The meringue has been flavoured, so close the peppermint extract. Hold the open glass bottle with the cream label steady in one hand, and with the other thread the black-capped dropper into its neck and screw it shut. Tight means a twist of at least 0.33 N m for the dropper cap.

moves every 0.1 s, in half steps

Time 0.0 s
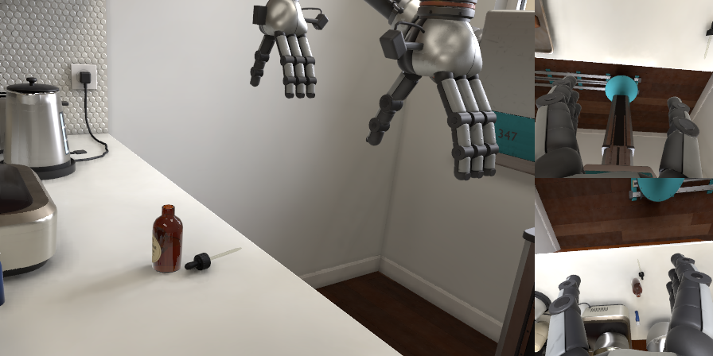C517 R507522474500600500555500416126t500425645i523574647m500574647r477574647e536455551 L549529389500600500445500584126t500576645i523426647m500426647r477426647e610465333

hold
B500498494
B500493480
B500486463
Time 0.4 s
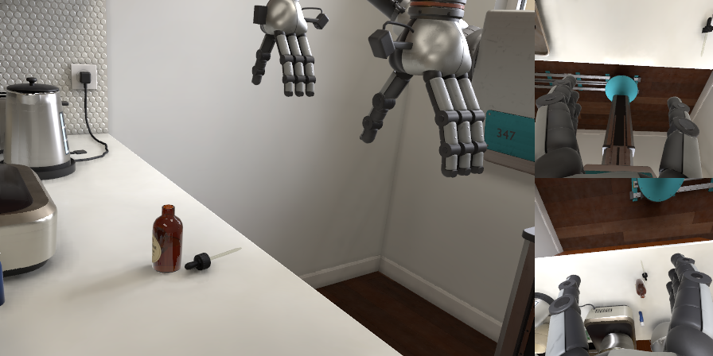C517 R507521480500600501551501414126t500425645i523574647m500574647r477574647e538455555 L546529394500600501449499586126t500576645i523426647m500426647r477426647e606465335

B501480449
B501477441
B502478441
B504481448
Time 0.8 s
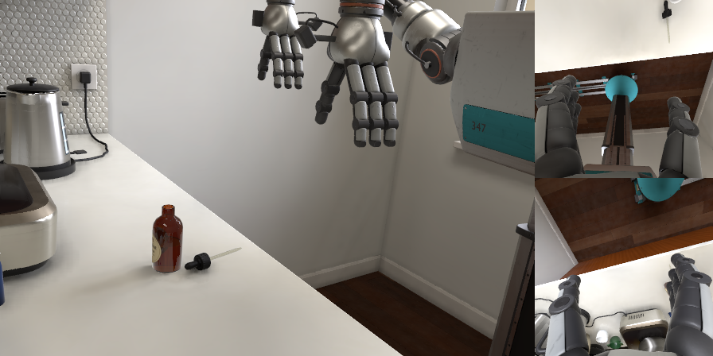C517 R507522515500600499535499406126t500425645i523574647m500574647r477574647e551456581 L530529424500600499465501594126t500576645i523426647m500426647r477426647e581465352

B503486461
B501492478
hold
hold
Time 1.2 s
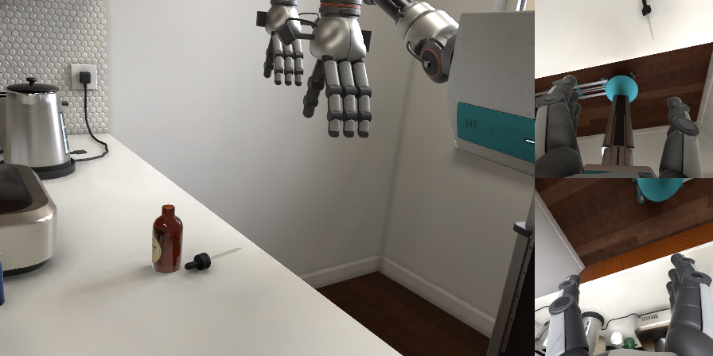C517 R509522525500600500530500405126t500425645i523574647m500574647r477574647e558456591 L526529432500600500470500595126t500576645i523426647m500426647r477426647e570465361

hold
hold
hold
hold
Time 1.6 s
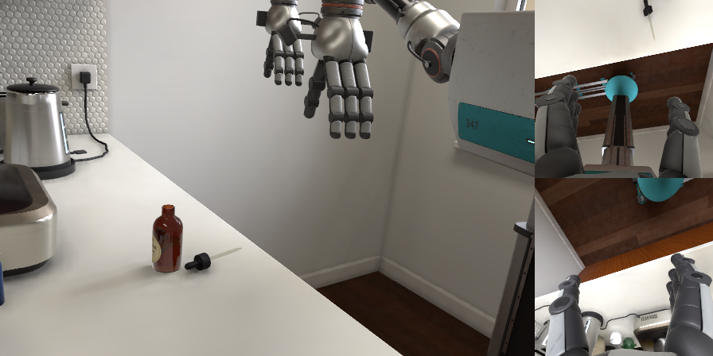C517 R509522524500600500530500405126t500425645i523574647m500574647r477574647e558455591 L527529431500600500470500595126t500576645i523426647m500426647r477426647e570465361

hold
hold
hold
Ri500502499r500502499
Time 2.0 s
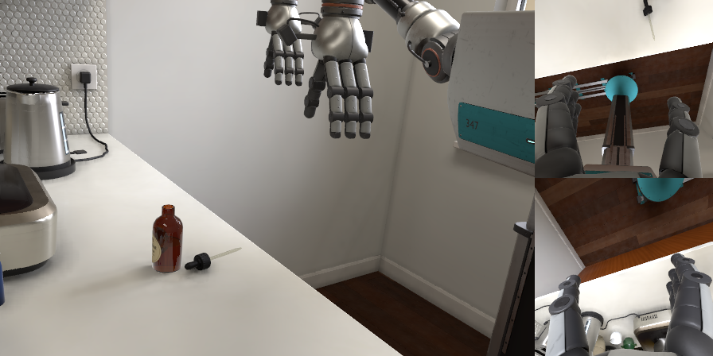C517 R509522524500600500530500405126t500425645i523574647m500574647r477574647e558455591 L527529431500600500470500595126t500576645i523426647m500426647r477426647e570465361

Ri500510496r500510496
Ri500517491r500517491
Ri500516492r500516492
Ri500516490r500516490
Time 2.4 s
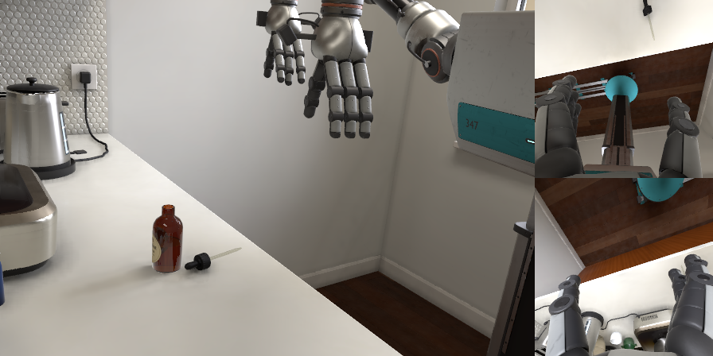C517 R509522524500600500530500405126t500425645i523591639m500574647r477591639e558455591 L527529431500600500470500595126t500576645i523426647m500426647r477426647e570465361

Ri500513491r500513491
Ri500510492r500510492
Ri500505496r500505496
Ri500503497r500503497
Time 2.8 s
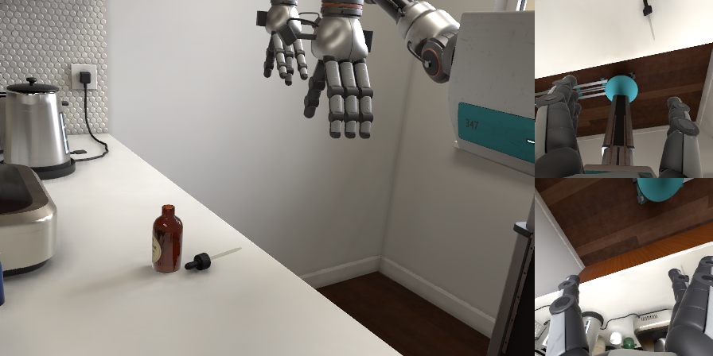C517 R509522524500600500530500405126t500424645i523601630m500574647r477601630e558455591 L527529431500600500470500595126t500576645i523426647m500426647r477426647e570465361

Re507486493
Ri500502498r500502498e518458480
Ri500504497r500504497e525440468
Re528436460
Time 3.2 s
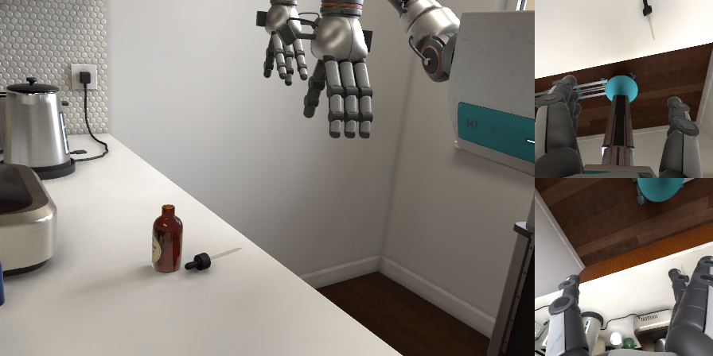C517 R509522524500600500530500405126t500424645i523601630m500574647r477601630e561447587 L527529431500600500470500595126t500576645i523426647m500426647r477426647e570465361

Ri500502498r500502498e530436455
Re529438448
Re527442444
R500500500500496500500t500502500m500498500e523452450 L500502498t500498500i500502500m500502500r500502500
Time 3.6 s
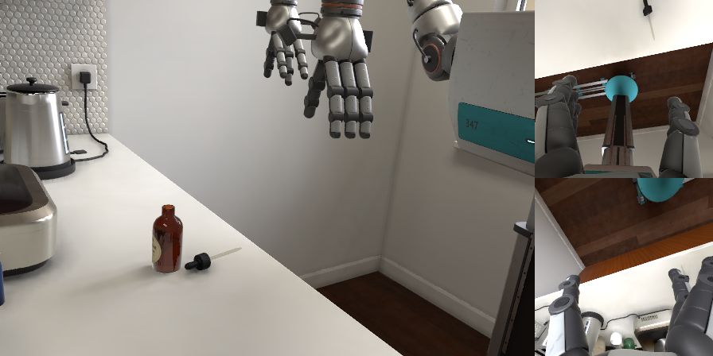C517 R509522524500600500530500405126t500424645i523603629m500574647r477603629e567434575 L527529431500600500470500595126t500576645i523426647m500426647r477426647e570465361

R500500500500458500500t500508500m500492500e497506508 L497516488501504508500t500492500i500508500m500508500r500508500
R500500500500416500500t500512500m500488500e479548552 L492530473502508516500t500488500i500512500m500512500r500512500
R498502504500398500500t500511500m500489500 L489532469504510518500t500489500i500511500m500511500r500511500
R498502502500396500500t500509499m500489499 L489528469502512520500t500491500i500511500m500511500r500511500
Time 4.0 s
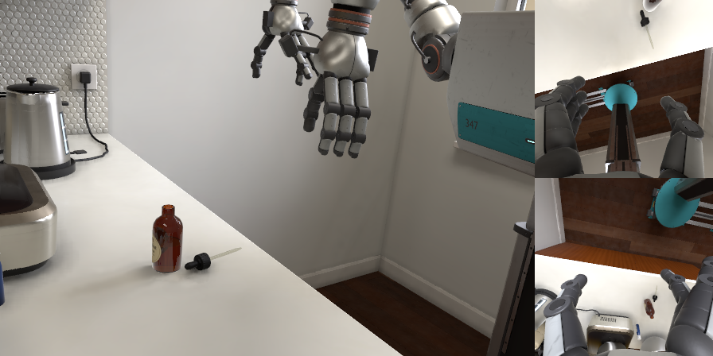C517 R508522524500600500581500441107t500436645i523603629m500561647r477603629e565439581 L524535426488599503476495597107t500564645i523439647m500439647r477439647e573467354

R500500498500396500500t500507499m500489499 L489520467502512520500t500493500i500510500m500510500r500510500
R502498498500394500500t500506500m500489500 L487512467502512520500t500494500i500504500m500504500r500504500
R500500498500394500500t500506500m500488500 L485504468500512520500t500494500i500504500m500504500r500504500
R498500500500394500500t500507500m500488500 L483498472498512520500t500500501i500501500m500501500r500501500
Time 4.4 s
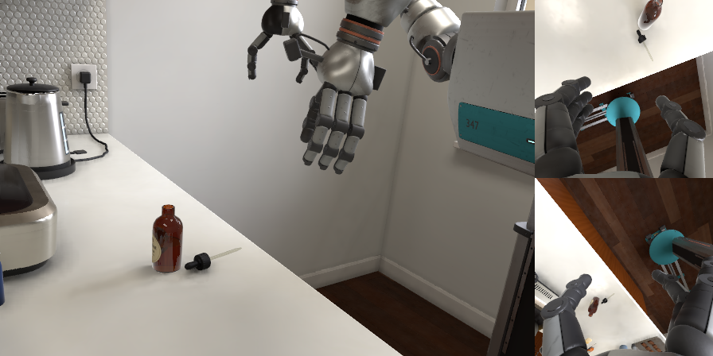C517 R509522524500600500598500519087t500443645i523603629m500547647r477603629e561448587 L521537418473596505487491599094t500557646i523446647m500446647r477446647e578469346

R500500502500396500500t500508500m500495500 L478494476498512520500t500493501i500507500m500507500r500507500
R502506504500400502500t500509500m500495500 L476490478498512520500t500499499i500502500m500502500r500502500
R510534519499428510500t500509500 L474484479498510520500t500496499
R522566540495460516500t500509500e525584573 L474482481498510518500t500491499i500504500m500504500r500504500
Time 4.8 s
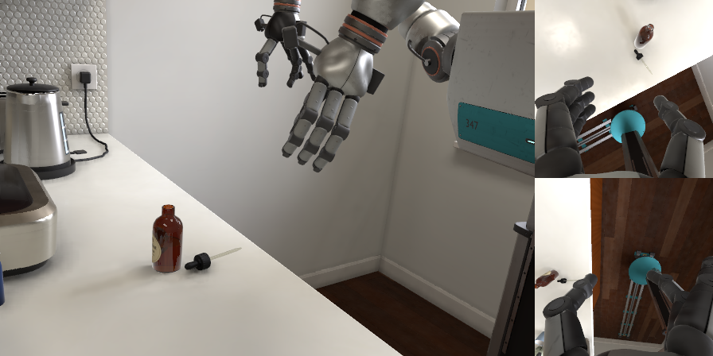C517 R510527527495600498568504574072t500452645i523603629m500541647r477603629e560456593 L515534413460591507497491600088t500554646i523449647m500449647r477449647e582469341

R526580545490474519500t500501500m500494500e536610584 L471480487498512518500t500500499i500499500m500499500r500499500
R519582538490478523500t500509499i500496503m500480497r500496503e539628578 L469480491496512520500t500501500
R512574523490478521500t500501500i500501500m500501500r500501500e532640561 L467484489496510520500
R507564507490476519500t500504500i500501499r500501499 L465488487498510520500t500501500
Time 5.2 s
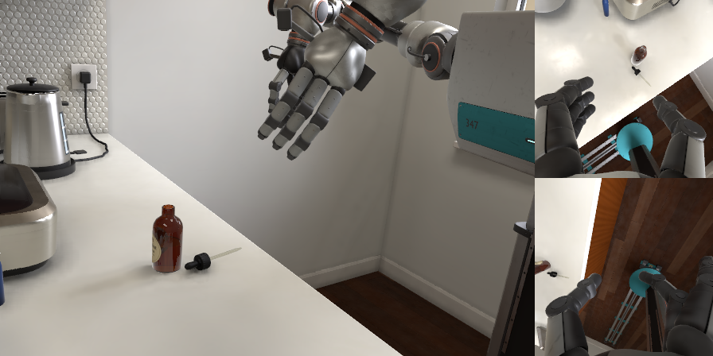C517 R514544534481597487551521584058t500457645i523601630m500533646r477601630e568485610 L508530411447585509507494600087t500554645i523449647m500449647r477449647e585469338

R503556488488474519500t500501500m500510501 L463492488500512520500
R498550474488472519500 L463494492500512520500
R495542463488472517500e505598488 L462500494498512520500
R492534453489472513500m500501500e497544492 L462504494498512520500e501510494
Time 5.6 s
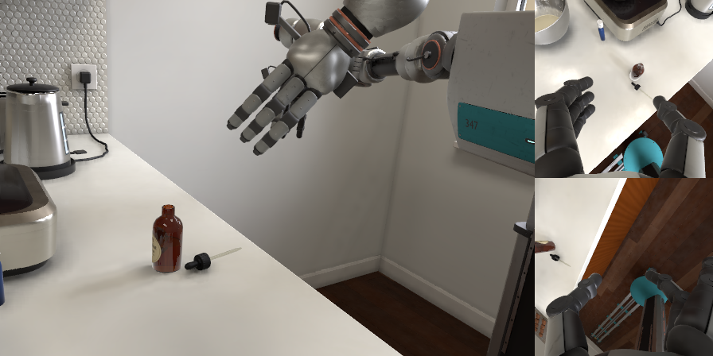C517 R513554527473592472528535589064t500458645i523602629m500539646r477602629e571519612 L499529410436576513517497598087t500553645i523448647m500448647r477448647e586472336

R490526439489470511500 L464512495500512518500
R489520429491468509500 L466518497502512518500
R488514418491468505500 L466526499504512520500
R485512408494466501500 L466532501504512520500
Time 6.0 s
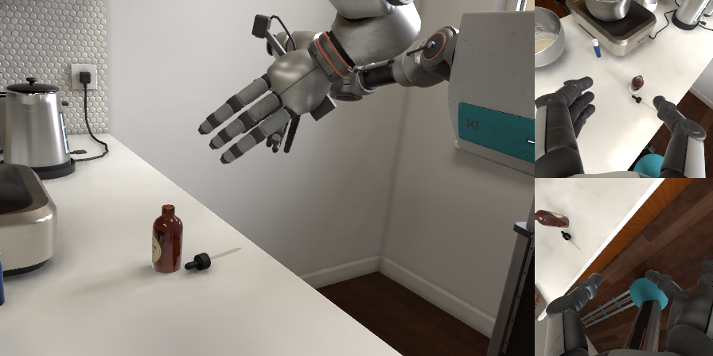C517 R510559510476588460503542591064t500458645i523602629m500540646r477602629e563530605 L491533410428566521527498596087t500553645i523448647m500448647r477448647e585478335

R483508404498466500500 L468538501504514518500
R483502400500466498500 L472544501504514518500
R482498398504466498500 L476550504504514518500
R477498399508468499500 L478554504506514517500
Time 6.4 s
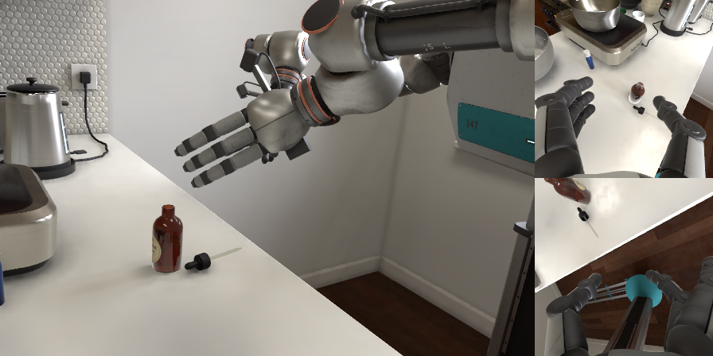C517 R506559488489590457479540589064t500458645i523602629m500540646r477602629e544545583 L485543411423555531537500593087t500553645i523448647m500448647r477448647e583487333

R473496403512468497500 L481560506506516517500e494552495
R469494405514468497500 L485562507506516517500
R465490404516470500500e428466389 L487564507509516515500
R462488408520472500500e431432401 L489564507509516513500
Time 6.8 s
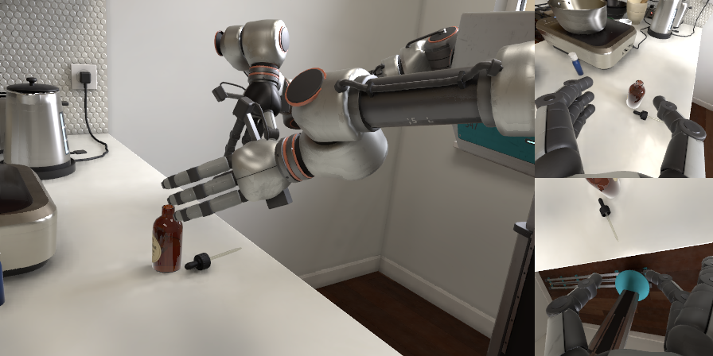C517 R499558466500594467458530586064t500458645i523602629m500540646r477602629e526543557 L481557413422544543548500587087t500553645i523448647m500448647r477448647e582499332

R458486412522474502500e437418402 L495566508509516513500
R454484415522474504500e448418395 L497566508509516513500
R450480415522474504500e460420388 L499566508509516513500
R448478415524476506500e473414383 L501566508509516513500
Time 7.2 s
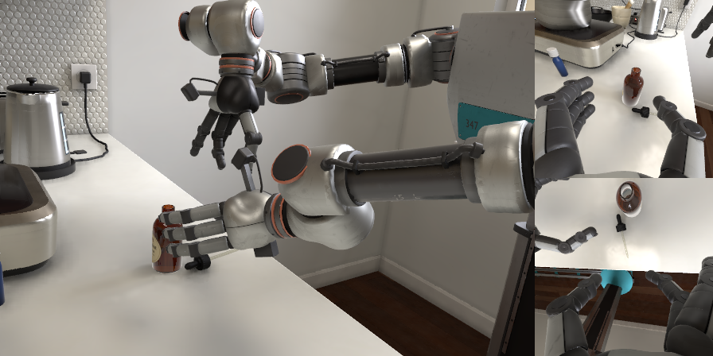C517 R489554447504599485440514579064t500458645i523602629m500540646r477602629e514525533 L480571415424534556559500581087t500553645i523448647m500448647r477448647e581512333

R448476417523476508500 L503564508509516511500
R449474419521478508500 L505562507509516509500
R465482442513486507500 L506544505507510507500e495534514
R484492476506494505500 L504518502504504504500e497514506
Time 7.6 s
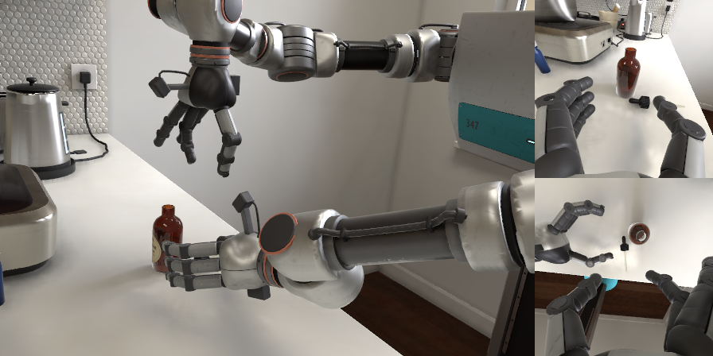C517 R480550432501600500429501571064t500458645i523602629m500540646r477602629e514510507 L481582416428526565567500575087t500553645i523448647m500448647r477448647e580522337

L500504502
hold
hold
hold
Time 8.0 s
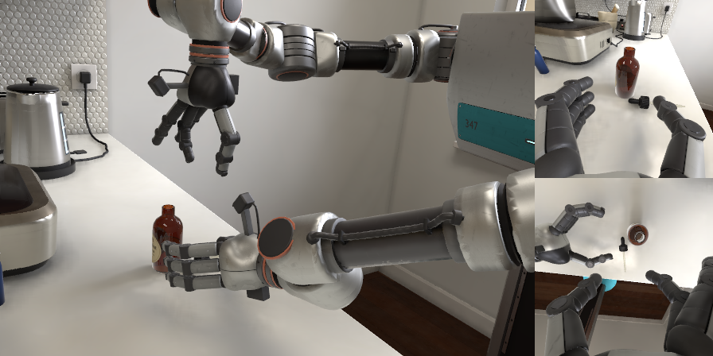C517 R480549433500600500429500571064t500458645i523602629m500540646r477602629e514509506 L481582416428526565567500574087t500553645i523448647m500448647r477448647e580522337

L500500498
hold
L491502509t500496500i500503500m500503500r500503500
L465510535t500495500i500504500m500504500r500504500
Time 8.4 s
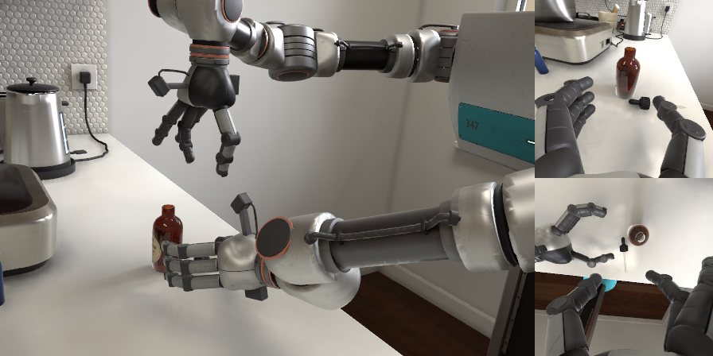C517 R480549433500600500429500571064t500458645i523602629m500540646r477602629e514509506 L480583418428525565567500574085t500552645i523449647m500449647r477449647e579522338

L443516553
R498502500 L443516551i500504500m500504500r500504500
L456514540i500504500m500504500r500504500
L469512527t500498500i500504500m500504500r500504500
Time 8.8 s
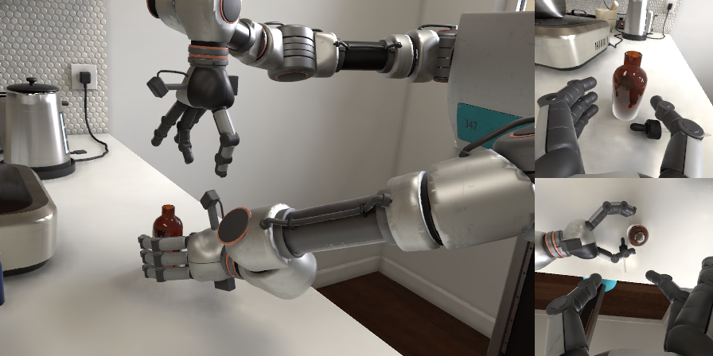C517 R480550433500600500429500571064t500458645i523602629m500540646r477602629e514509506 L468586428428526565567500574077t500549645i523454647m500454647r477454647e569525351

L478508518t500497500i500505500m500505500r500505500
Li500505500m500505500r500505500
L498500504t500497500i500505500m500505500r500505500
L500500502t500497500i500505500m500505500r500505500
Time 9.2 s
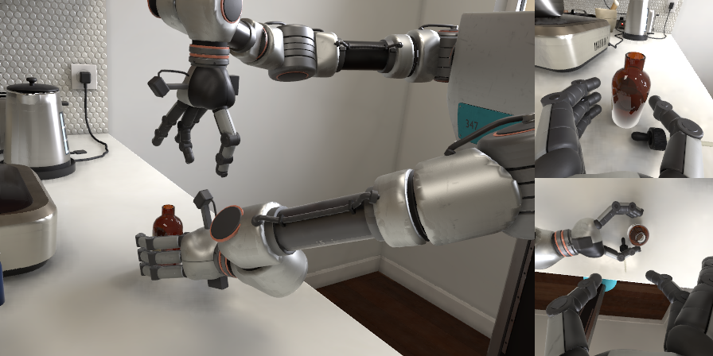C517 R480550433500600500429500571064t500458645i523602629m500540646r477602629e514509506 L466587430428526565567500574069t500546645i523459647m500459647r477459647e567525355

Lt500497500i500505500m500505500r500505500
Lt500496500i500505500m500505500r500505500
Lt500496500i500505500m500505500r500505500
Lt500496500i500505500m500505500r500505500
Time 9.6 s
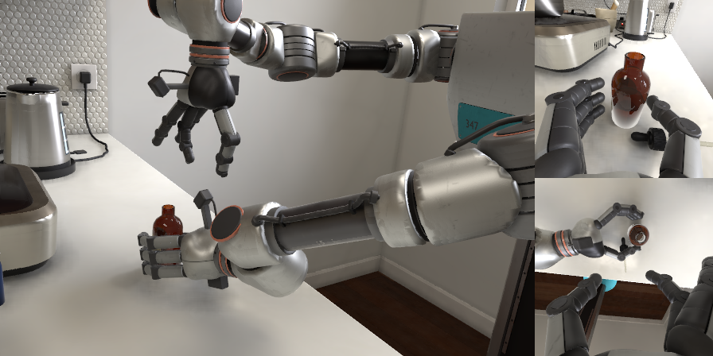C517 R480550433500600500429500571064t500458645i523602629m500540646r477602629e514509506 L466587430428526565567500574060t500543645i523465647m500465647r477465647e567525355

Lt500495500i500505500m500505500r500505500
Lt500495500i500505500m500505500r500505500
Lt500495500i500506500m500506500r500506500
Lt500495500i500506500m500506500r500506500
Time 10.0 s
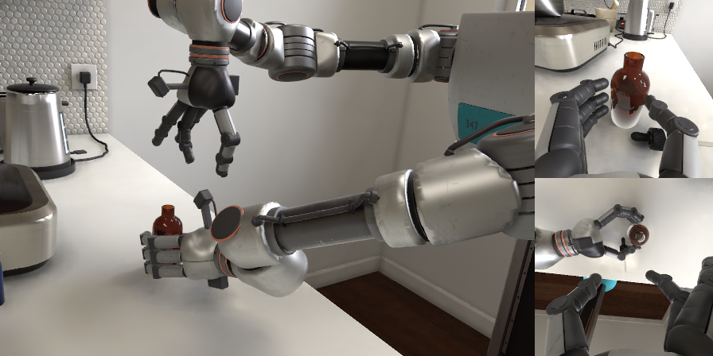C517 R480550433500600500429500571064t500458645i523602629m500540646r477602629e514509506 L466587430428526565567500574050t500538645i523471647m500471647r477471647e567525355

Lt500500499i500506500m500506500r500506500
Li500506500m500506500r500506500
R500508500 L496498498i500506500m500501500r500501500
R500534500 L485492491i500506500
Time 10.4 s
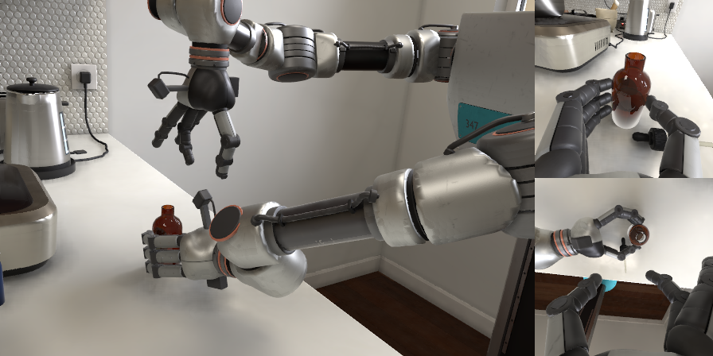C517 R480551433500600500429500571064t500458645i523602629m500540646r477602629e514510506 L466586429428526565567500574047t500540645i523477647m500475647r477475647e567525355

R500556500 L473490483t500499500i500502499m500502499r500502499
R498564500 L466492477t500486498i500506498m500508498r500508498
R500566500 L466494479t500474494i500511496m500514496r500514496
R500564500 L466496479t500468491i500515495m500516495r500516495
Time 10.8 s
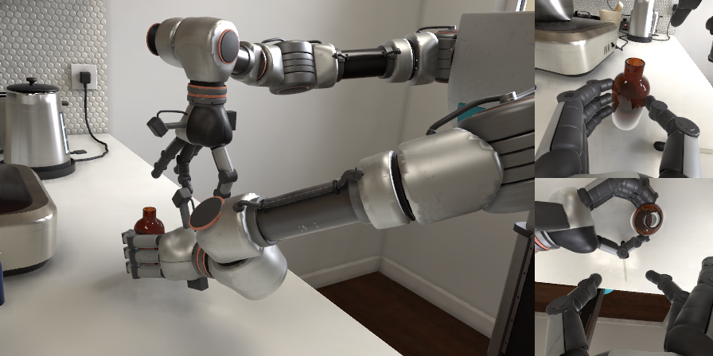C517 R480566433501600500429500571064t500458645i523602629m500540646r477602629e515517507 L458585425428526565567500574043t500537644i523478647m500477646r477477646e563522359

R502564500 L468498479
R502562500 L468500477t500469491i500517495m500517495r500517495
R500554498 L472500481
R500532498 L483500490
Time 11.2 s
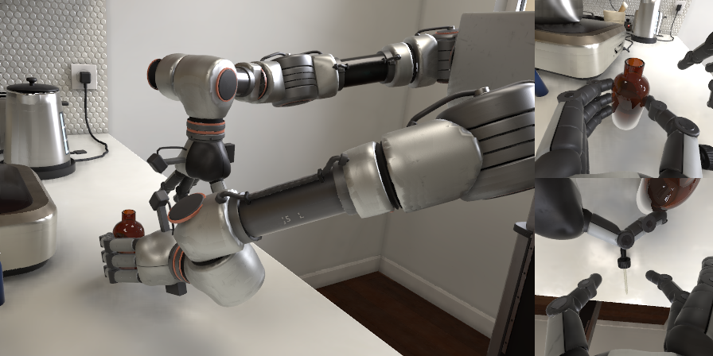C517 R480578432501600500429500571064t500458645i523602629m500540646r477602629e516523507 L452585420428526565567500574042t500537644i523478647m500477647r477477646e560521366

hold
hold
hold
L500500498
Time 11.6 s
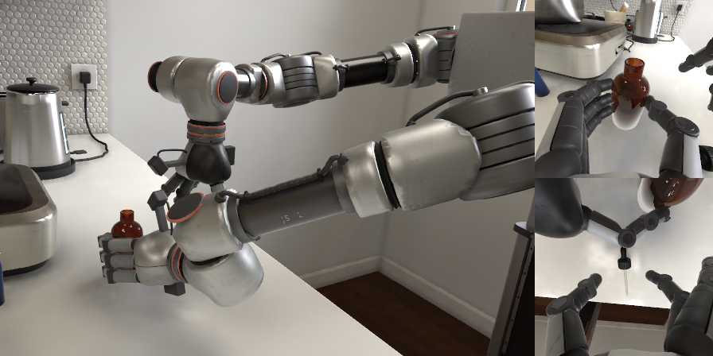C517 R480578432500600500429500571064t500458645i523602629m500540646r477602629e516524507 L452585420428526565567500574042t500537644i523478647m500477647r477477647e560522366

R500508502t500504500m500496500
R500532502t500505500m500495500 L500500500
R500550500m500495500
R500548500t500505500m500495500
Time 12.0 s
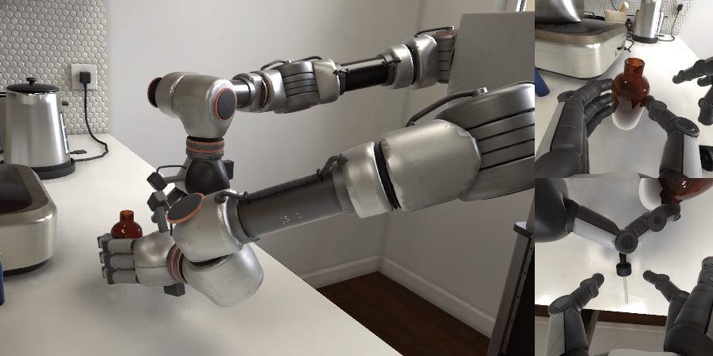C517 R480586433500600500429500571056t500462645i523602629m500536646r477602629e517527507 L452585420428526565567500574042t500537644i523478647m500477647r477477647e560522366

R500538500t500505500m500495500
R502530500t500505500m500495500
R500520500t500505500m500495500
R500510500t500505500m500495500
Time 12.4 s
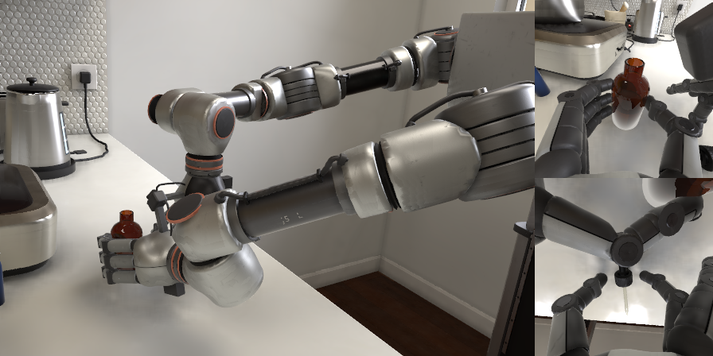C517 R480592433500600500429500571045t500467645i523602629m500530647r477602629e518530507 L452585420428526565567500574042t500537644i523478647m500477647r477477647e560522366

Rt500505500m500495500
Rt500505500m500495500
Rt500505500m500495500
Rt500505500m500495500
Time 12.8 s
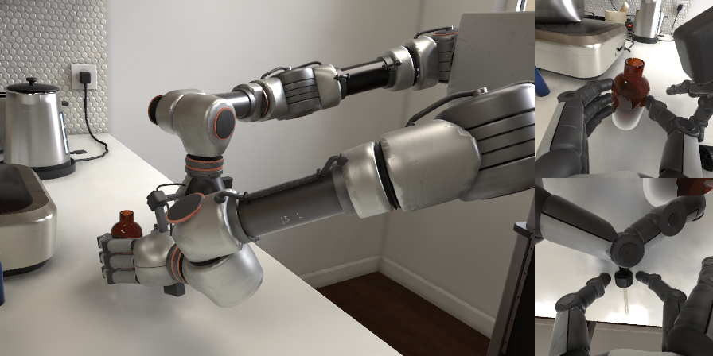C517 R480592433500600500429500571034t500472645i523602629m500524647r477602629e518530507 L452585420428526565567500574042t500537644i523478647m500477647r477477647e560522366

Rt500505500m500495500
Rt500505500m500495500
Rt500505500m500495500
Rt500505500m500495500
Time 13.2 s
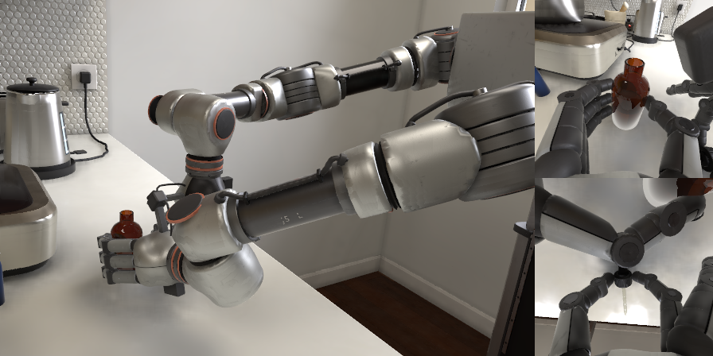C517 R480592433500600500429500571024t500477645i523602629m500519647r477602629e518530507 L452585420428526565567500574042t500537644i523478647m500477647r477477647e560522366

Rt500503500m500495500
Rt500508497i500499501m500488495r500499501
Rt500518492i500495504m500473486r500495504
Rt500528486i500494505m500461476r500494505
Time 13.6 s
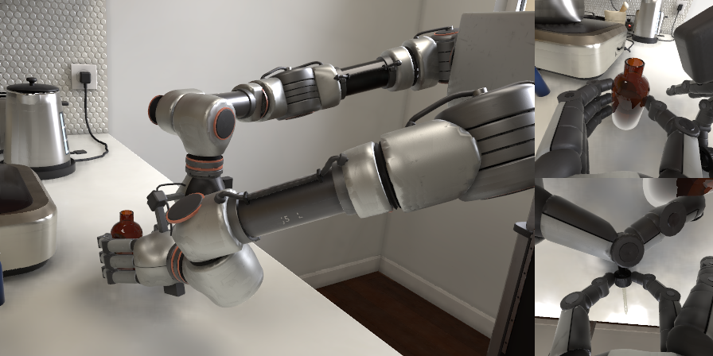C517 R480592433500600500429500571019t500479645i523600631m500516646r477600631e518530507 L452585420428526565567500574042t500537644i523478647m500477647r477477647e560522366

Rt500528486i500494505m500461476r500494505
Rt500528486i500494505r500494505
Rt500527487i500494505r500494505
R502494502496500502500i500493505r500493505
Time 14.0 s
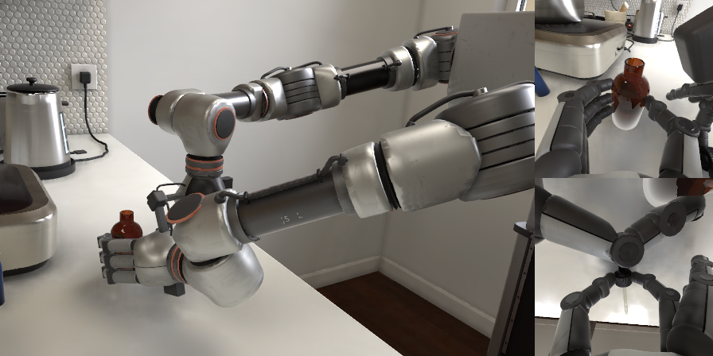C517 R480592433500600499429500571018t500480644i523593637m500516646r477593637e518530507 L452585420428526565567500574042t500537644i523478647m500477647r477477647e560522366

R506478505485496509500i500493504r500493504
R509462509475494514500i500493504r500493504
R513456513470494515500i500493504r500493504
R511454513470492515500i500493504r500493504e500514580
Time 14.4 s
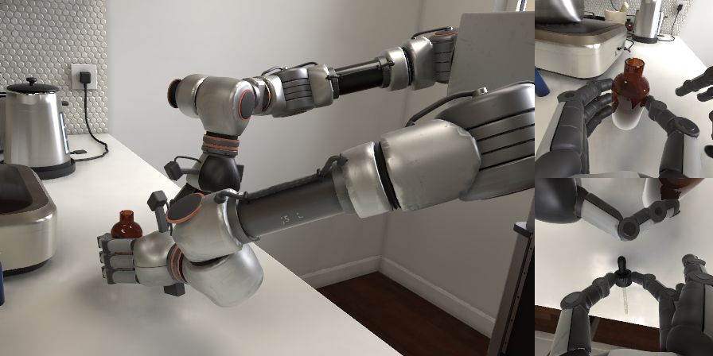C517 R482584434490598481426506567018t500480644i523585642m500516646r477585642e516531521 L452585420428526565567500574042t500537644i523478647m500477647r477477647e560522366

R509454509470492515500
R507456507470494515500 L506498503
R505456507470494517500i500497501r500497501 L521494514
R503456508470494517500 L536488523
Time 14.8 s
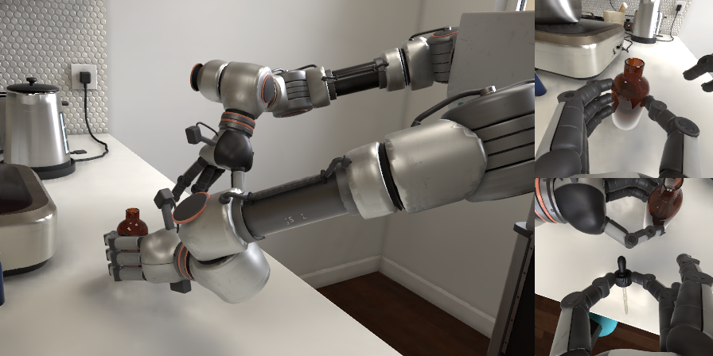C517 R483573435479589459422510561018t500480644i523579644m500516646r477579644e517534537 L455584422428526564567500575042t500537644i523478647m500477647r477477647e561521364

R501454508470494517500 L546490526
R501456506470494517500i500499501r500499501 L544496526
R498456504472494517500 L538502524
R494458501472494519500 L530506521
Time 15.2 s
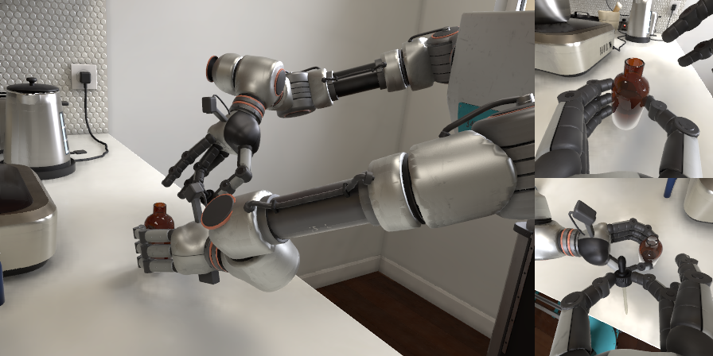C517 R482563436470574440417511555018t500480644i523579645m500516646r477579645e520536549 L464584428428526564566500575042t500537644i523478647m500477647r477477647e565522356

R492458501472494519500 L523508516
R490460503472496519500 L513510509
R486460501470496519500 L508508505
R484462498470496519500i500501499r500501499 L502504500
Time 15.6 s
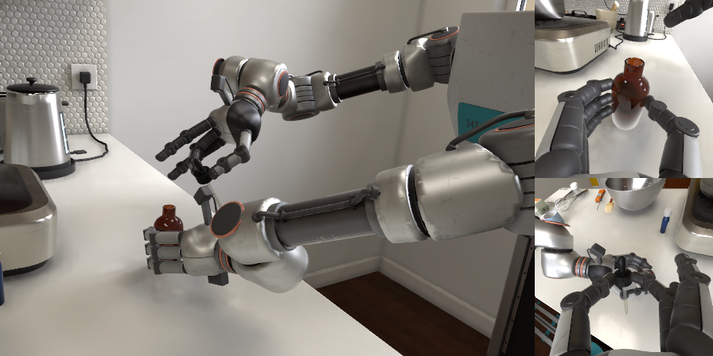C517 R480553436462554425414510550018t500480644i523578646m500516646r477578646e524539557 L466585430428526564567500575042t500537644i523478647m500477647r477477647e567524354

R478464496472496521500 L500506500
R474466494472496521500 L500508500
R471470493472498521500i500499500r500499500
R469478493472498521500
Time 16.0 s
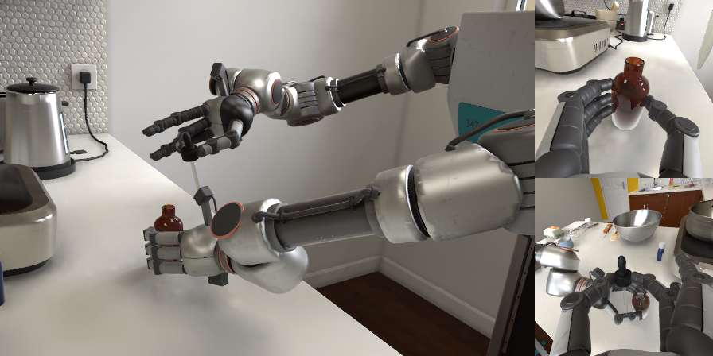C517 R474545434457530415411505546018t500480644i523578645m500516646r477578645e527543560 L466585430428525565567500574042t500537644i523478647m500477647r477477647e567524355

R469486493472498521500
R471494493472498519500
R474502494474500518500e519542486
R476510494478502516500e542588464
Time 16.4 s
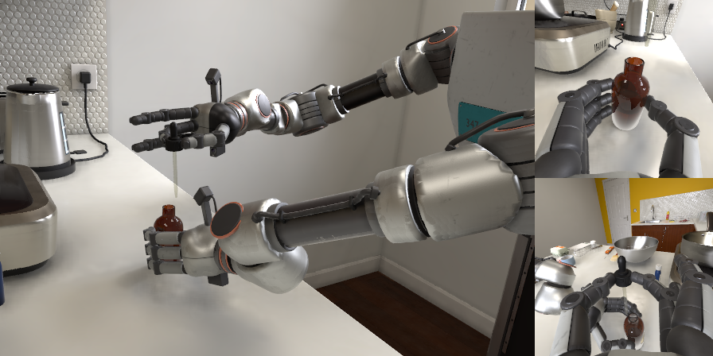C517 R468543433456507411410501544018t500480644i523577645m500516646r477577645e530549559 L466585430428525565567500574042t500537644i523478647m500477647r477477647e567524355

R482512498483502512500e546590460
R490510501
R496506500
hold
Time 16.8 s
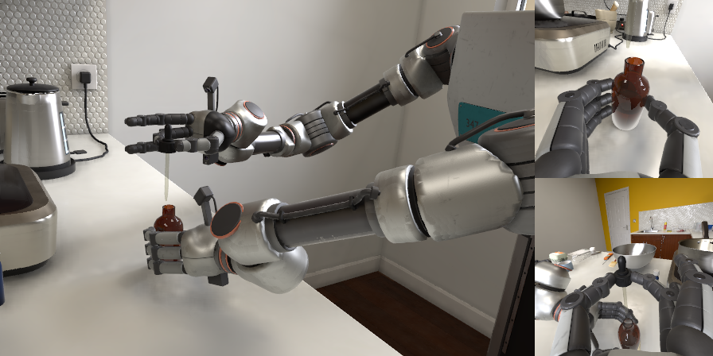C517 R467544433455501411411500545018t500480644i523577645m500516646r477577645e536560554 L466585430428525565567500574042t500537644i523478647m500477647r477477647e567524355

hold
hold
hold
hold
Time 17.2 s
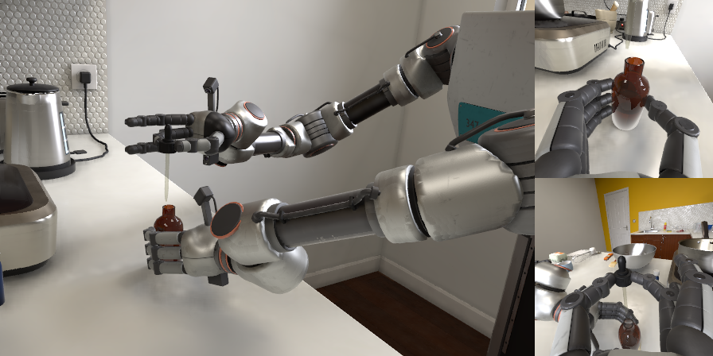C517 R467544433455500411411500545018t500480644i523577645m500516646r477577645e536560554 L466585430428525565567500574042t500537644i523478647m500477647r477477647e567524355

R498502498
hold
hold
hold
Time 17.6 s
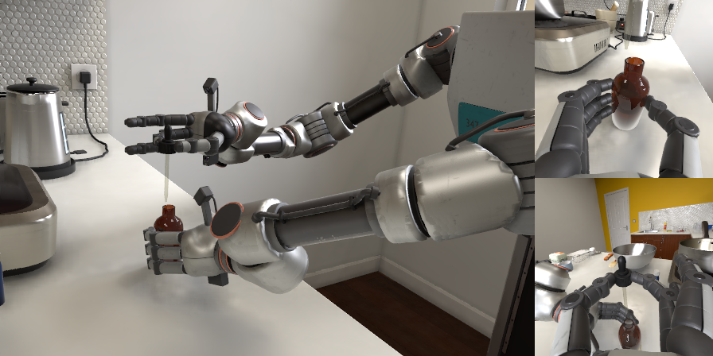C517 R467545433455500411411500545018t500480644i523577645m500516646r477577645e536561554 L466585430428525565567500574042t500537644i523478647m500477647r477477647e567524355

R500504504
R501506508502500500500
R501508510
R501510510502500500500
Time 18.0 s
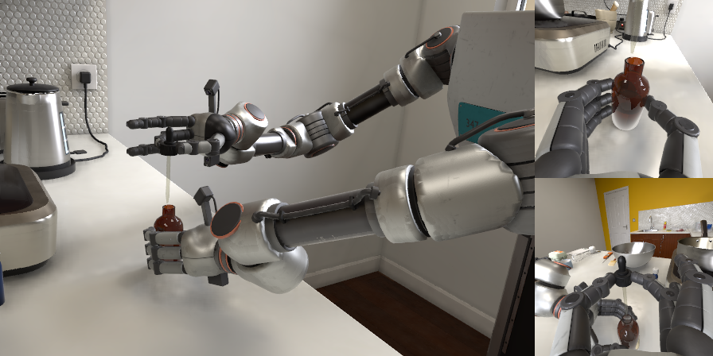C517 R467546435455501411411500545018t500480644i523577645m500516646r477577645e537561555 L466585430428525565567500574042t500537644i523478647m500477647r477477647e567524355

R502526504
R500544500
R498562500
R498574500
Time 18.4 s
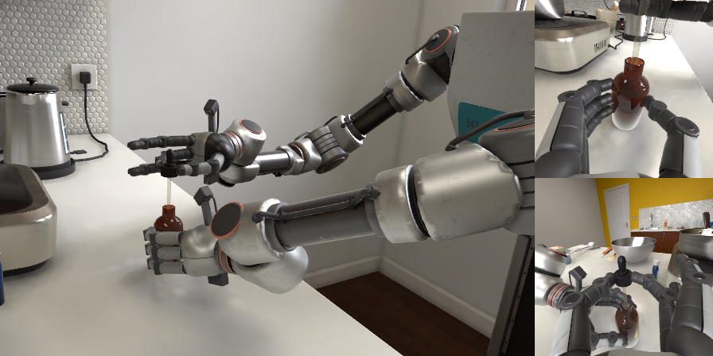C517 R467557435455502410410499545018t500480644i523577645m500516646r477577645e544570551 L466585430428525565567500574042t500537644i523478647m500477647r477477647e567524355

R498572500
R500560500
R500538500e531530473
R500520500e520518482
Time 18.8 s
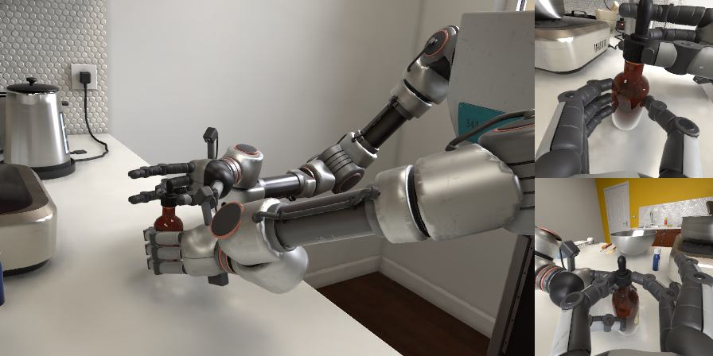C517 R467568435455501411411499545018t500480644i523577645m500516646r477577645e553580543 L466585430428525565567500574042t500537644i523478647m500477647r477477647e567524355

R498510500e509508491
R494506499
R496502498
R500504496
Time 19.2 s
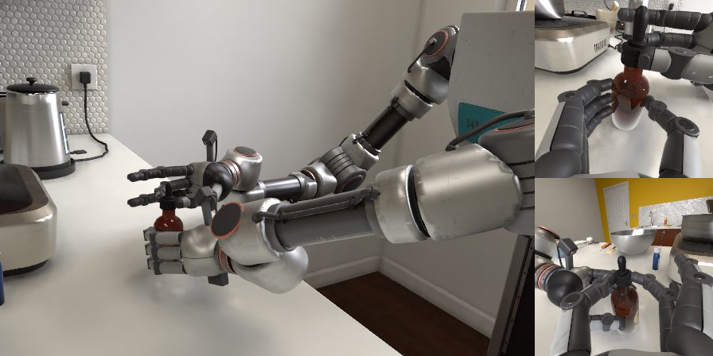C517 R467569435455502411411499545018t500480644i523577645m500516646r477577645e555581542 L466585430428525565567500574042t500537644i523478647m500477647r477477647e567524355

R500510498
R500516502
hold
hold
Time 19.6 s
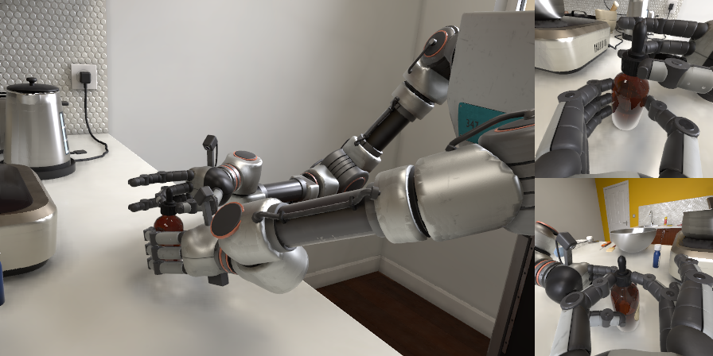C517 R467571435455502411411499545018t500480644i523577645m500516646r477577645e556582541 L466585430428525565567500574042t500537644i523478647m500477647r477477647e567524354

hold
hold
hold
hold
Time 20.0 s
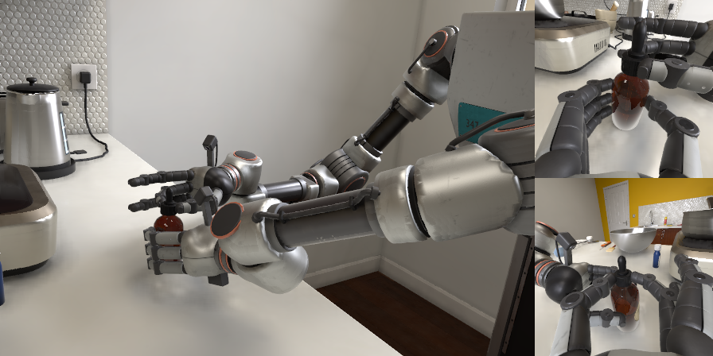C517 R467571435455502411411499545018t500480644i523577645m500516646r477577645e556582541 L466585430428525565567500574042t500537644i523478647m500477647r477477647e567524355

R498500502
hold
hold
R498500500502500498500t500521491m500469484
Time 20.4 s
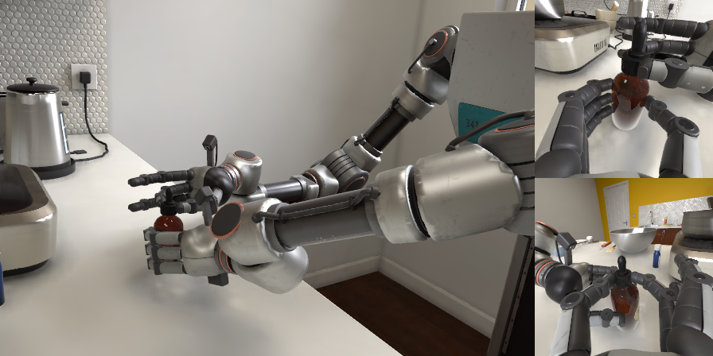C517 R467571435455502411411500545018t500480644i523577645m500516646r477577645e556582541 L466585430428525565567500574042t500537644i523478647m500477647r477477647e567524355

Rt500507498m500489496
R498500500504500498500t500499500m500501500
R498498498509500495500t500499500
R499496494519498490500t500499500m500501500
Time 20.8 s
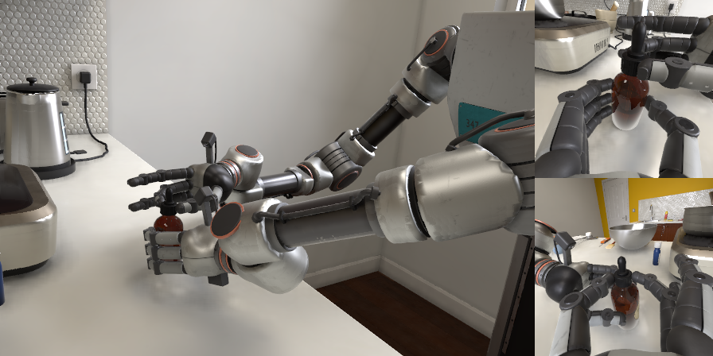C517 R467570435455509411411500545023t500478644i523577645m500519646r477577645e552578545 L466585430428525565567500574042t500537644i523478647m500477647r477477647e567524355

R497496492529498487500t500498500m500501500
R496498496534496483500t500494500i500505498m500506500r500505498e403380553
R494500497534496481500t500492500i500515492m500508500r500515492
R494500495536496483500t500494500i500517491m500508500r500517491
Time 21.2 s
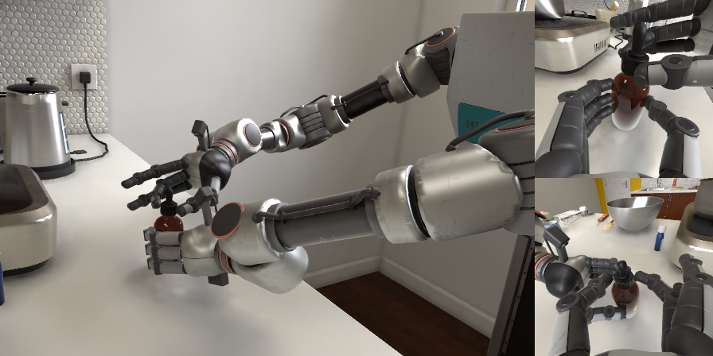C517 R467570434459534415410500543035t500473645i523586641m500525646r477586641e533556555 L466585430428525565567500574042t500537644i523478647m500477647r477477647e567525354

R494498495536494483500t500497500i500515490m500504500r500515490
R494496495536492483500i500511492m500501500r500511492
R494494495536492483500i500505496m500499500r500505496
R496496496536492483500i500508493r500508493
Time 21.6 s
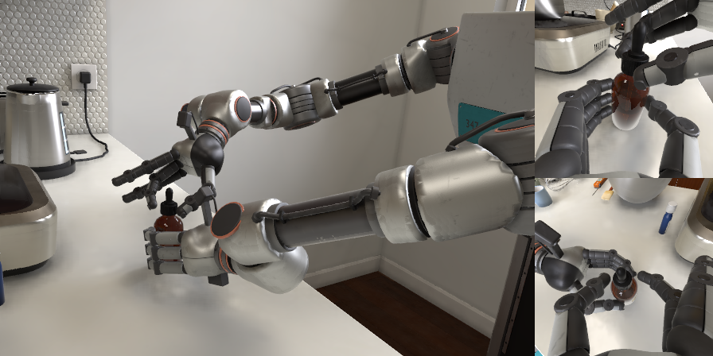C517 R466570433469560426408500539039t500471645i523599633m500527646r477599633e524544550 L466585430428525565567500574042t500537644i523478647m500477647r477477647e567524354

R496496496536492485500i500504496r500504496
R498496496535490487500i500503497r500503497
R496496496533488487500i500503497r500503497
R496498496533488487500
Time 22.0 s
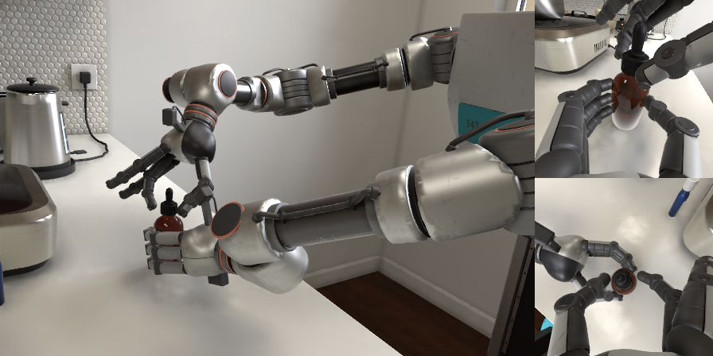C517 R466570433481579442405500531038t500471645i523600632m500527646r477600632e518534540 L466585430428525565567500574042t500537644i523478647m500477647r477477647e567524354

R496498496535488489500
R496498496535488491500
R497498494535488491500
R497498494535486493500
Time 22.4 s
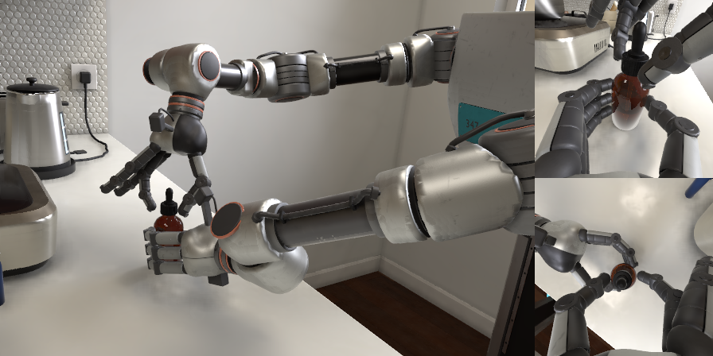C517 R466569432492593464402500521038t500471645i523600631m500527646r477600631e514524526 L466585430428525565567500574042t500537644i523478647m500477647r477477647e567524354

R497498494535484493500
R496500496535484495500
R499500494535484495500
R499500494534484497500
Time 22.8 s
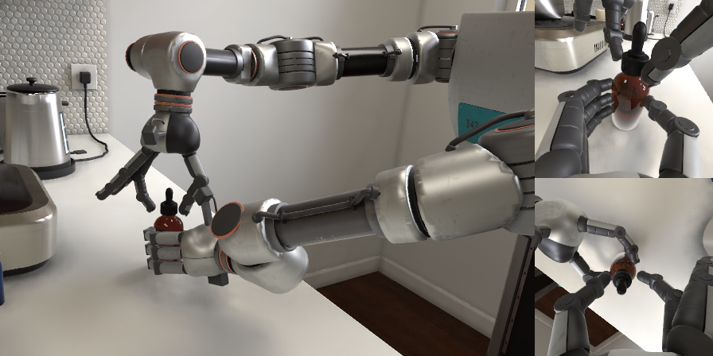C517 R466569432500599488400501509038t500471645i523600631m500527646r477600631e514515508 L466585430428525565567500574042t500537644i523478647m500477647r477477647e567524354

R499500494532480499500
R498500496520460502500
R498502498506438501500
R498502500500430500500
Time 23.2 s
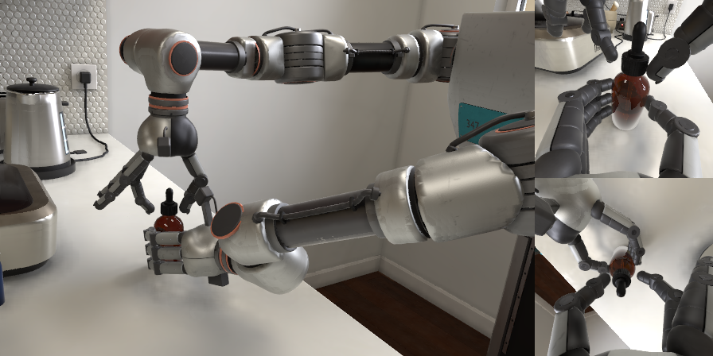C517 R466569432501600500404501473038t500471645i523600631m500527646r477600631e517511496 L466585430428525565567500574042t500537644i523478647m500477647r477477647e567525354

R498502500500436500500
R498502500500460500500
R500502498500486500500
hold
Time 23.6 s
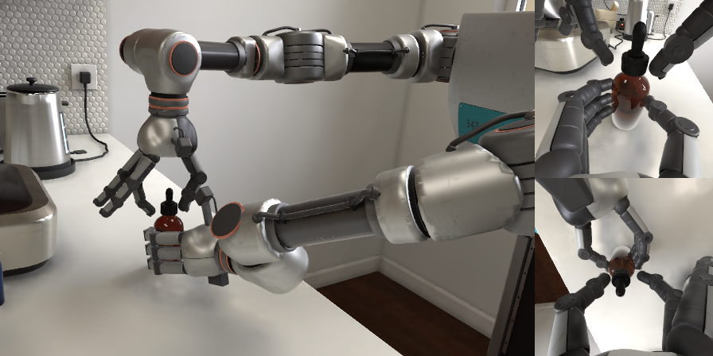C517 R466569431500600500413500450038t500471645i523600631m500527646r477600631e517511496 L466585430428525565567500574042t500537644i523478647m500477647r477477647e567524354

R498502500500500500500
hold
hold
hold
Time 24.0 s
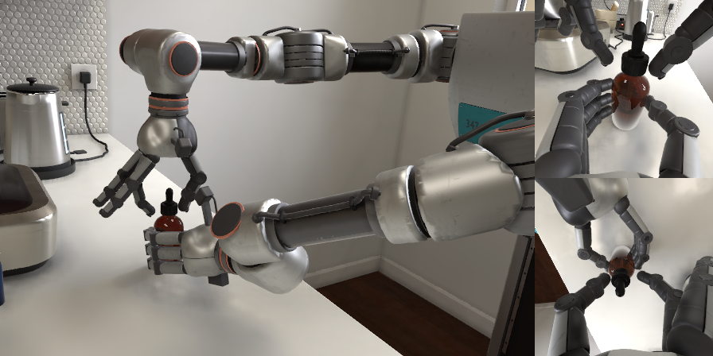C517 R465569431500600500413500450038t500471645i523600631m500527646r477600631e517511496 L466585430428525565567500574042t500537644i523478647m500477647r477477647e567524354

hold
R500500502t500504500i500502498m500496500r500502498
R502500502500502500500
R500502502500504500500t500504500m500496500
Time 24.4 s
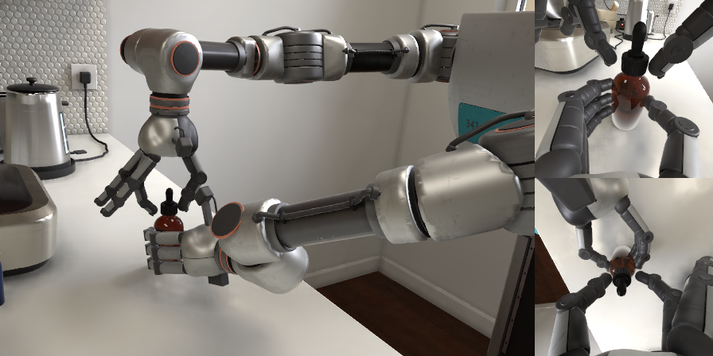C517 R466569432500600500413500451033t500474645i523600632m500524646r477600632e517511497 L466585430428525565567500574042t500537644i523478647m500477647r477477647e567524354

Rt500504500m500496500
R498502500500502500500t500504500m500496500
R498500500500504500500t500499500m500496500
R498500500500504500500m500496500
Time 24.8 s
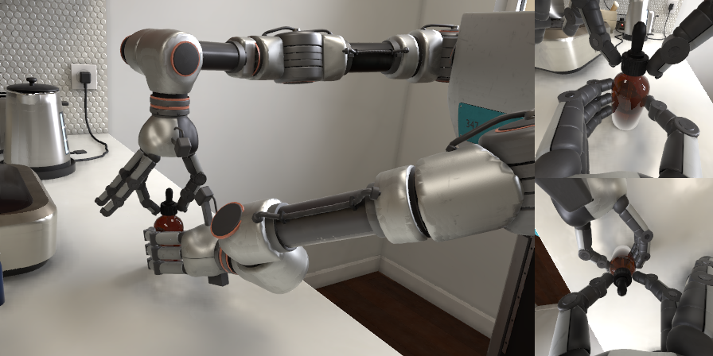C517 R466569432500600500412500453027t500475645i523600632m500520646r477600632e517511497 L466585430428525565567500574042t500537644i523478647m500477647r477477647e567524354

R498502500500512500500m500496500
R498502500500548500500m500496500
R498502500500586500500m500496500
R500502500500604500500t500510497i500502499m500486494r500502499
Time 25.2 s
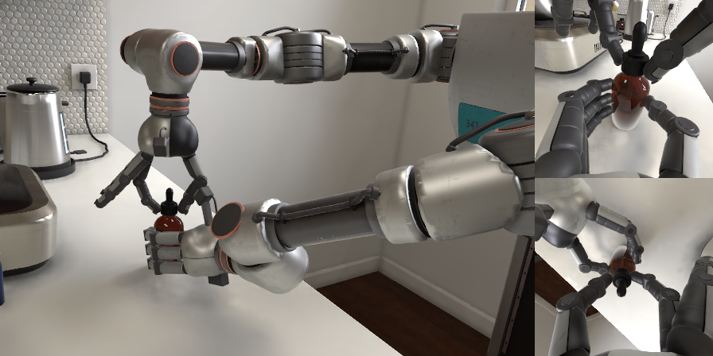C517 R466569432500600500400500497025t500474645i523600632m500517647r477600632e517511497 L466585430428525565567500574042t500537644i523478647m500477647r477477647e567524354

R500502502500608500500t500521493i500499501m500471485r500499501
R500502502500606500500t500528488i500495504m500461475r500495504
R500500502500606500500i500494505r500494505
R500500502500608498500t500526488i500493505m500460475r500493505
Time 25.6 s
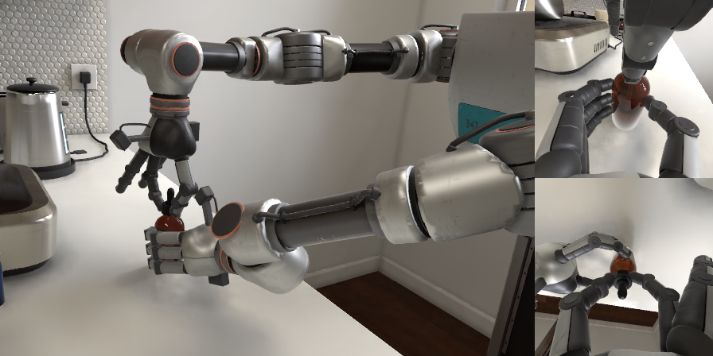C517 R466570432500600500431500572019t500479644i523596635m500515645r477596635e517511498 L467585430428525565567500574042t500537644i523478647m500478647r477477647e567524354

R502500500500606498500i500494505r500494505
R502500500500606500500i500494504r500494504
R502500500500606500500i500493504r500494504
R502500498498606500500
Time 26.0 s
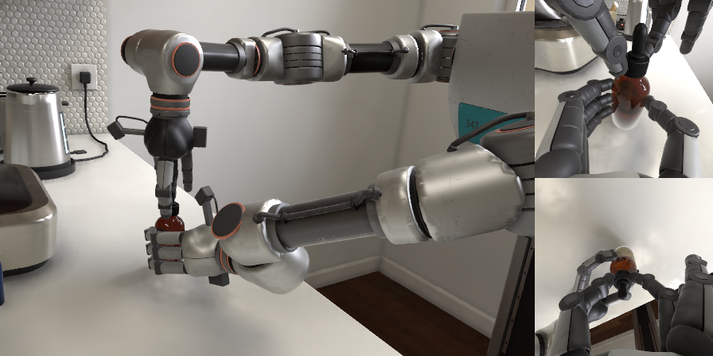C517 R466570433500600500506500600019t500479644i523587641m500515645r477588640e517512498 L467585430428525565567500574042t500537644i523478647m500477647r477477647e567525354

R502500496498608500500i500495503r500496503
R500500496500606500500i500495503
R500500496500606500500
R501500494498606500500r500502498
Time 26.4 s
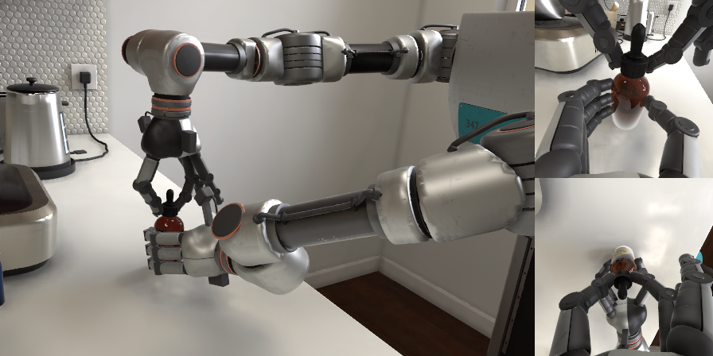C517 R466570433500600501577500563019t500479644i523582644m500515646r477586642e516512498 L466585429428525565567500574042t500537644i523478647m500477647r477478647e567525354

R501500494498606500500
R498500496498606500500
R496500496500600500500
R496500496500562500500e503508492
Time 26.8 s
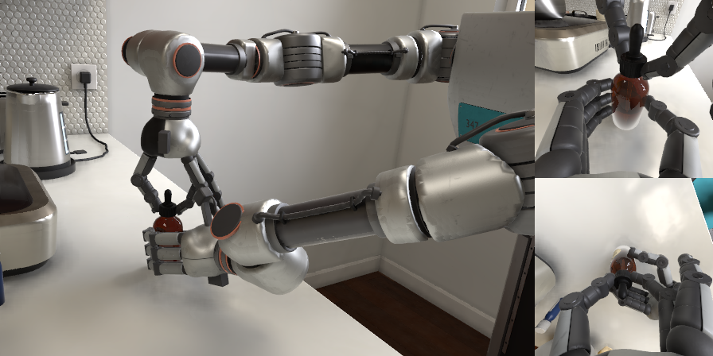C517 R466570432500600501600500493019t500479644i523582644m500515646r477584643e517512498 L466585429428525565567499575042t500537644i523477647m500477647r477477647e567524354

Li500518493
hold
hold
Rt500513495m500478490r500503498
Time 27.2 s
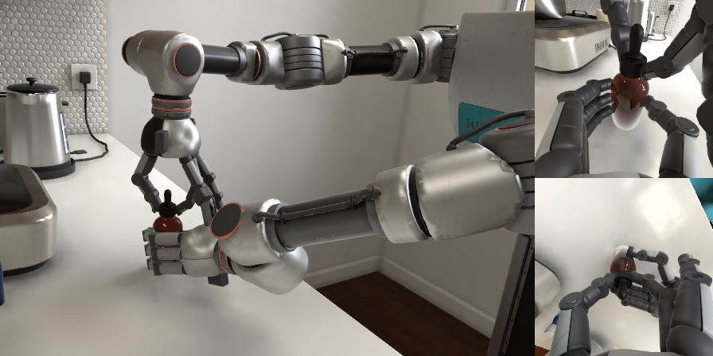C517 R466570432500600500599500490019t500479644i523582644m500516646r477584643e517513498 L466585429428525565567499575042t500537644i523477647m500477647r477477647e567524354

R496500496500496500500t500499500m500499500r500501500
R496500496500494500500m500501500
R498500496500488502500t500498500
R498502498498454502500t500498500m500500499
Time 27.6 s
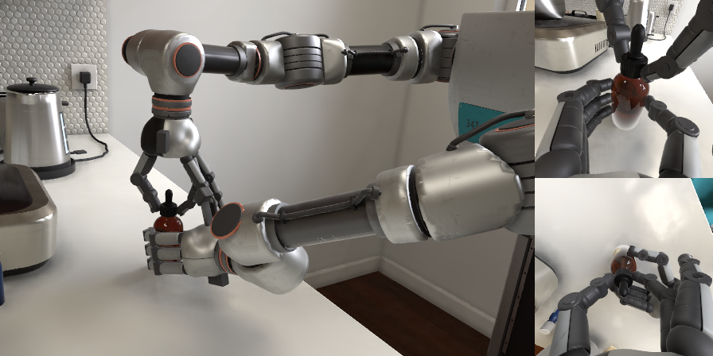C517 R466570432500600500600500499025t500477644i523582644m500519646r477584643e517513498 L466585430428525565567499575042t500537644i523478647m500477647r477477647e567524354

R498502500498418500500t500497500i500501499m500501499
R496502500500404500500t500493501i500511493m500507500r500509494
R496500500500402500500t500494501i500513492m500508500r500513491
R498500500500402500500t500497501i500513491m500508501r500511492
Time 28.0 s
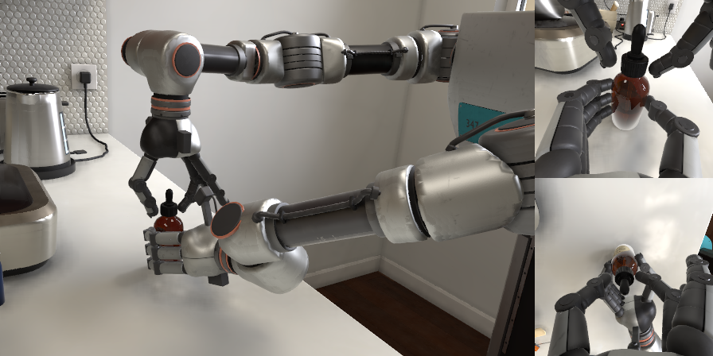C517 R466570432500600500575500566036t500472645i523592638m500526646r477593637e517513498 L466585430428525565567500574042t500537644i523478647m500477647r477477647e567524354

R498500500500402500500i500512491m500503500r500508494
R498502502500402500500t500501500m500500501r500506495
R498502500500402500500i500506495m500498500r500506495
R498500500500402500500
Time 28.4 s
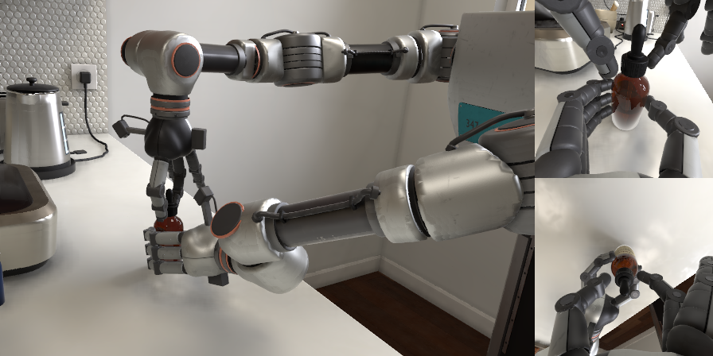C517 R466570432500600500509500600037t500472645i523601630m500527647r477600631e517512498 L466585430428526565567500574042t500537644i523478647m500477647r477477647e567524354

R498500500500402500500r500503497
R498502500500402500500i500501499
R498502500500402500500
R498500500500404500500r500503497
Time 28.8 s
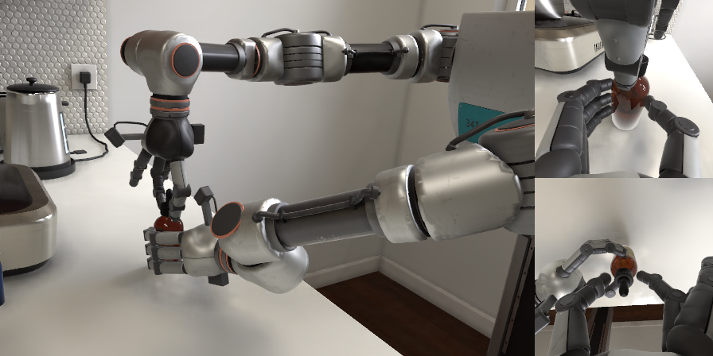C517 R466570432500600500438500578037t500472645i523602629m500526647r477600632e517512498 L466585430428526565567500574042t500537644i523478647m500477647r477477647e567524354

R498500498500404500500
R498500498500402500500
R498502500500402500500
R498502500500402500500
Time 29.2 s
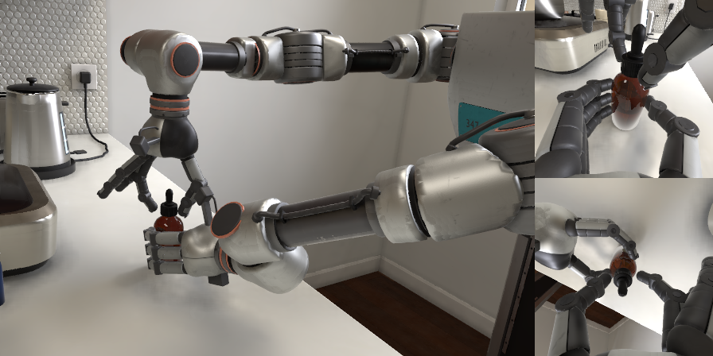C517 R466570432500600500401500514037t500472645i523602629m500526647r477600631e517511497 L466585430428526565567500574042t500537644i523478647m500477647r477477647e567524354

R498502500500402500500
R500500498500402500500
R500500498500410500500
R498502500500446500500
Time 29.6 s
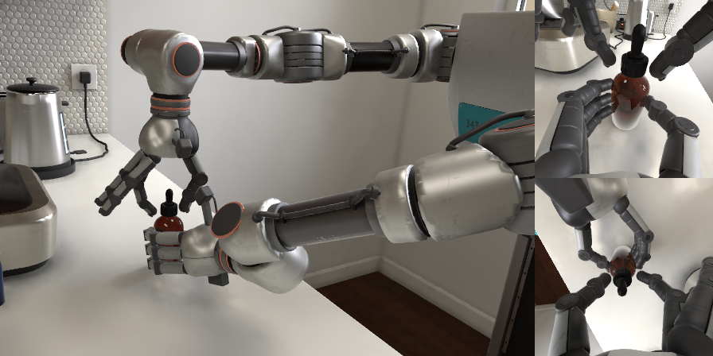C517 R466570432500600500415500448037t500472645i523602629m500526647r477600631e517511497 L466585430428526565567500574042t500537644i523478647m500477647r477477647e567524354

R498502500500482500500
R498502500
hold
hold
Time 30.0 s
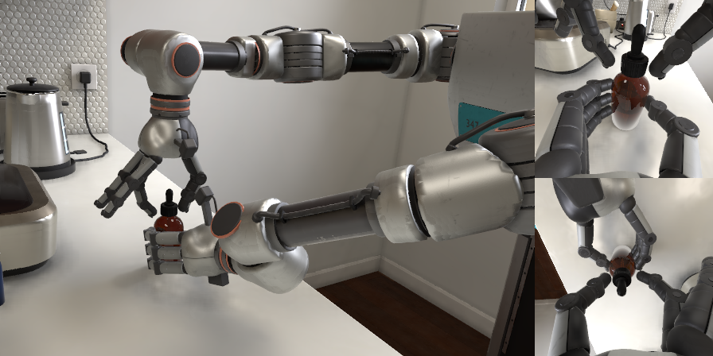C517 R466570432500600500416500445037t500472645i523602629m500526647r477600631e517511497 L466585430428526565567500574042t500537644i523478647m500477647r477477647e567524354

hold
hold
R498502500
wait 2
R500502500500502498500t500502500m500497500r500502498
R500502500500504498500t500505500m500495500
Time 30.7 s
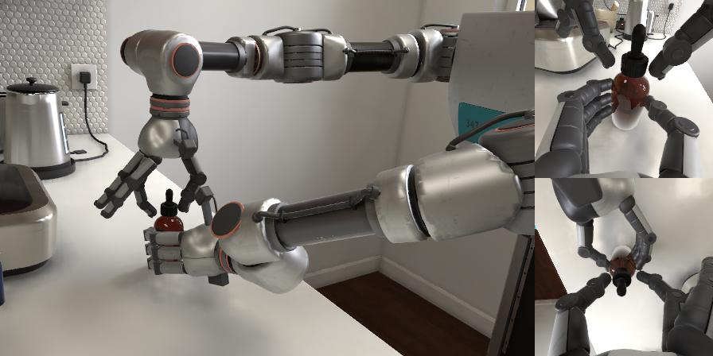C517 R466570432500600500416500446036t500472645i523602629m500526647r477600631e517511497 L466585430428526565567500574042t500537644i523478647m500477647r477477647e567524354

R498502500500504500500m500495500
R498502500500504500500t500505500m500495500
R498500500500504500500t500499500m500495500r500503497
R498500498500512500500t500499500m500495500
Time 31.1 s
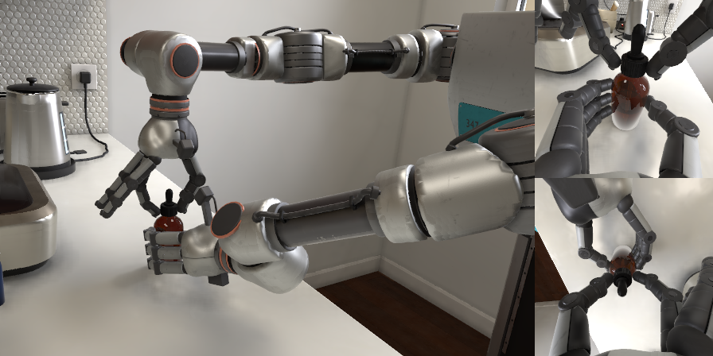C517 R466570432500600500414500449026t500476645i523602629m500520647r477599632e517511497 L466585430428526565567500574042t500537644i523478647m500477647r477477647e567524354

R498502500500546500500m500495500
R498502500500582500500m500495500
R498502500500598500500t500506499m500492497r500503497
R500502500500600500500t500517494i500495504m500476488r500501499
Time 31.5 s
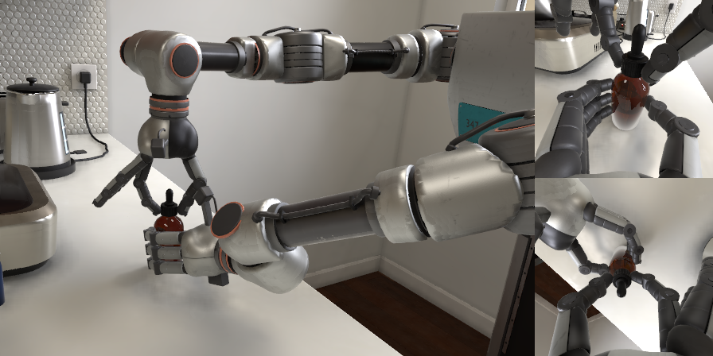C517 R466570432500600500400500500024t500475645i523602629m500517647r477599633e517511497 L466585430428526565567500574042t500537644i523478647m500477647r477477647e567524354

R500502502500602500500t500527489i500494505m500463478r500498502 Li500517495m500518494
R500502502500602500500t500528487i500494505m500461475r500495504
R500500502500600500500i500494505m500460475r500494504
R502500500500600500500i500494505r500494504
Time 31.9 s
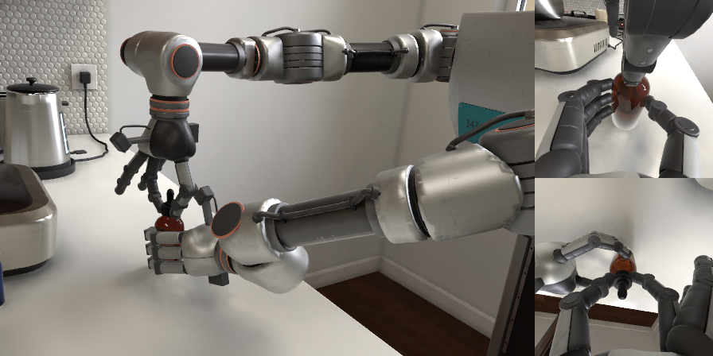C517 R465570432500600500429500570019t500479644i523596635m500515646r477594637e517511497 L467585430428525565567500574042t500537644i523478647m500477647r477477647e567524354

R502500500500602500500i500493505r500495504
R502500500498594498500i500493504r500493504
R502500498498558498500i500494504e500508500
R500500498i500493504r500496502
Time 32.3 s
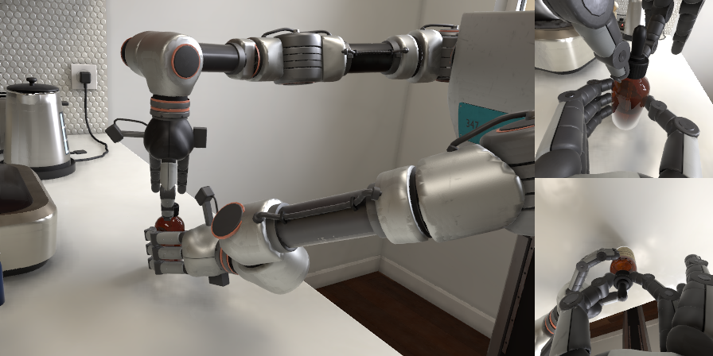C517 R466570432500600500485500599019t500479644i523588640m500515646r477586642e517512498 L467585430428525565567500574042t500537644i523478647m500477647r477477647e567524354

Ri500493504r500496502
Ri500496502r500495502
R500500498500506500500i500497502
R500500498500544500500i500497501r500496502
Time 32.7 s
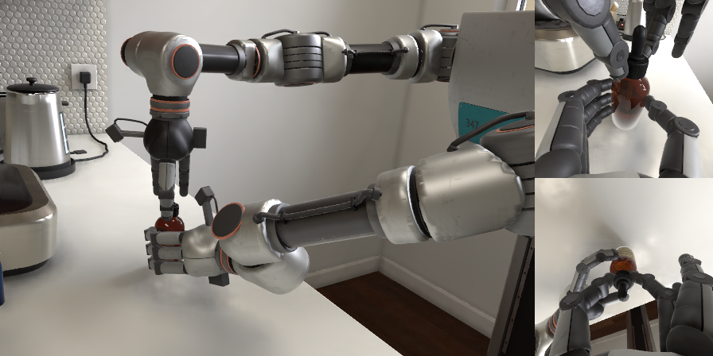C517 R466570432500600500489500599019t500479644i523582643m500515646r477580644e517512498 L467585430428525565567500574042t500537644i523478647m500477647r477477647e567524354

R502500498498578500500
R502500498498558500500
Ri500498501r500498501
hold
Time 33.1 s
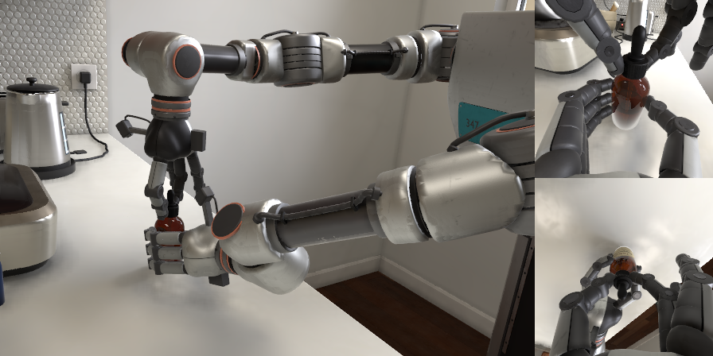C517 R466570433499600500527500596019t500479644i523579645m500515646r477579645e517512498 L467585430428525565567500574042t500537644i523478647m500477647r477477647e567524354

hold
R500500496500544500500
R500500496500584500500
R500500496498560500500
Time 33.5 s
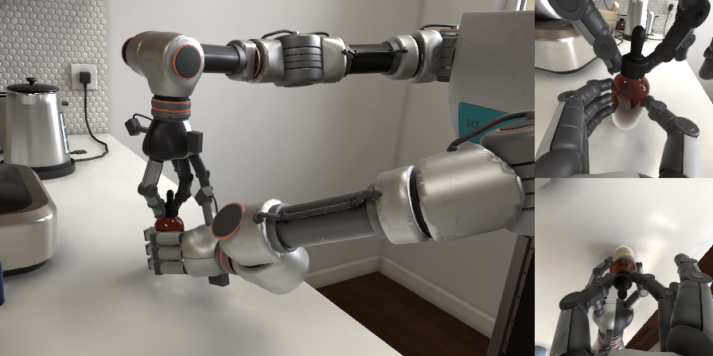C517 R466570433499600501556500583019t500479644i523578645m500515646r477578645e517512498 L467585430428525565567500574042t500537644i523478647m500477647r477477647e567524354

hold
hold
hold
R501500494498546500500
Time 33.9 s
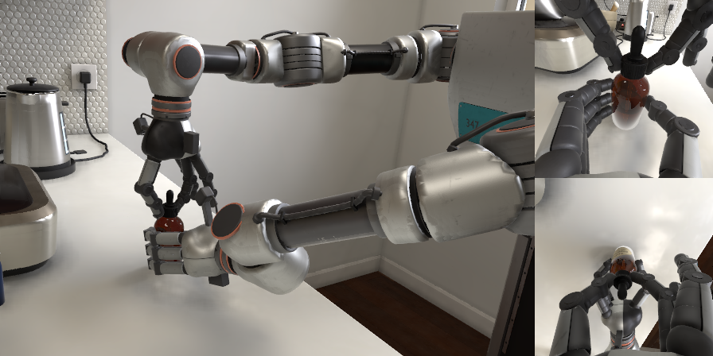C517 R466570433499600500563500578019t500479644i523578645m500515646r477578645e517513498 L467585430428525565567500574042t500537644i523478647m500477647r477477647e567524354

R501500494498584500500
R498500496500558500500
R498500496500520500500
hold
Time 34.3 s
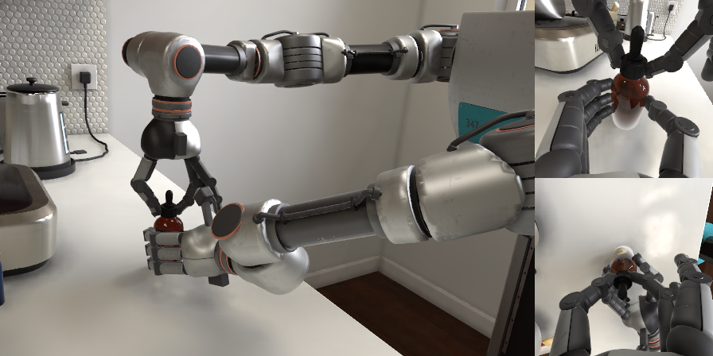C517 R466570433500600501589500546019t500479644i523578645m500515646r477578645e517513498 L466585429428525565567499575042t500537644i523478647m500477647r477477647e567524354

hold
R498500496498544500500
R498500496498582500500
R496500496500560500500
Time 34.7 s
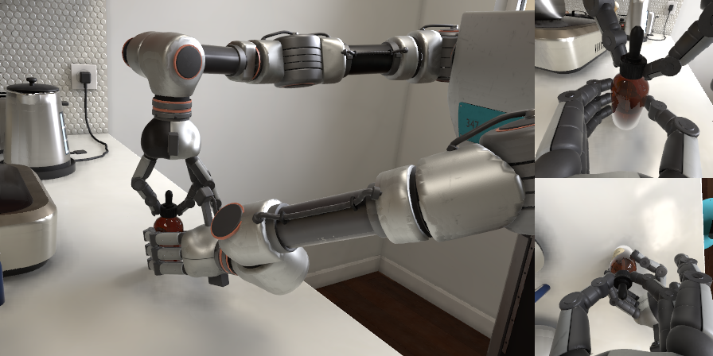C517 R466570432500600500599500516019t500479644i523578645m500515646r477578645e517513498 L466585429428525565567499574042t500536644i523477647m500477647r477477647e567524354

hold
hold
Li500519493m500519493r500518494
R496500496498504500500
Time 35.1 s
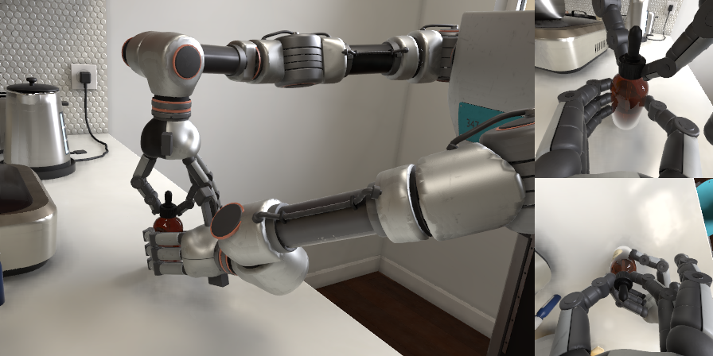C517 R466570432500600501600500507018t500480644i523578645m500515646r477578645e517513498 L466585429428525565567499574042t500536644i523477648m500477647r477477647e567524354

R496500496498520500500
R499500494498532502500
R499500494500522502500
hold
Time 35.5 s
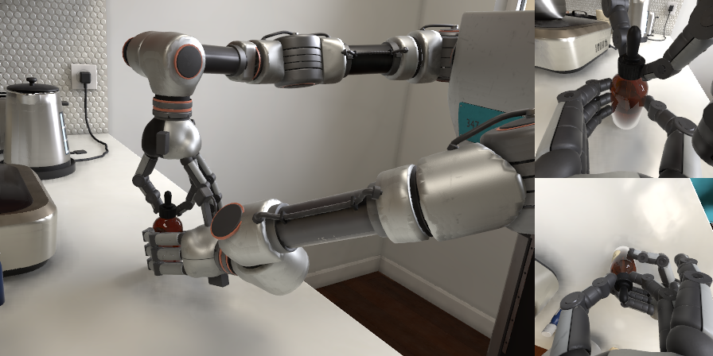C517 R467570433500600501600500490016t500481643i523578645m500514646r477578645e517513498 L466585429428525565567499574042t500536644i523477647m500476647r477477647e567524354

hold
Rt500518492m500469483
R496502496498498500500t500506498m500489496
R496502496498496500500t500499500m500500501
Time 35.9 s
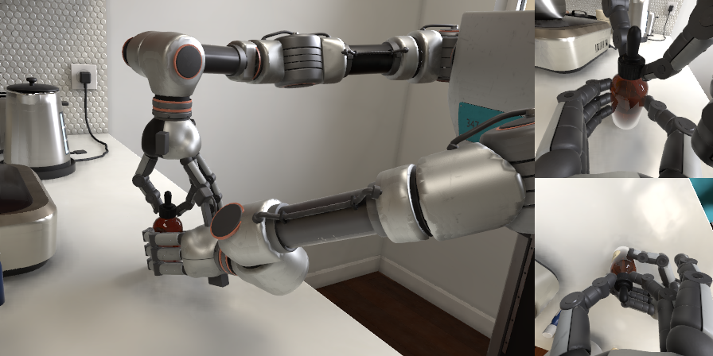C517 R467570433500600500600500491017t500481643i523578645m500515646r477578645e517513498 L466585429428525565567499574042t500536644i523477647m500476647r477477647e567524354

R497502494500494500500t500499500m500501500
R497502494500490500500t500498500m500500499
R496502496500480502500t500498500m500500499
R498500498498446502500t500494500i500505498m500505499r500505498
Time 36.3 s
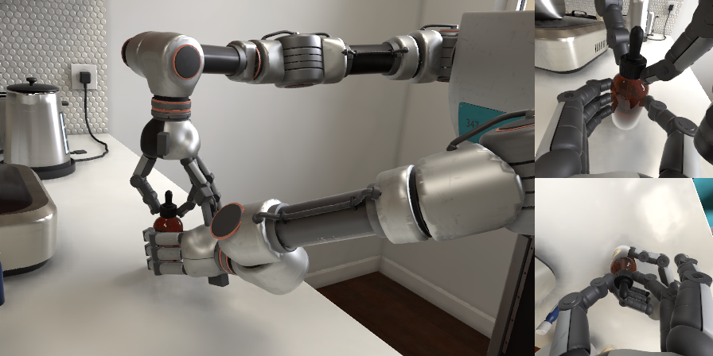C517 R466570432500600501600500499024t500477644i523578645m500519647r477578645e517513498 L466585429428525565567499574042t500536644i523477647m500477647r477477647e567524354

R498500500500410500500t500489500i500514492m500511499r500514492
R498502502500396500500t500489501i500514492m500512500r500517490
R498502500500394500500t500494501i500513491m500507500r500516489
R498500500500394500500t500499501i500513491m500502501r500512491
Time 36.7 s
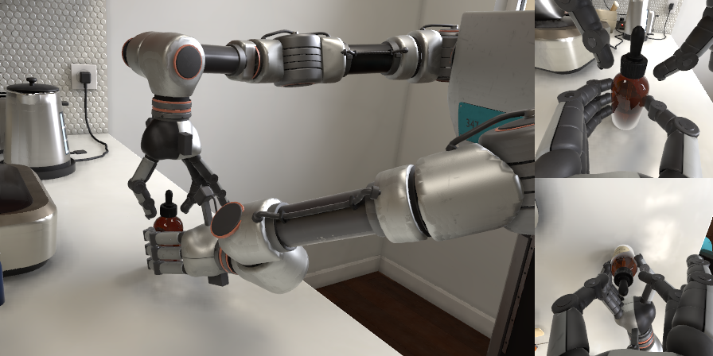C517 R466570432500600500574500568044t500468644i523592638m500530646r477593636e517512498 L466585430428526565567500574042t500536644i523478647m500477647r477477647e567524354

R498500500500396500500i500510492m500499500r500508493
R498500502500396500500t500502500i500507494r500505496
R496500500500394500500
R496502500500394500500i500502498r500502499
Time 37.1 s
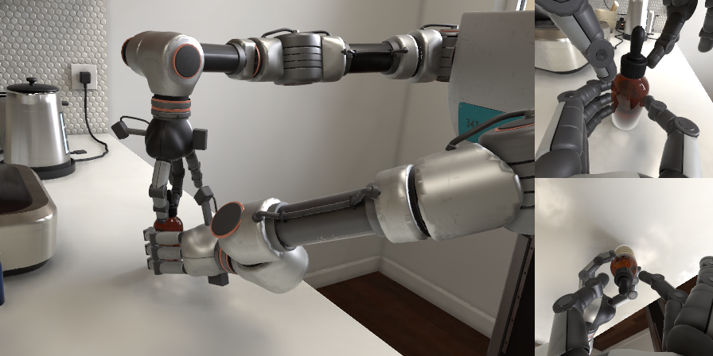C517 R466570432500600500501500600043t500469645i523601630m500529646r477602630e517512498 L466585430428526565567500574042t500536644i523478647m500477647r477477647e567524354

R498502500500394500500
R498502500500394500500
R498500500500396500500
R498500498500398500500
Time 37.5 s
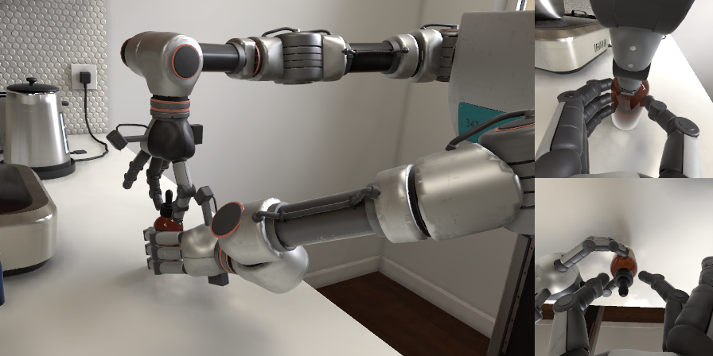C517 R466570432500600500428500569042t500469645i523602629m500529646r477603629e517511498 L466585430428526565567500574042t500536644i523478647m500477647r477477647e567524354

R498502498500406500500
R498502500500440500500
R498502500500478500500
R498502500500496500500
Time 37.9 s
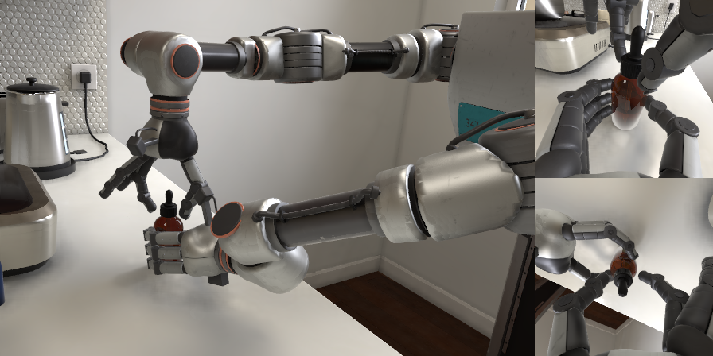C517 R466570432500600500404500529042t500469645i523602629m500529646r477603629e517511497 L466585430428526565567500574042t500536644i523478647m500477647r477477647e567524354

hold
hold
Rt500505500m500496500
hold
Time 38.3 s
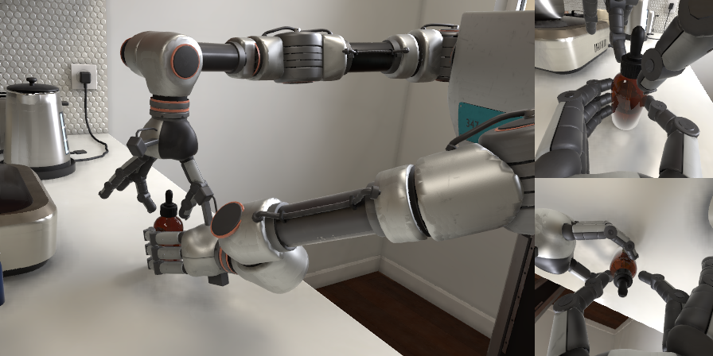C517 R466570432500600500404500529041t500470645i523602629m500528646r477603629e517511497 L466585430428526565567500574042t500536644i523478647m500477647r477477647e567524354

R498500500500502500500m500496500
Rt500505500m500496500
R500502500500502500500t500505500m500496500
R500502500m500496500
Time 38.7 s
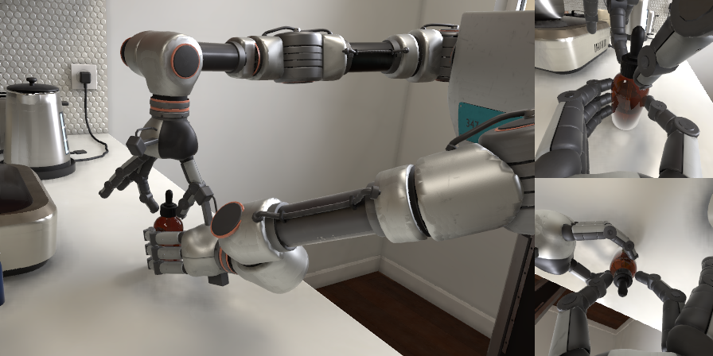C517 R466570432500600500405500530030t500476645i523602629m500523646r477603629e517511498 L466585430428526565567500574042t500536644i523478647m500477647r477477647e567524354

R498502500500502500500t500505500m500496500
Rt500504500m500496500
R498500500500502500500t500499500m500496500
R498500502500506500500t500501500m500499500
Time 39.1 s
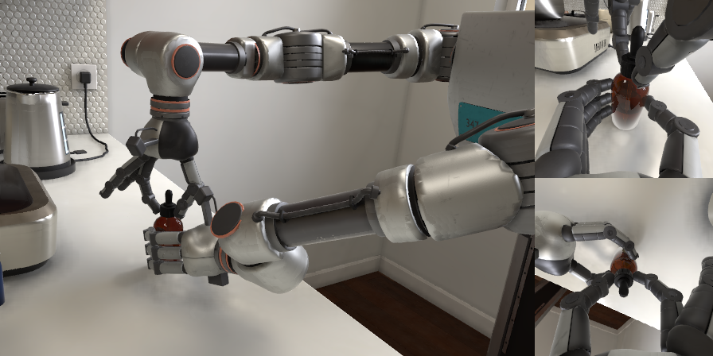C517 R466570432500600500405500532024t500478645i523602629m500520647r477603629e517511498 L466585430428526565567500574042t500536644i523478647m500477647r477477647e567524355

R498502502500514500500t500511496i500498502m500484494r500498501
R498502500500522498500t500523490i500496503m500470485r500496504
R498502500500530498500t500530485i500494505m500461477r500494505
R500500500500532500500i500494505r500494505
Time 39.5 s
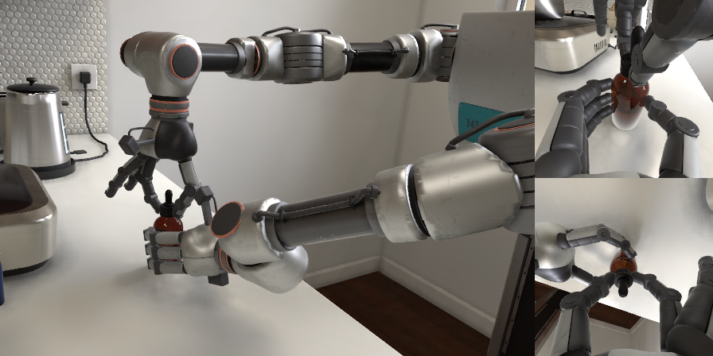C517 R466570432501600500412501547020t500480644i523599632m500517645r477599632e517511497 L466585430428526565567500574042t500536644i523478647m500477647r477477647e567524355

R498500500500520500500i500494505r500494505
R498500500i500493505r500494505
Ri500493504r500493505
Rt500528487i500493504r500495503
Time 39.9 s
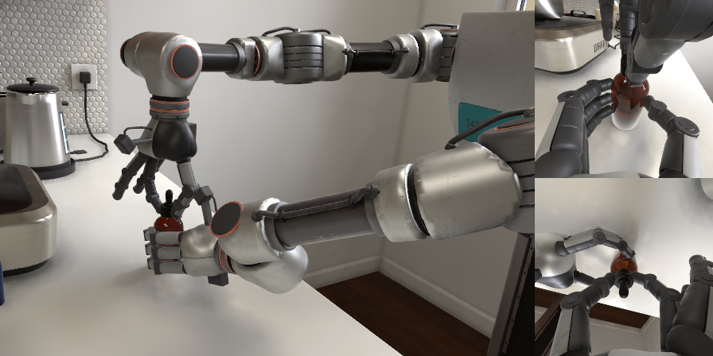C517 R466570432500600500416500554020t500480644i523591638m500518645r477592638e517511497 L466585430428526565567500574042t500536644i523478647m500477647r477477647e566524355

Ri500493504r500497502
Ri500494503r500497502
Ri500494503r500495503
R498498502i500495503r500497502
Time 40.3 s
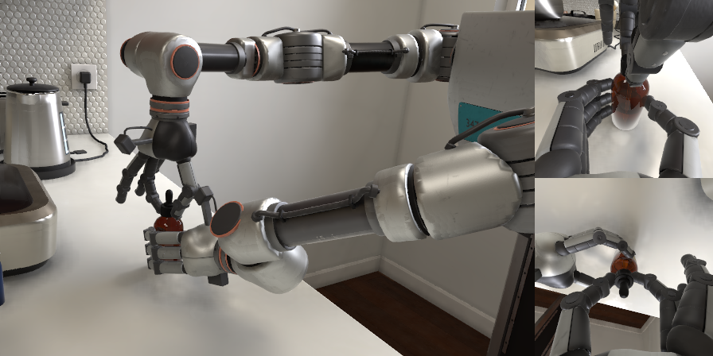C517 R466570432500600500416500554020t500480644i523583642m500518645r477587641e517511497 L466585430428526565567500574042t500536644i523478647m500477647r477477647e566524355

hold
Ri500497502r500499500
Ri500496502r500499500
hold
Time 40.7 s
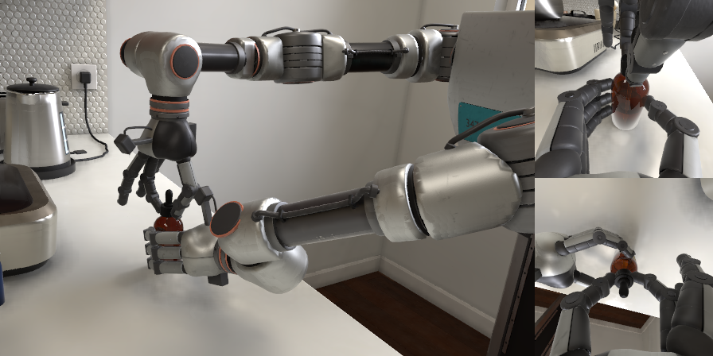C517 R466570432500600500416500554020t500480644i523579644m500518645r477584642e517511497 L466585430428526565567500574042t500536644i523478647m500477647r477477647e566524355

R500498500500516500500i500498501r500497501
R500498502500540500500e500508504
R500498502500540500500r500496502
R500498502500522500500r500495502
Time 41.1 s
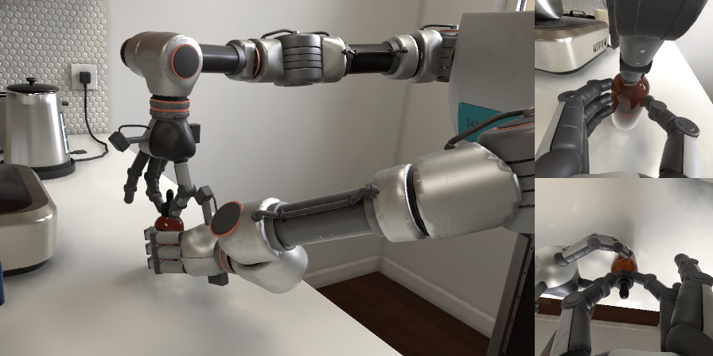C517 R466570432500600500428500569019t500481644i523578645m500518645r477581643e517512498 L466585430429525565568500574042t500537644i523478647m500477647r477477647e566524355

hold
hold
R500500502500518500500
R500500502500530500500
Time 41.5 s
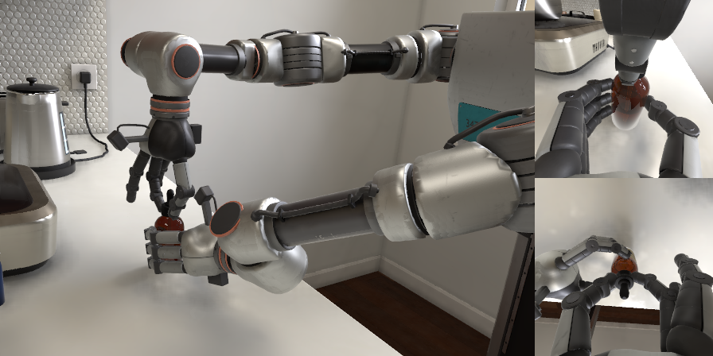C517 R466570432500600499433500575019t500481644i523578645m500517645r477577645e517512498 L467585430429525566568501573042t500537644i523478647m500477647r477477647e566524355

R500498502500522498500
hold
Li500516494m500518493r500517494
hold
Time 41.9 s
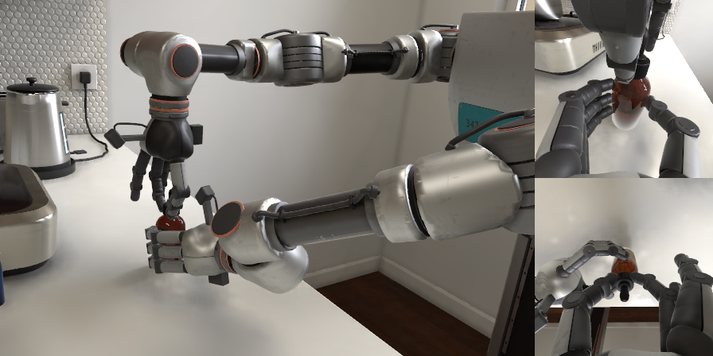C517 R465570432500600499441500580016t500483644i523578645m500516645r477577645e517512498 L467585430429525565568501574042t500538644i523479647m500478647r477478646e567524354

Rt500506497i500495501m500482492
Rt500483499i500494502m500508499
Rt500485499i500482506m500507498
Rt500485498i500482505
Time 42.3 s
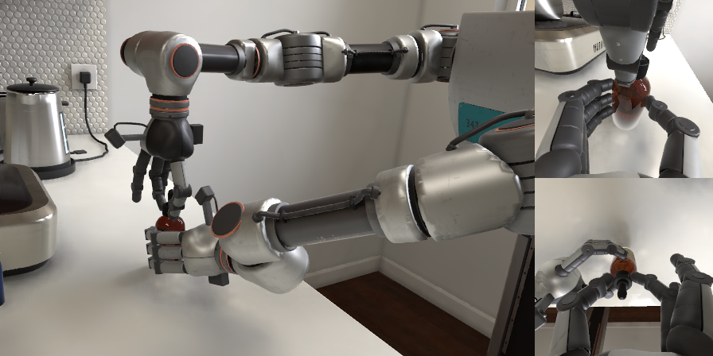C517 R466570432500600500441500581029t500473643i523570648m500520644r477577645e517512498 L467585430428525565567501574042t500538644i523479647m500478646r477478646e567524354

Rt500490500i500482504m500510500
Rt500498501i500483503m500507502
Rt500502502i500486501m500505503
Ri500489500m500501502 Lr500515495
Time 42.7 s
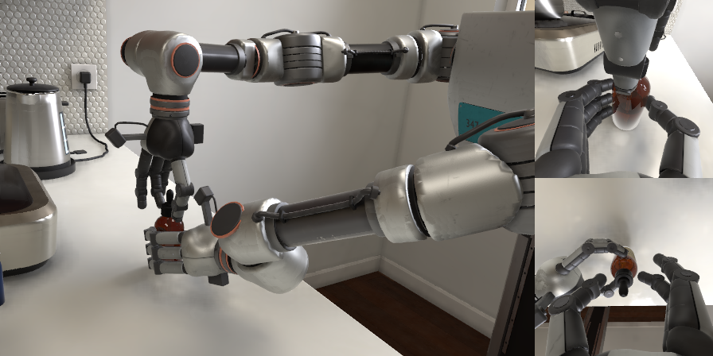C517 R466570432500600500441501581045t500466644i523549652m500528645r477577645e517512498 L466585430428525565567500574042t500538644i523479647m500478646r477478646e567524355

Rt500503501i500492499
Ri500493499
Ri500493499
Ri500493498
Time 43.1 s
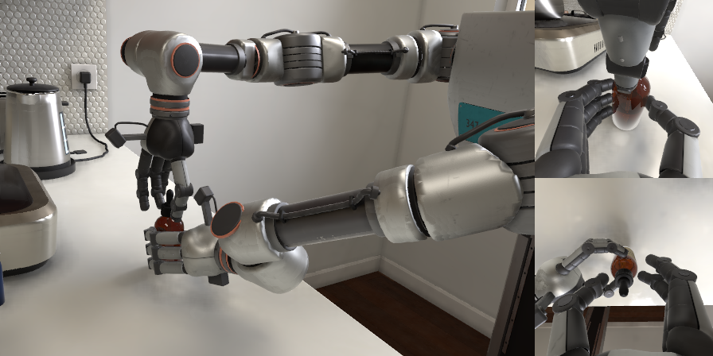C517 R466570432500600500441501581042t500469645i523539651m500528646r477577645e517512498 L466585430428526565567500574042t500538644i523479647m500478646r477478646e567524355

Ri500494498
Ri500495498
Ri500495498
R498502500i500495498
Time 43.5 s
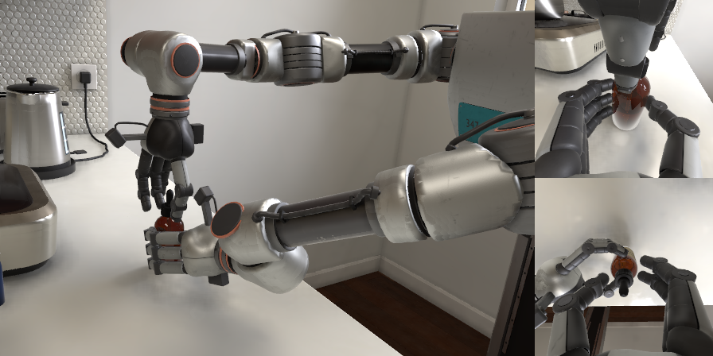C517 R466570432500600500441501581042t500469645i523531648m500528646r477577645e517512498 L466585430428526565567500574042t500538644i523479647m500478646r477478646e567524355

R498504498i500496498
hold
hold
hold
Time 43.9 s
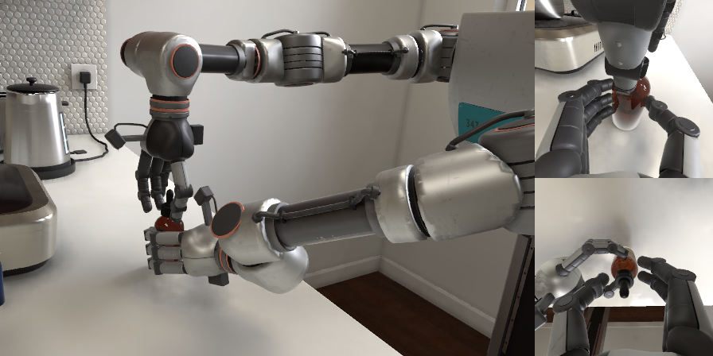C517 R466570432500600500441501581042t500469645i523528647m500528646r477577645e517512497 L466585430428526565567500574042t500538644i523479647m500478646r477478646e567524354

R502500502500496500500
R505500507500492500500
R505502507500492500500
R506502505500492500500
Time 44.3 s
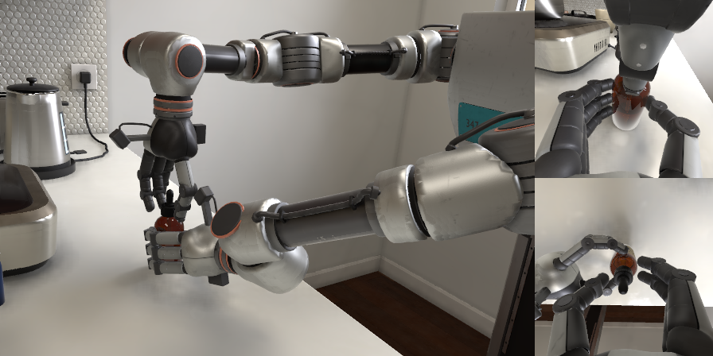C517 R467570433500600499437500577042t500469645i523528647m500528646r477577645e516513500 L466585430428526565567500574042t500538644i523479647m500478646r477478646e567524354

R504502502
hold
hold
R502500502
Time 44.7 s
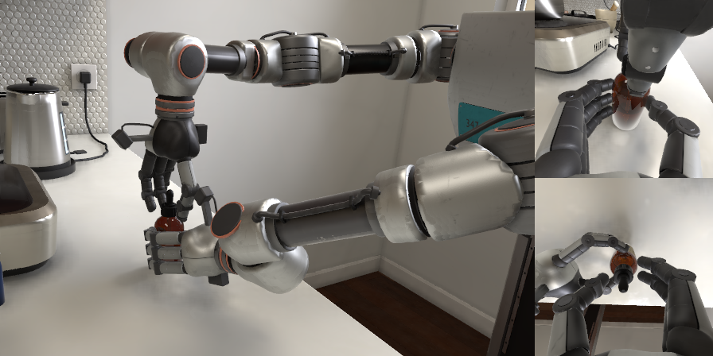C517 R468570433500600500436500577042t500469645i523528647m500528646r477577645e516513501 L466585430428526565567500574042t500538644i523479647m500478646r477478646e567524354

R504500504
hold
hold
hold
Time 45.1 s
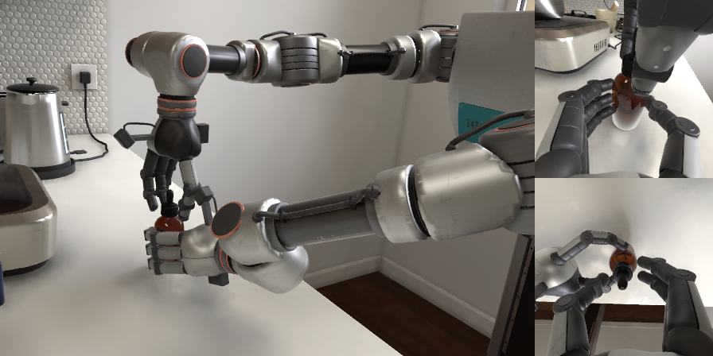C517 R468570434500600500436500577042t500469645i523528647m500528646r477577645e515513502 L466585430428526565567500574042t500538644i523479647m500478646r477478646e567524354

Rt500515501i500493502m500493502
Rt500523495i500484495m500484495
Rt500523494i500484495m500484495
Rt500523492i500484495m500484495
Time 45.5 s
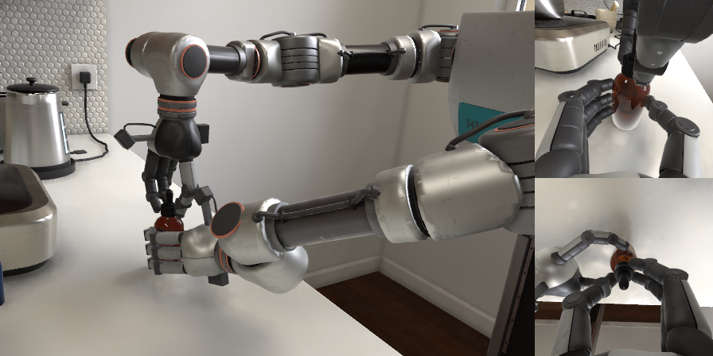C517 R468570434500600500436500577018t500483644i523515644m500518644r477577645e515513502 L466585430428526565567500574042t500538644i523479647m500478646r477478646e567524355

Rt500523490i500485493m500485494
Rt500523490i500485493
Rm500484493
Ri500486494
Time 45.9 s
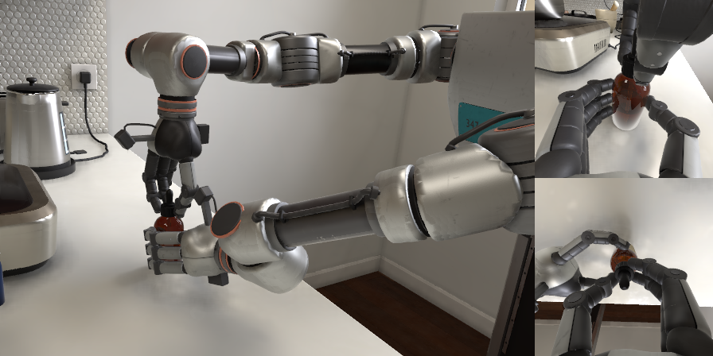C517 R468570434500600500436500577016t500484644i523514644m500518644r477577645e515513502 L466585430428526565567500574042t500538644i523479647m500478646r477478646e567524355

hold
Ri499487494
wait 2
R498500500500516500500
R498498498500532500500
R498498498500536500500
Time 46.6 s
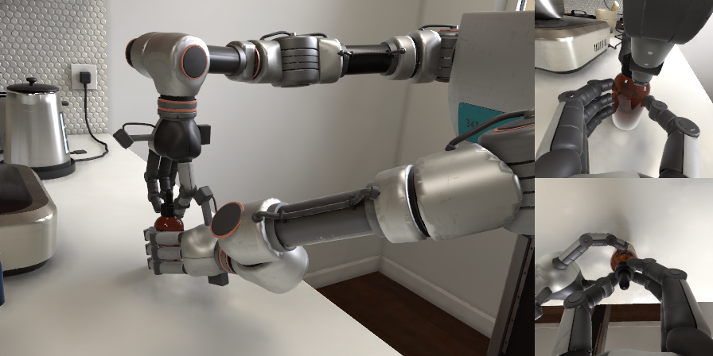C517 R468570434500600500445500584016t500484644i523514644m500518644r477577645e516513502 L466585430428526565567500574042t500538644i523479647m500478646r477478646e567524355

R498500498500534500500
R498500500500522500500
R498500502500510500500
hold
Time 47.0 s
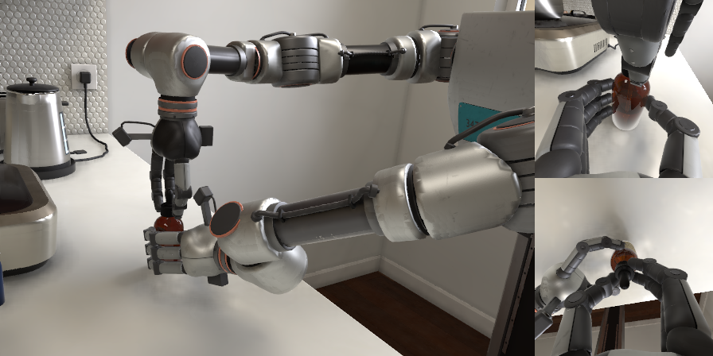C517 R469570433500600500459501591015t500485644i523514644m500517644r477577645e516513502 L466585430428525565567500574042t500537644i523479647m500478646r477478646e566524355

Rm500485494
R496500502500504500500
R498500500500518500500
R498500500500530500500
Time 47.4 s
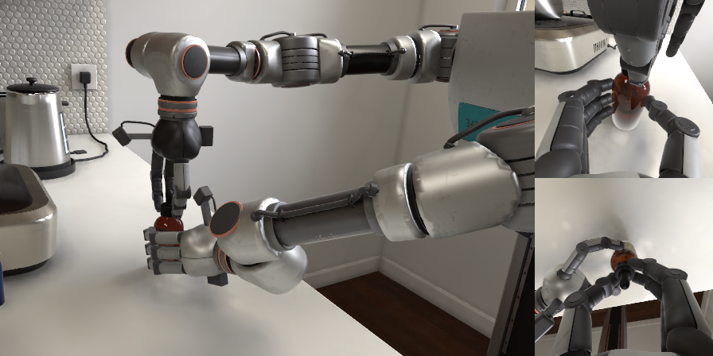C517 R469570433500600499463501593015t500485644i523514644m500518644r477577645e516513502 L466585430429525565567500574042t500537644i523479647m500478646r477478646e566524355

R498500500500524500500 Lr500515496
hold
hold
R498498500500518500500
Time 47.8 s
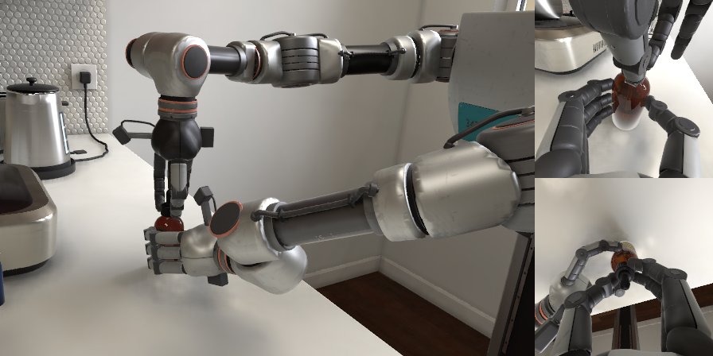C517 R469570433500600499472501596016t500485644i523514643m500518644r477577645e516513502 L466585430429525565568500574042t500537644i523479647m500478646r477478646e566524355

R498498500500532500500
R500500500500524500500
hold
hold
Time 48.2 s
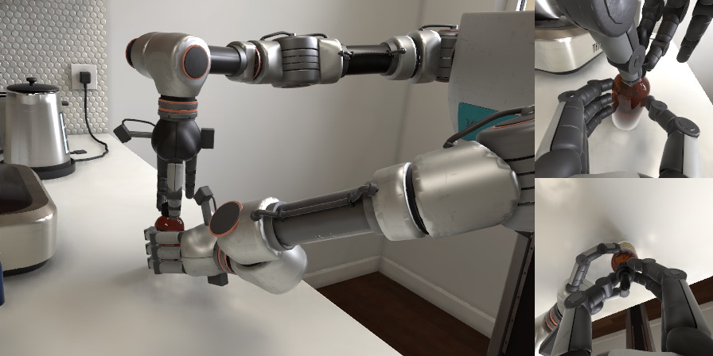C517 R469570433500600499486501599016t500485644i523513643m500519644r477577645e516513501 L466585430429525566568500573042t500537644i523479647m500478647r477478646e566524355

R498500502500504500500
hold
R500498502500506500500
R502498500500518500500
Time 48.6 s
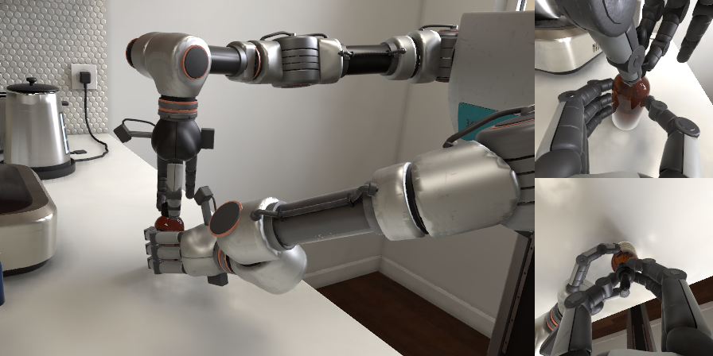C517 R469570433500600499487500599016t500485644i523513643m500519644r477577645e516513502 L466585430429525566568500573042t500537644i523479647m500478647r477478646e566524355

R502498498500534498500
R500500498500540498500
R500500498500538500500
R500500498500526500500
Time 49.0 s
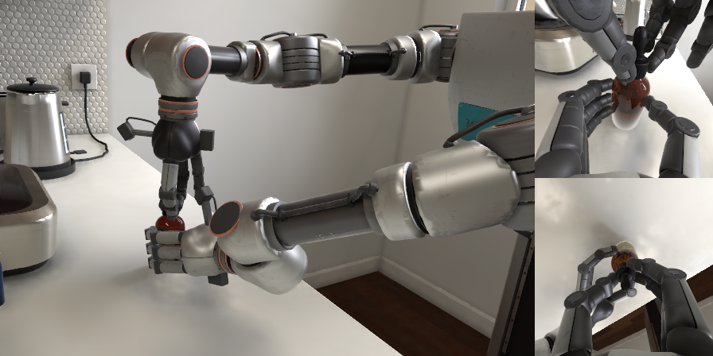C517 R469570432499600500511500599017t500485644i523513643m500520644r477577645e516513501 L467585430429525566568500573042t500537644i523479647m500477647r477477647e566524355

hold
hold
R502498500t500516493i500495498m500486495 Lt500476495i500513496m500514495r500512497
Rt500506498i500497499m500495499 L499508494t500492499i500504499m500505499r500504499
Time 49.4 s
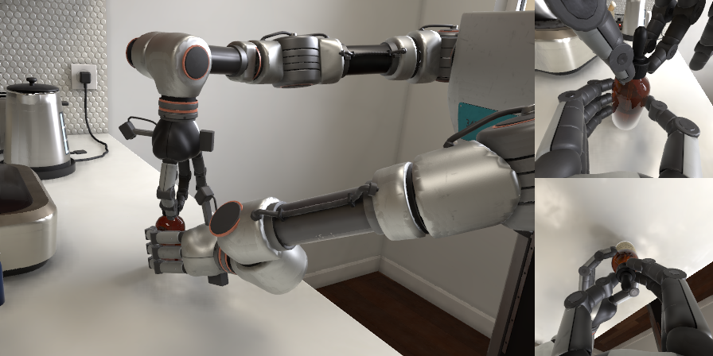C517 R469570432499600500515500599018t500485644i523513643m500520645r477577645e516513501 L467585430429525566568500573042t500537644i523479647m500477647r477477647e566524355

R500496502t500499500i500500499m500501500 Lt500501500i500499500m500499500r500499500
Rt500499500i500499500 Lt500501500i500499500m500499500
R500498500t500498500i500499500m500501500 Lt500501500i500497500m500498500r500497500
Rt500498500i500499500m500502500 L498502498t500501500i500497500m500497500r500497500
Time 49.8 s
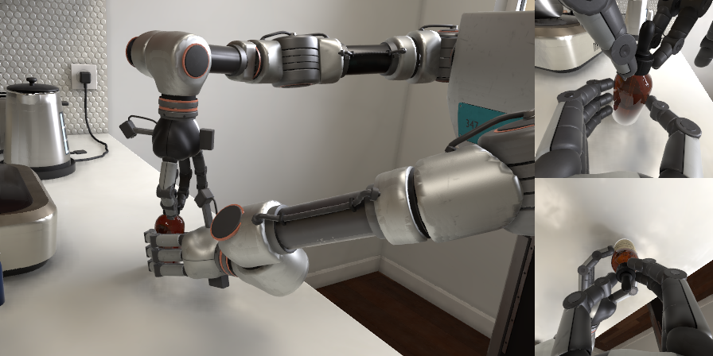C517 R469570432500600500516500599022t500482644i523514644m500522645r477577645e516513501 L467586430428526565567500574047t500540644i523477647m500476647r477476647e567525354

R500498500t500490500i500524507m500507501r500508496 L500500498t500505500i500493500m500493500r500492500
R500490500t500484500i500563502m500511501r500514492 L507498495t500511501i500483500m500483500r500483500
R500464500t500485500i500575491r500514492 L526490476t500512501i500482500m500484500r500484500
R500434498t500491500i500558484m500505501r500513492 L548482456t500506500i500487499
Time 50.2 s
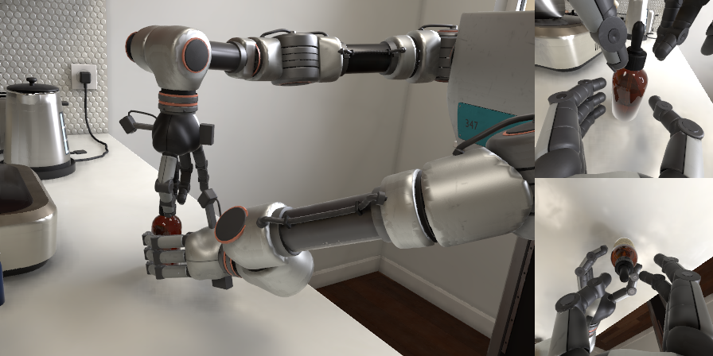C517 R469566432500600499517501599043t500470645i523565649m500531646r477588639e516511501 L469585427428526564567500575068t500548645i523463648m500463647r477462647e569524351

R502420498t500497500i500528487m500500501r500510493 L557478447t500501500
R502420498i500514491r500508494 L559478447t500497500
R500422500i500510493m500498500r500507495 L557480449t500495500
R500428502i500509493r500505496 L550482455t500495500
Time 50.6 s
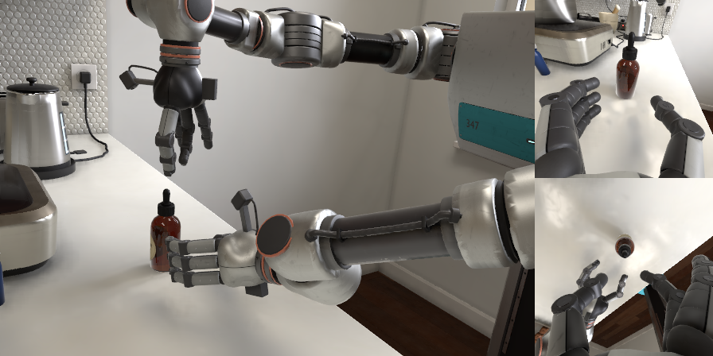C517 R469548432499600499516501599047t500467645i523597634m500532647r477600631e516502500 L482581416428526564566500575073t500549645i523457647m500458647r477458647e581521336

R500456502 L531490473
L511496491
Ri500502498 L500500500
hold
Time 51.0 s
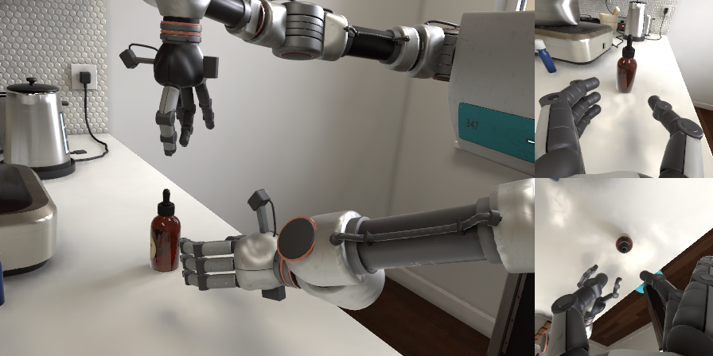C517 R469543432500600500516500599047t500467645i523601631m500531647r477602629e516498500 L486579412428526564567500575070t500545645i523457647m500458647r477458647e584519332

hold
hold
R502498498
R502500498
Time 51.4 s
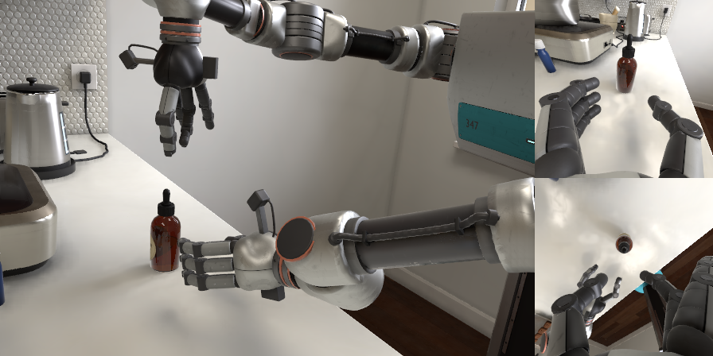C517 R469543432500600500516500599047t500467645i523601631m500531647r477602629e516498499 L486579412428526565567500574070t500545645i523457647m500458647r477458647e584519332

hold
R500500500
hold
hold
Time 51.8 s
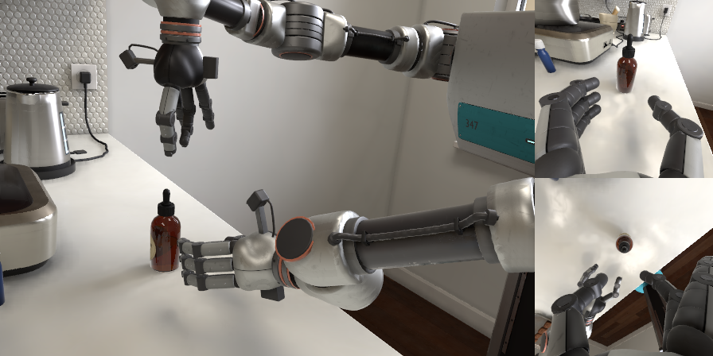C517 R469543432500600500516500599047t500467645i523601631m500531647r477602629e516498499 L486579412428526565567500574070t500545645i523457647m500458647r477458647e584519332

hold
hold
hold
hold
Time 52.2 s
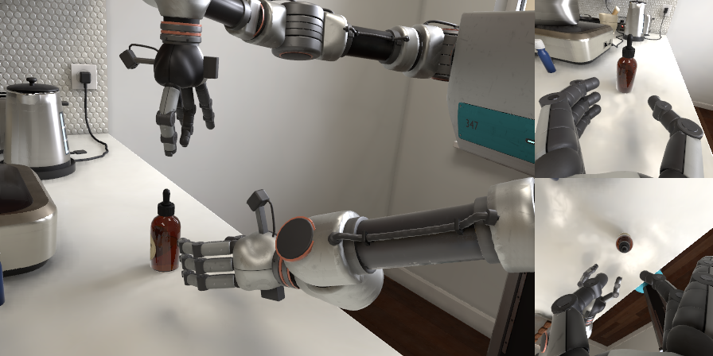C517 R469543432500600500516500599047t500467645i523601631m500531647r477602629e516498499 L486579412428526565567500574070t500545645i523457647m500458647r477458647e584519332

done
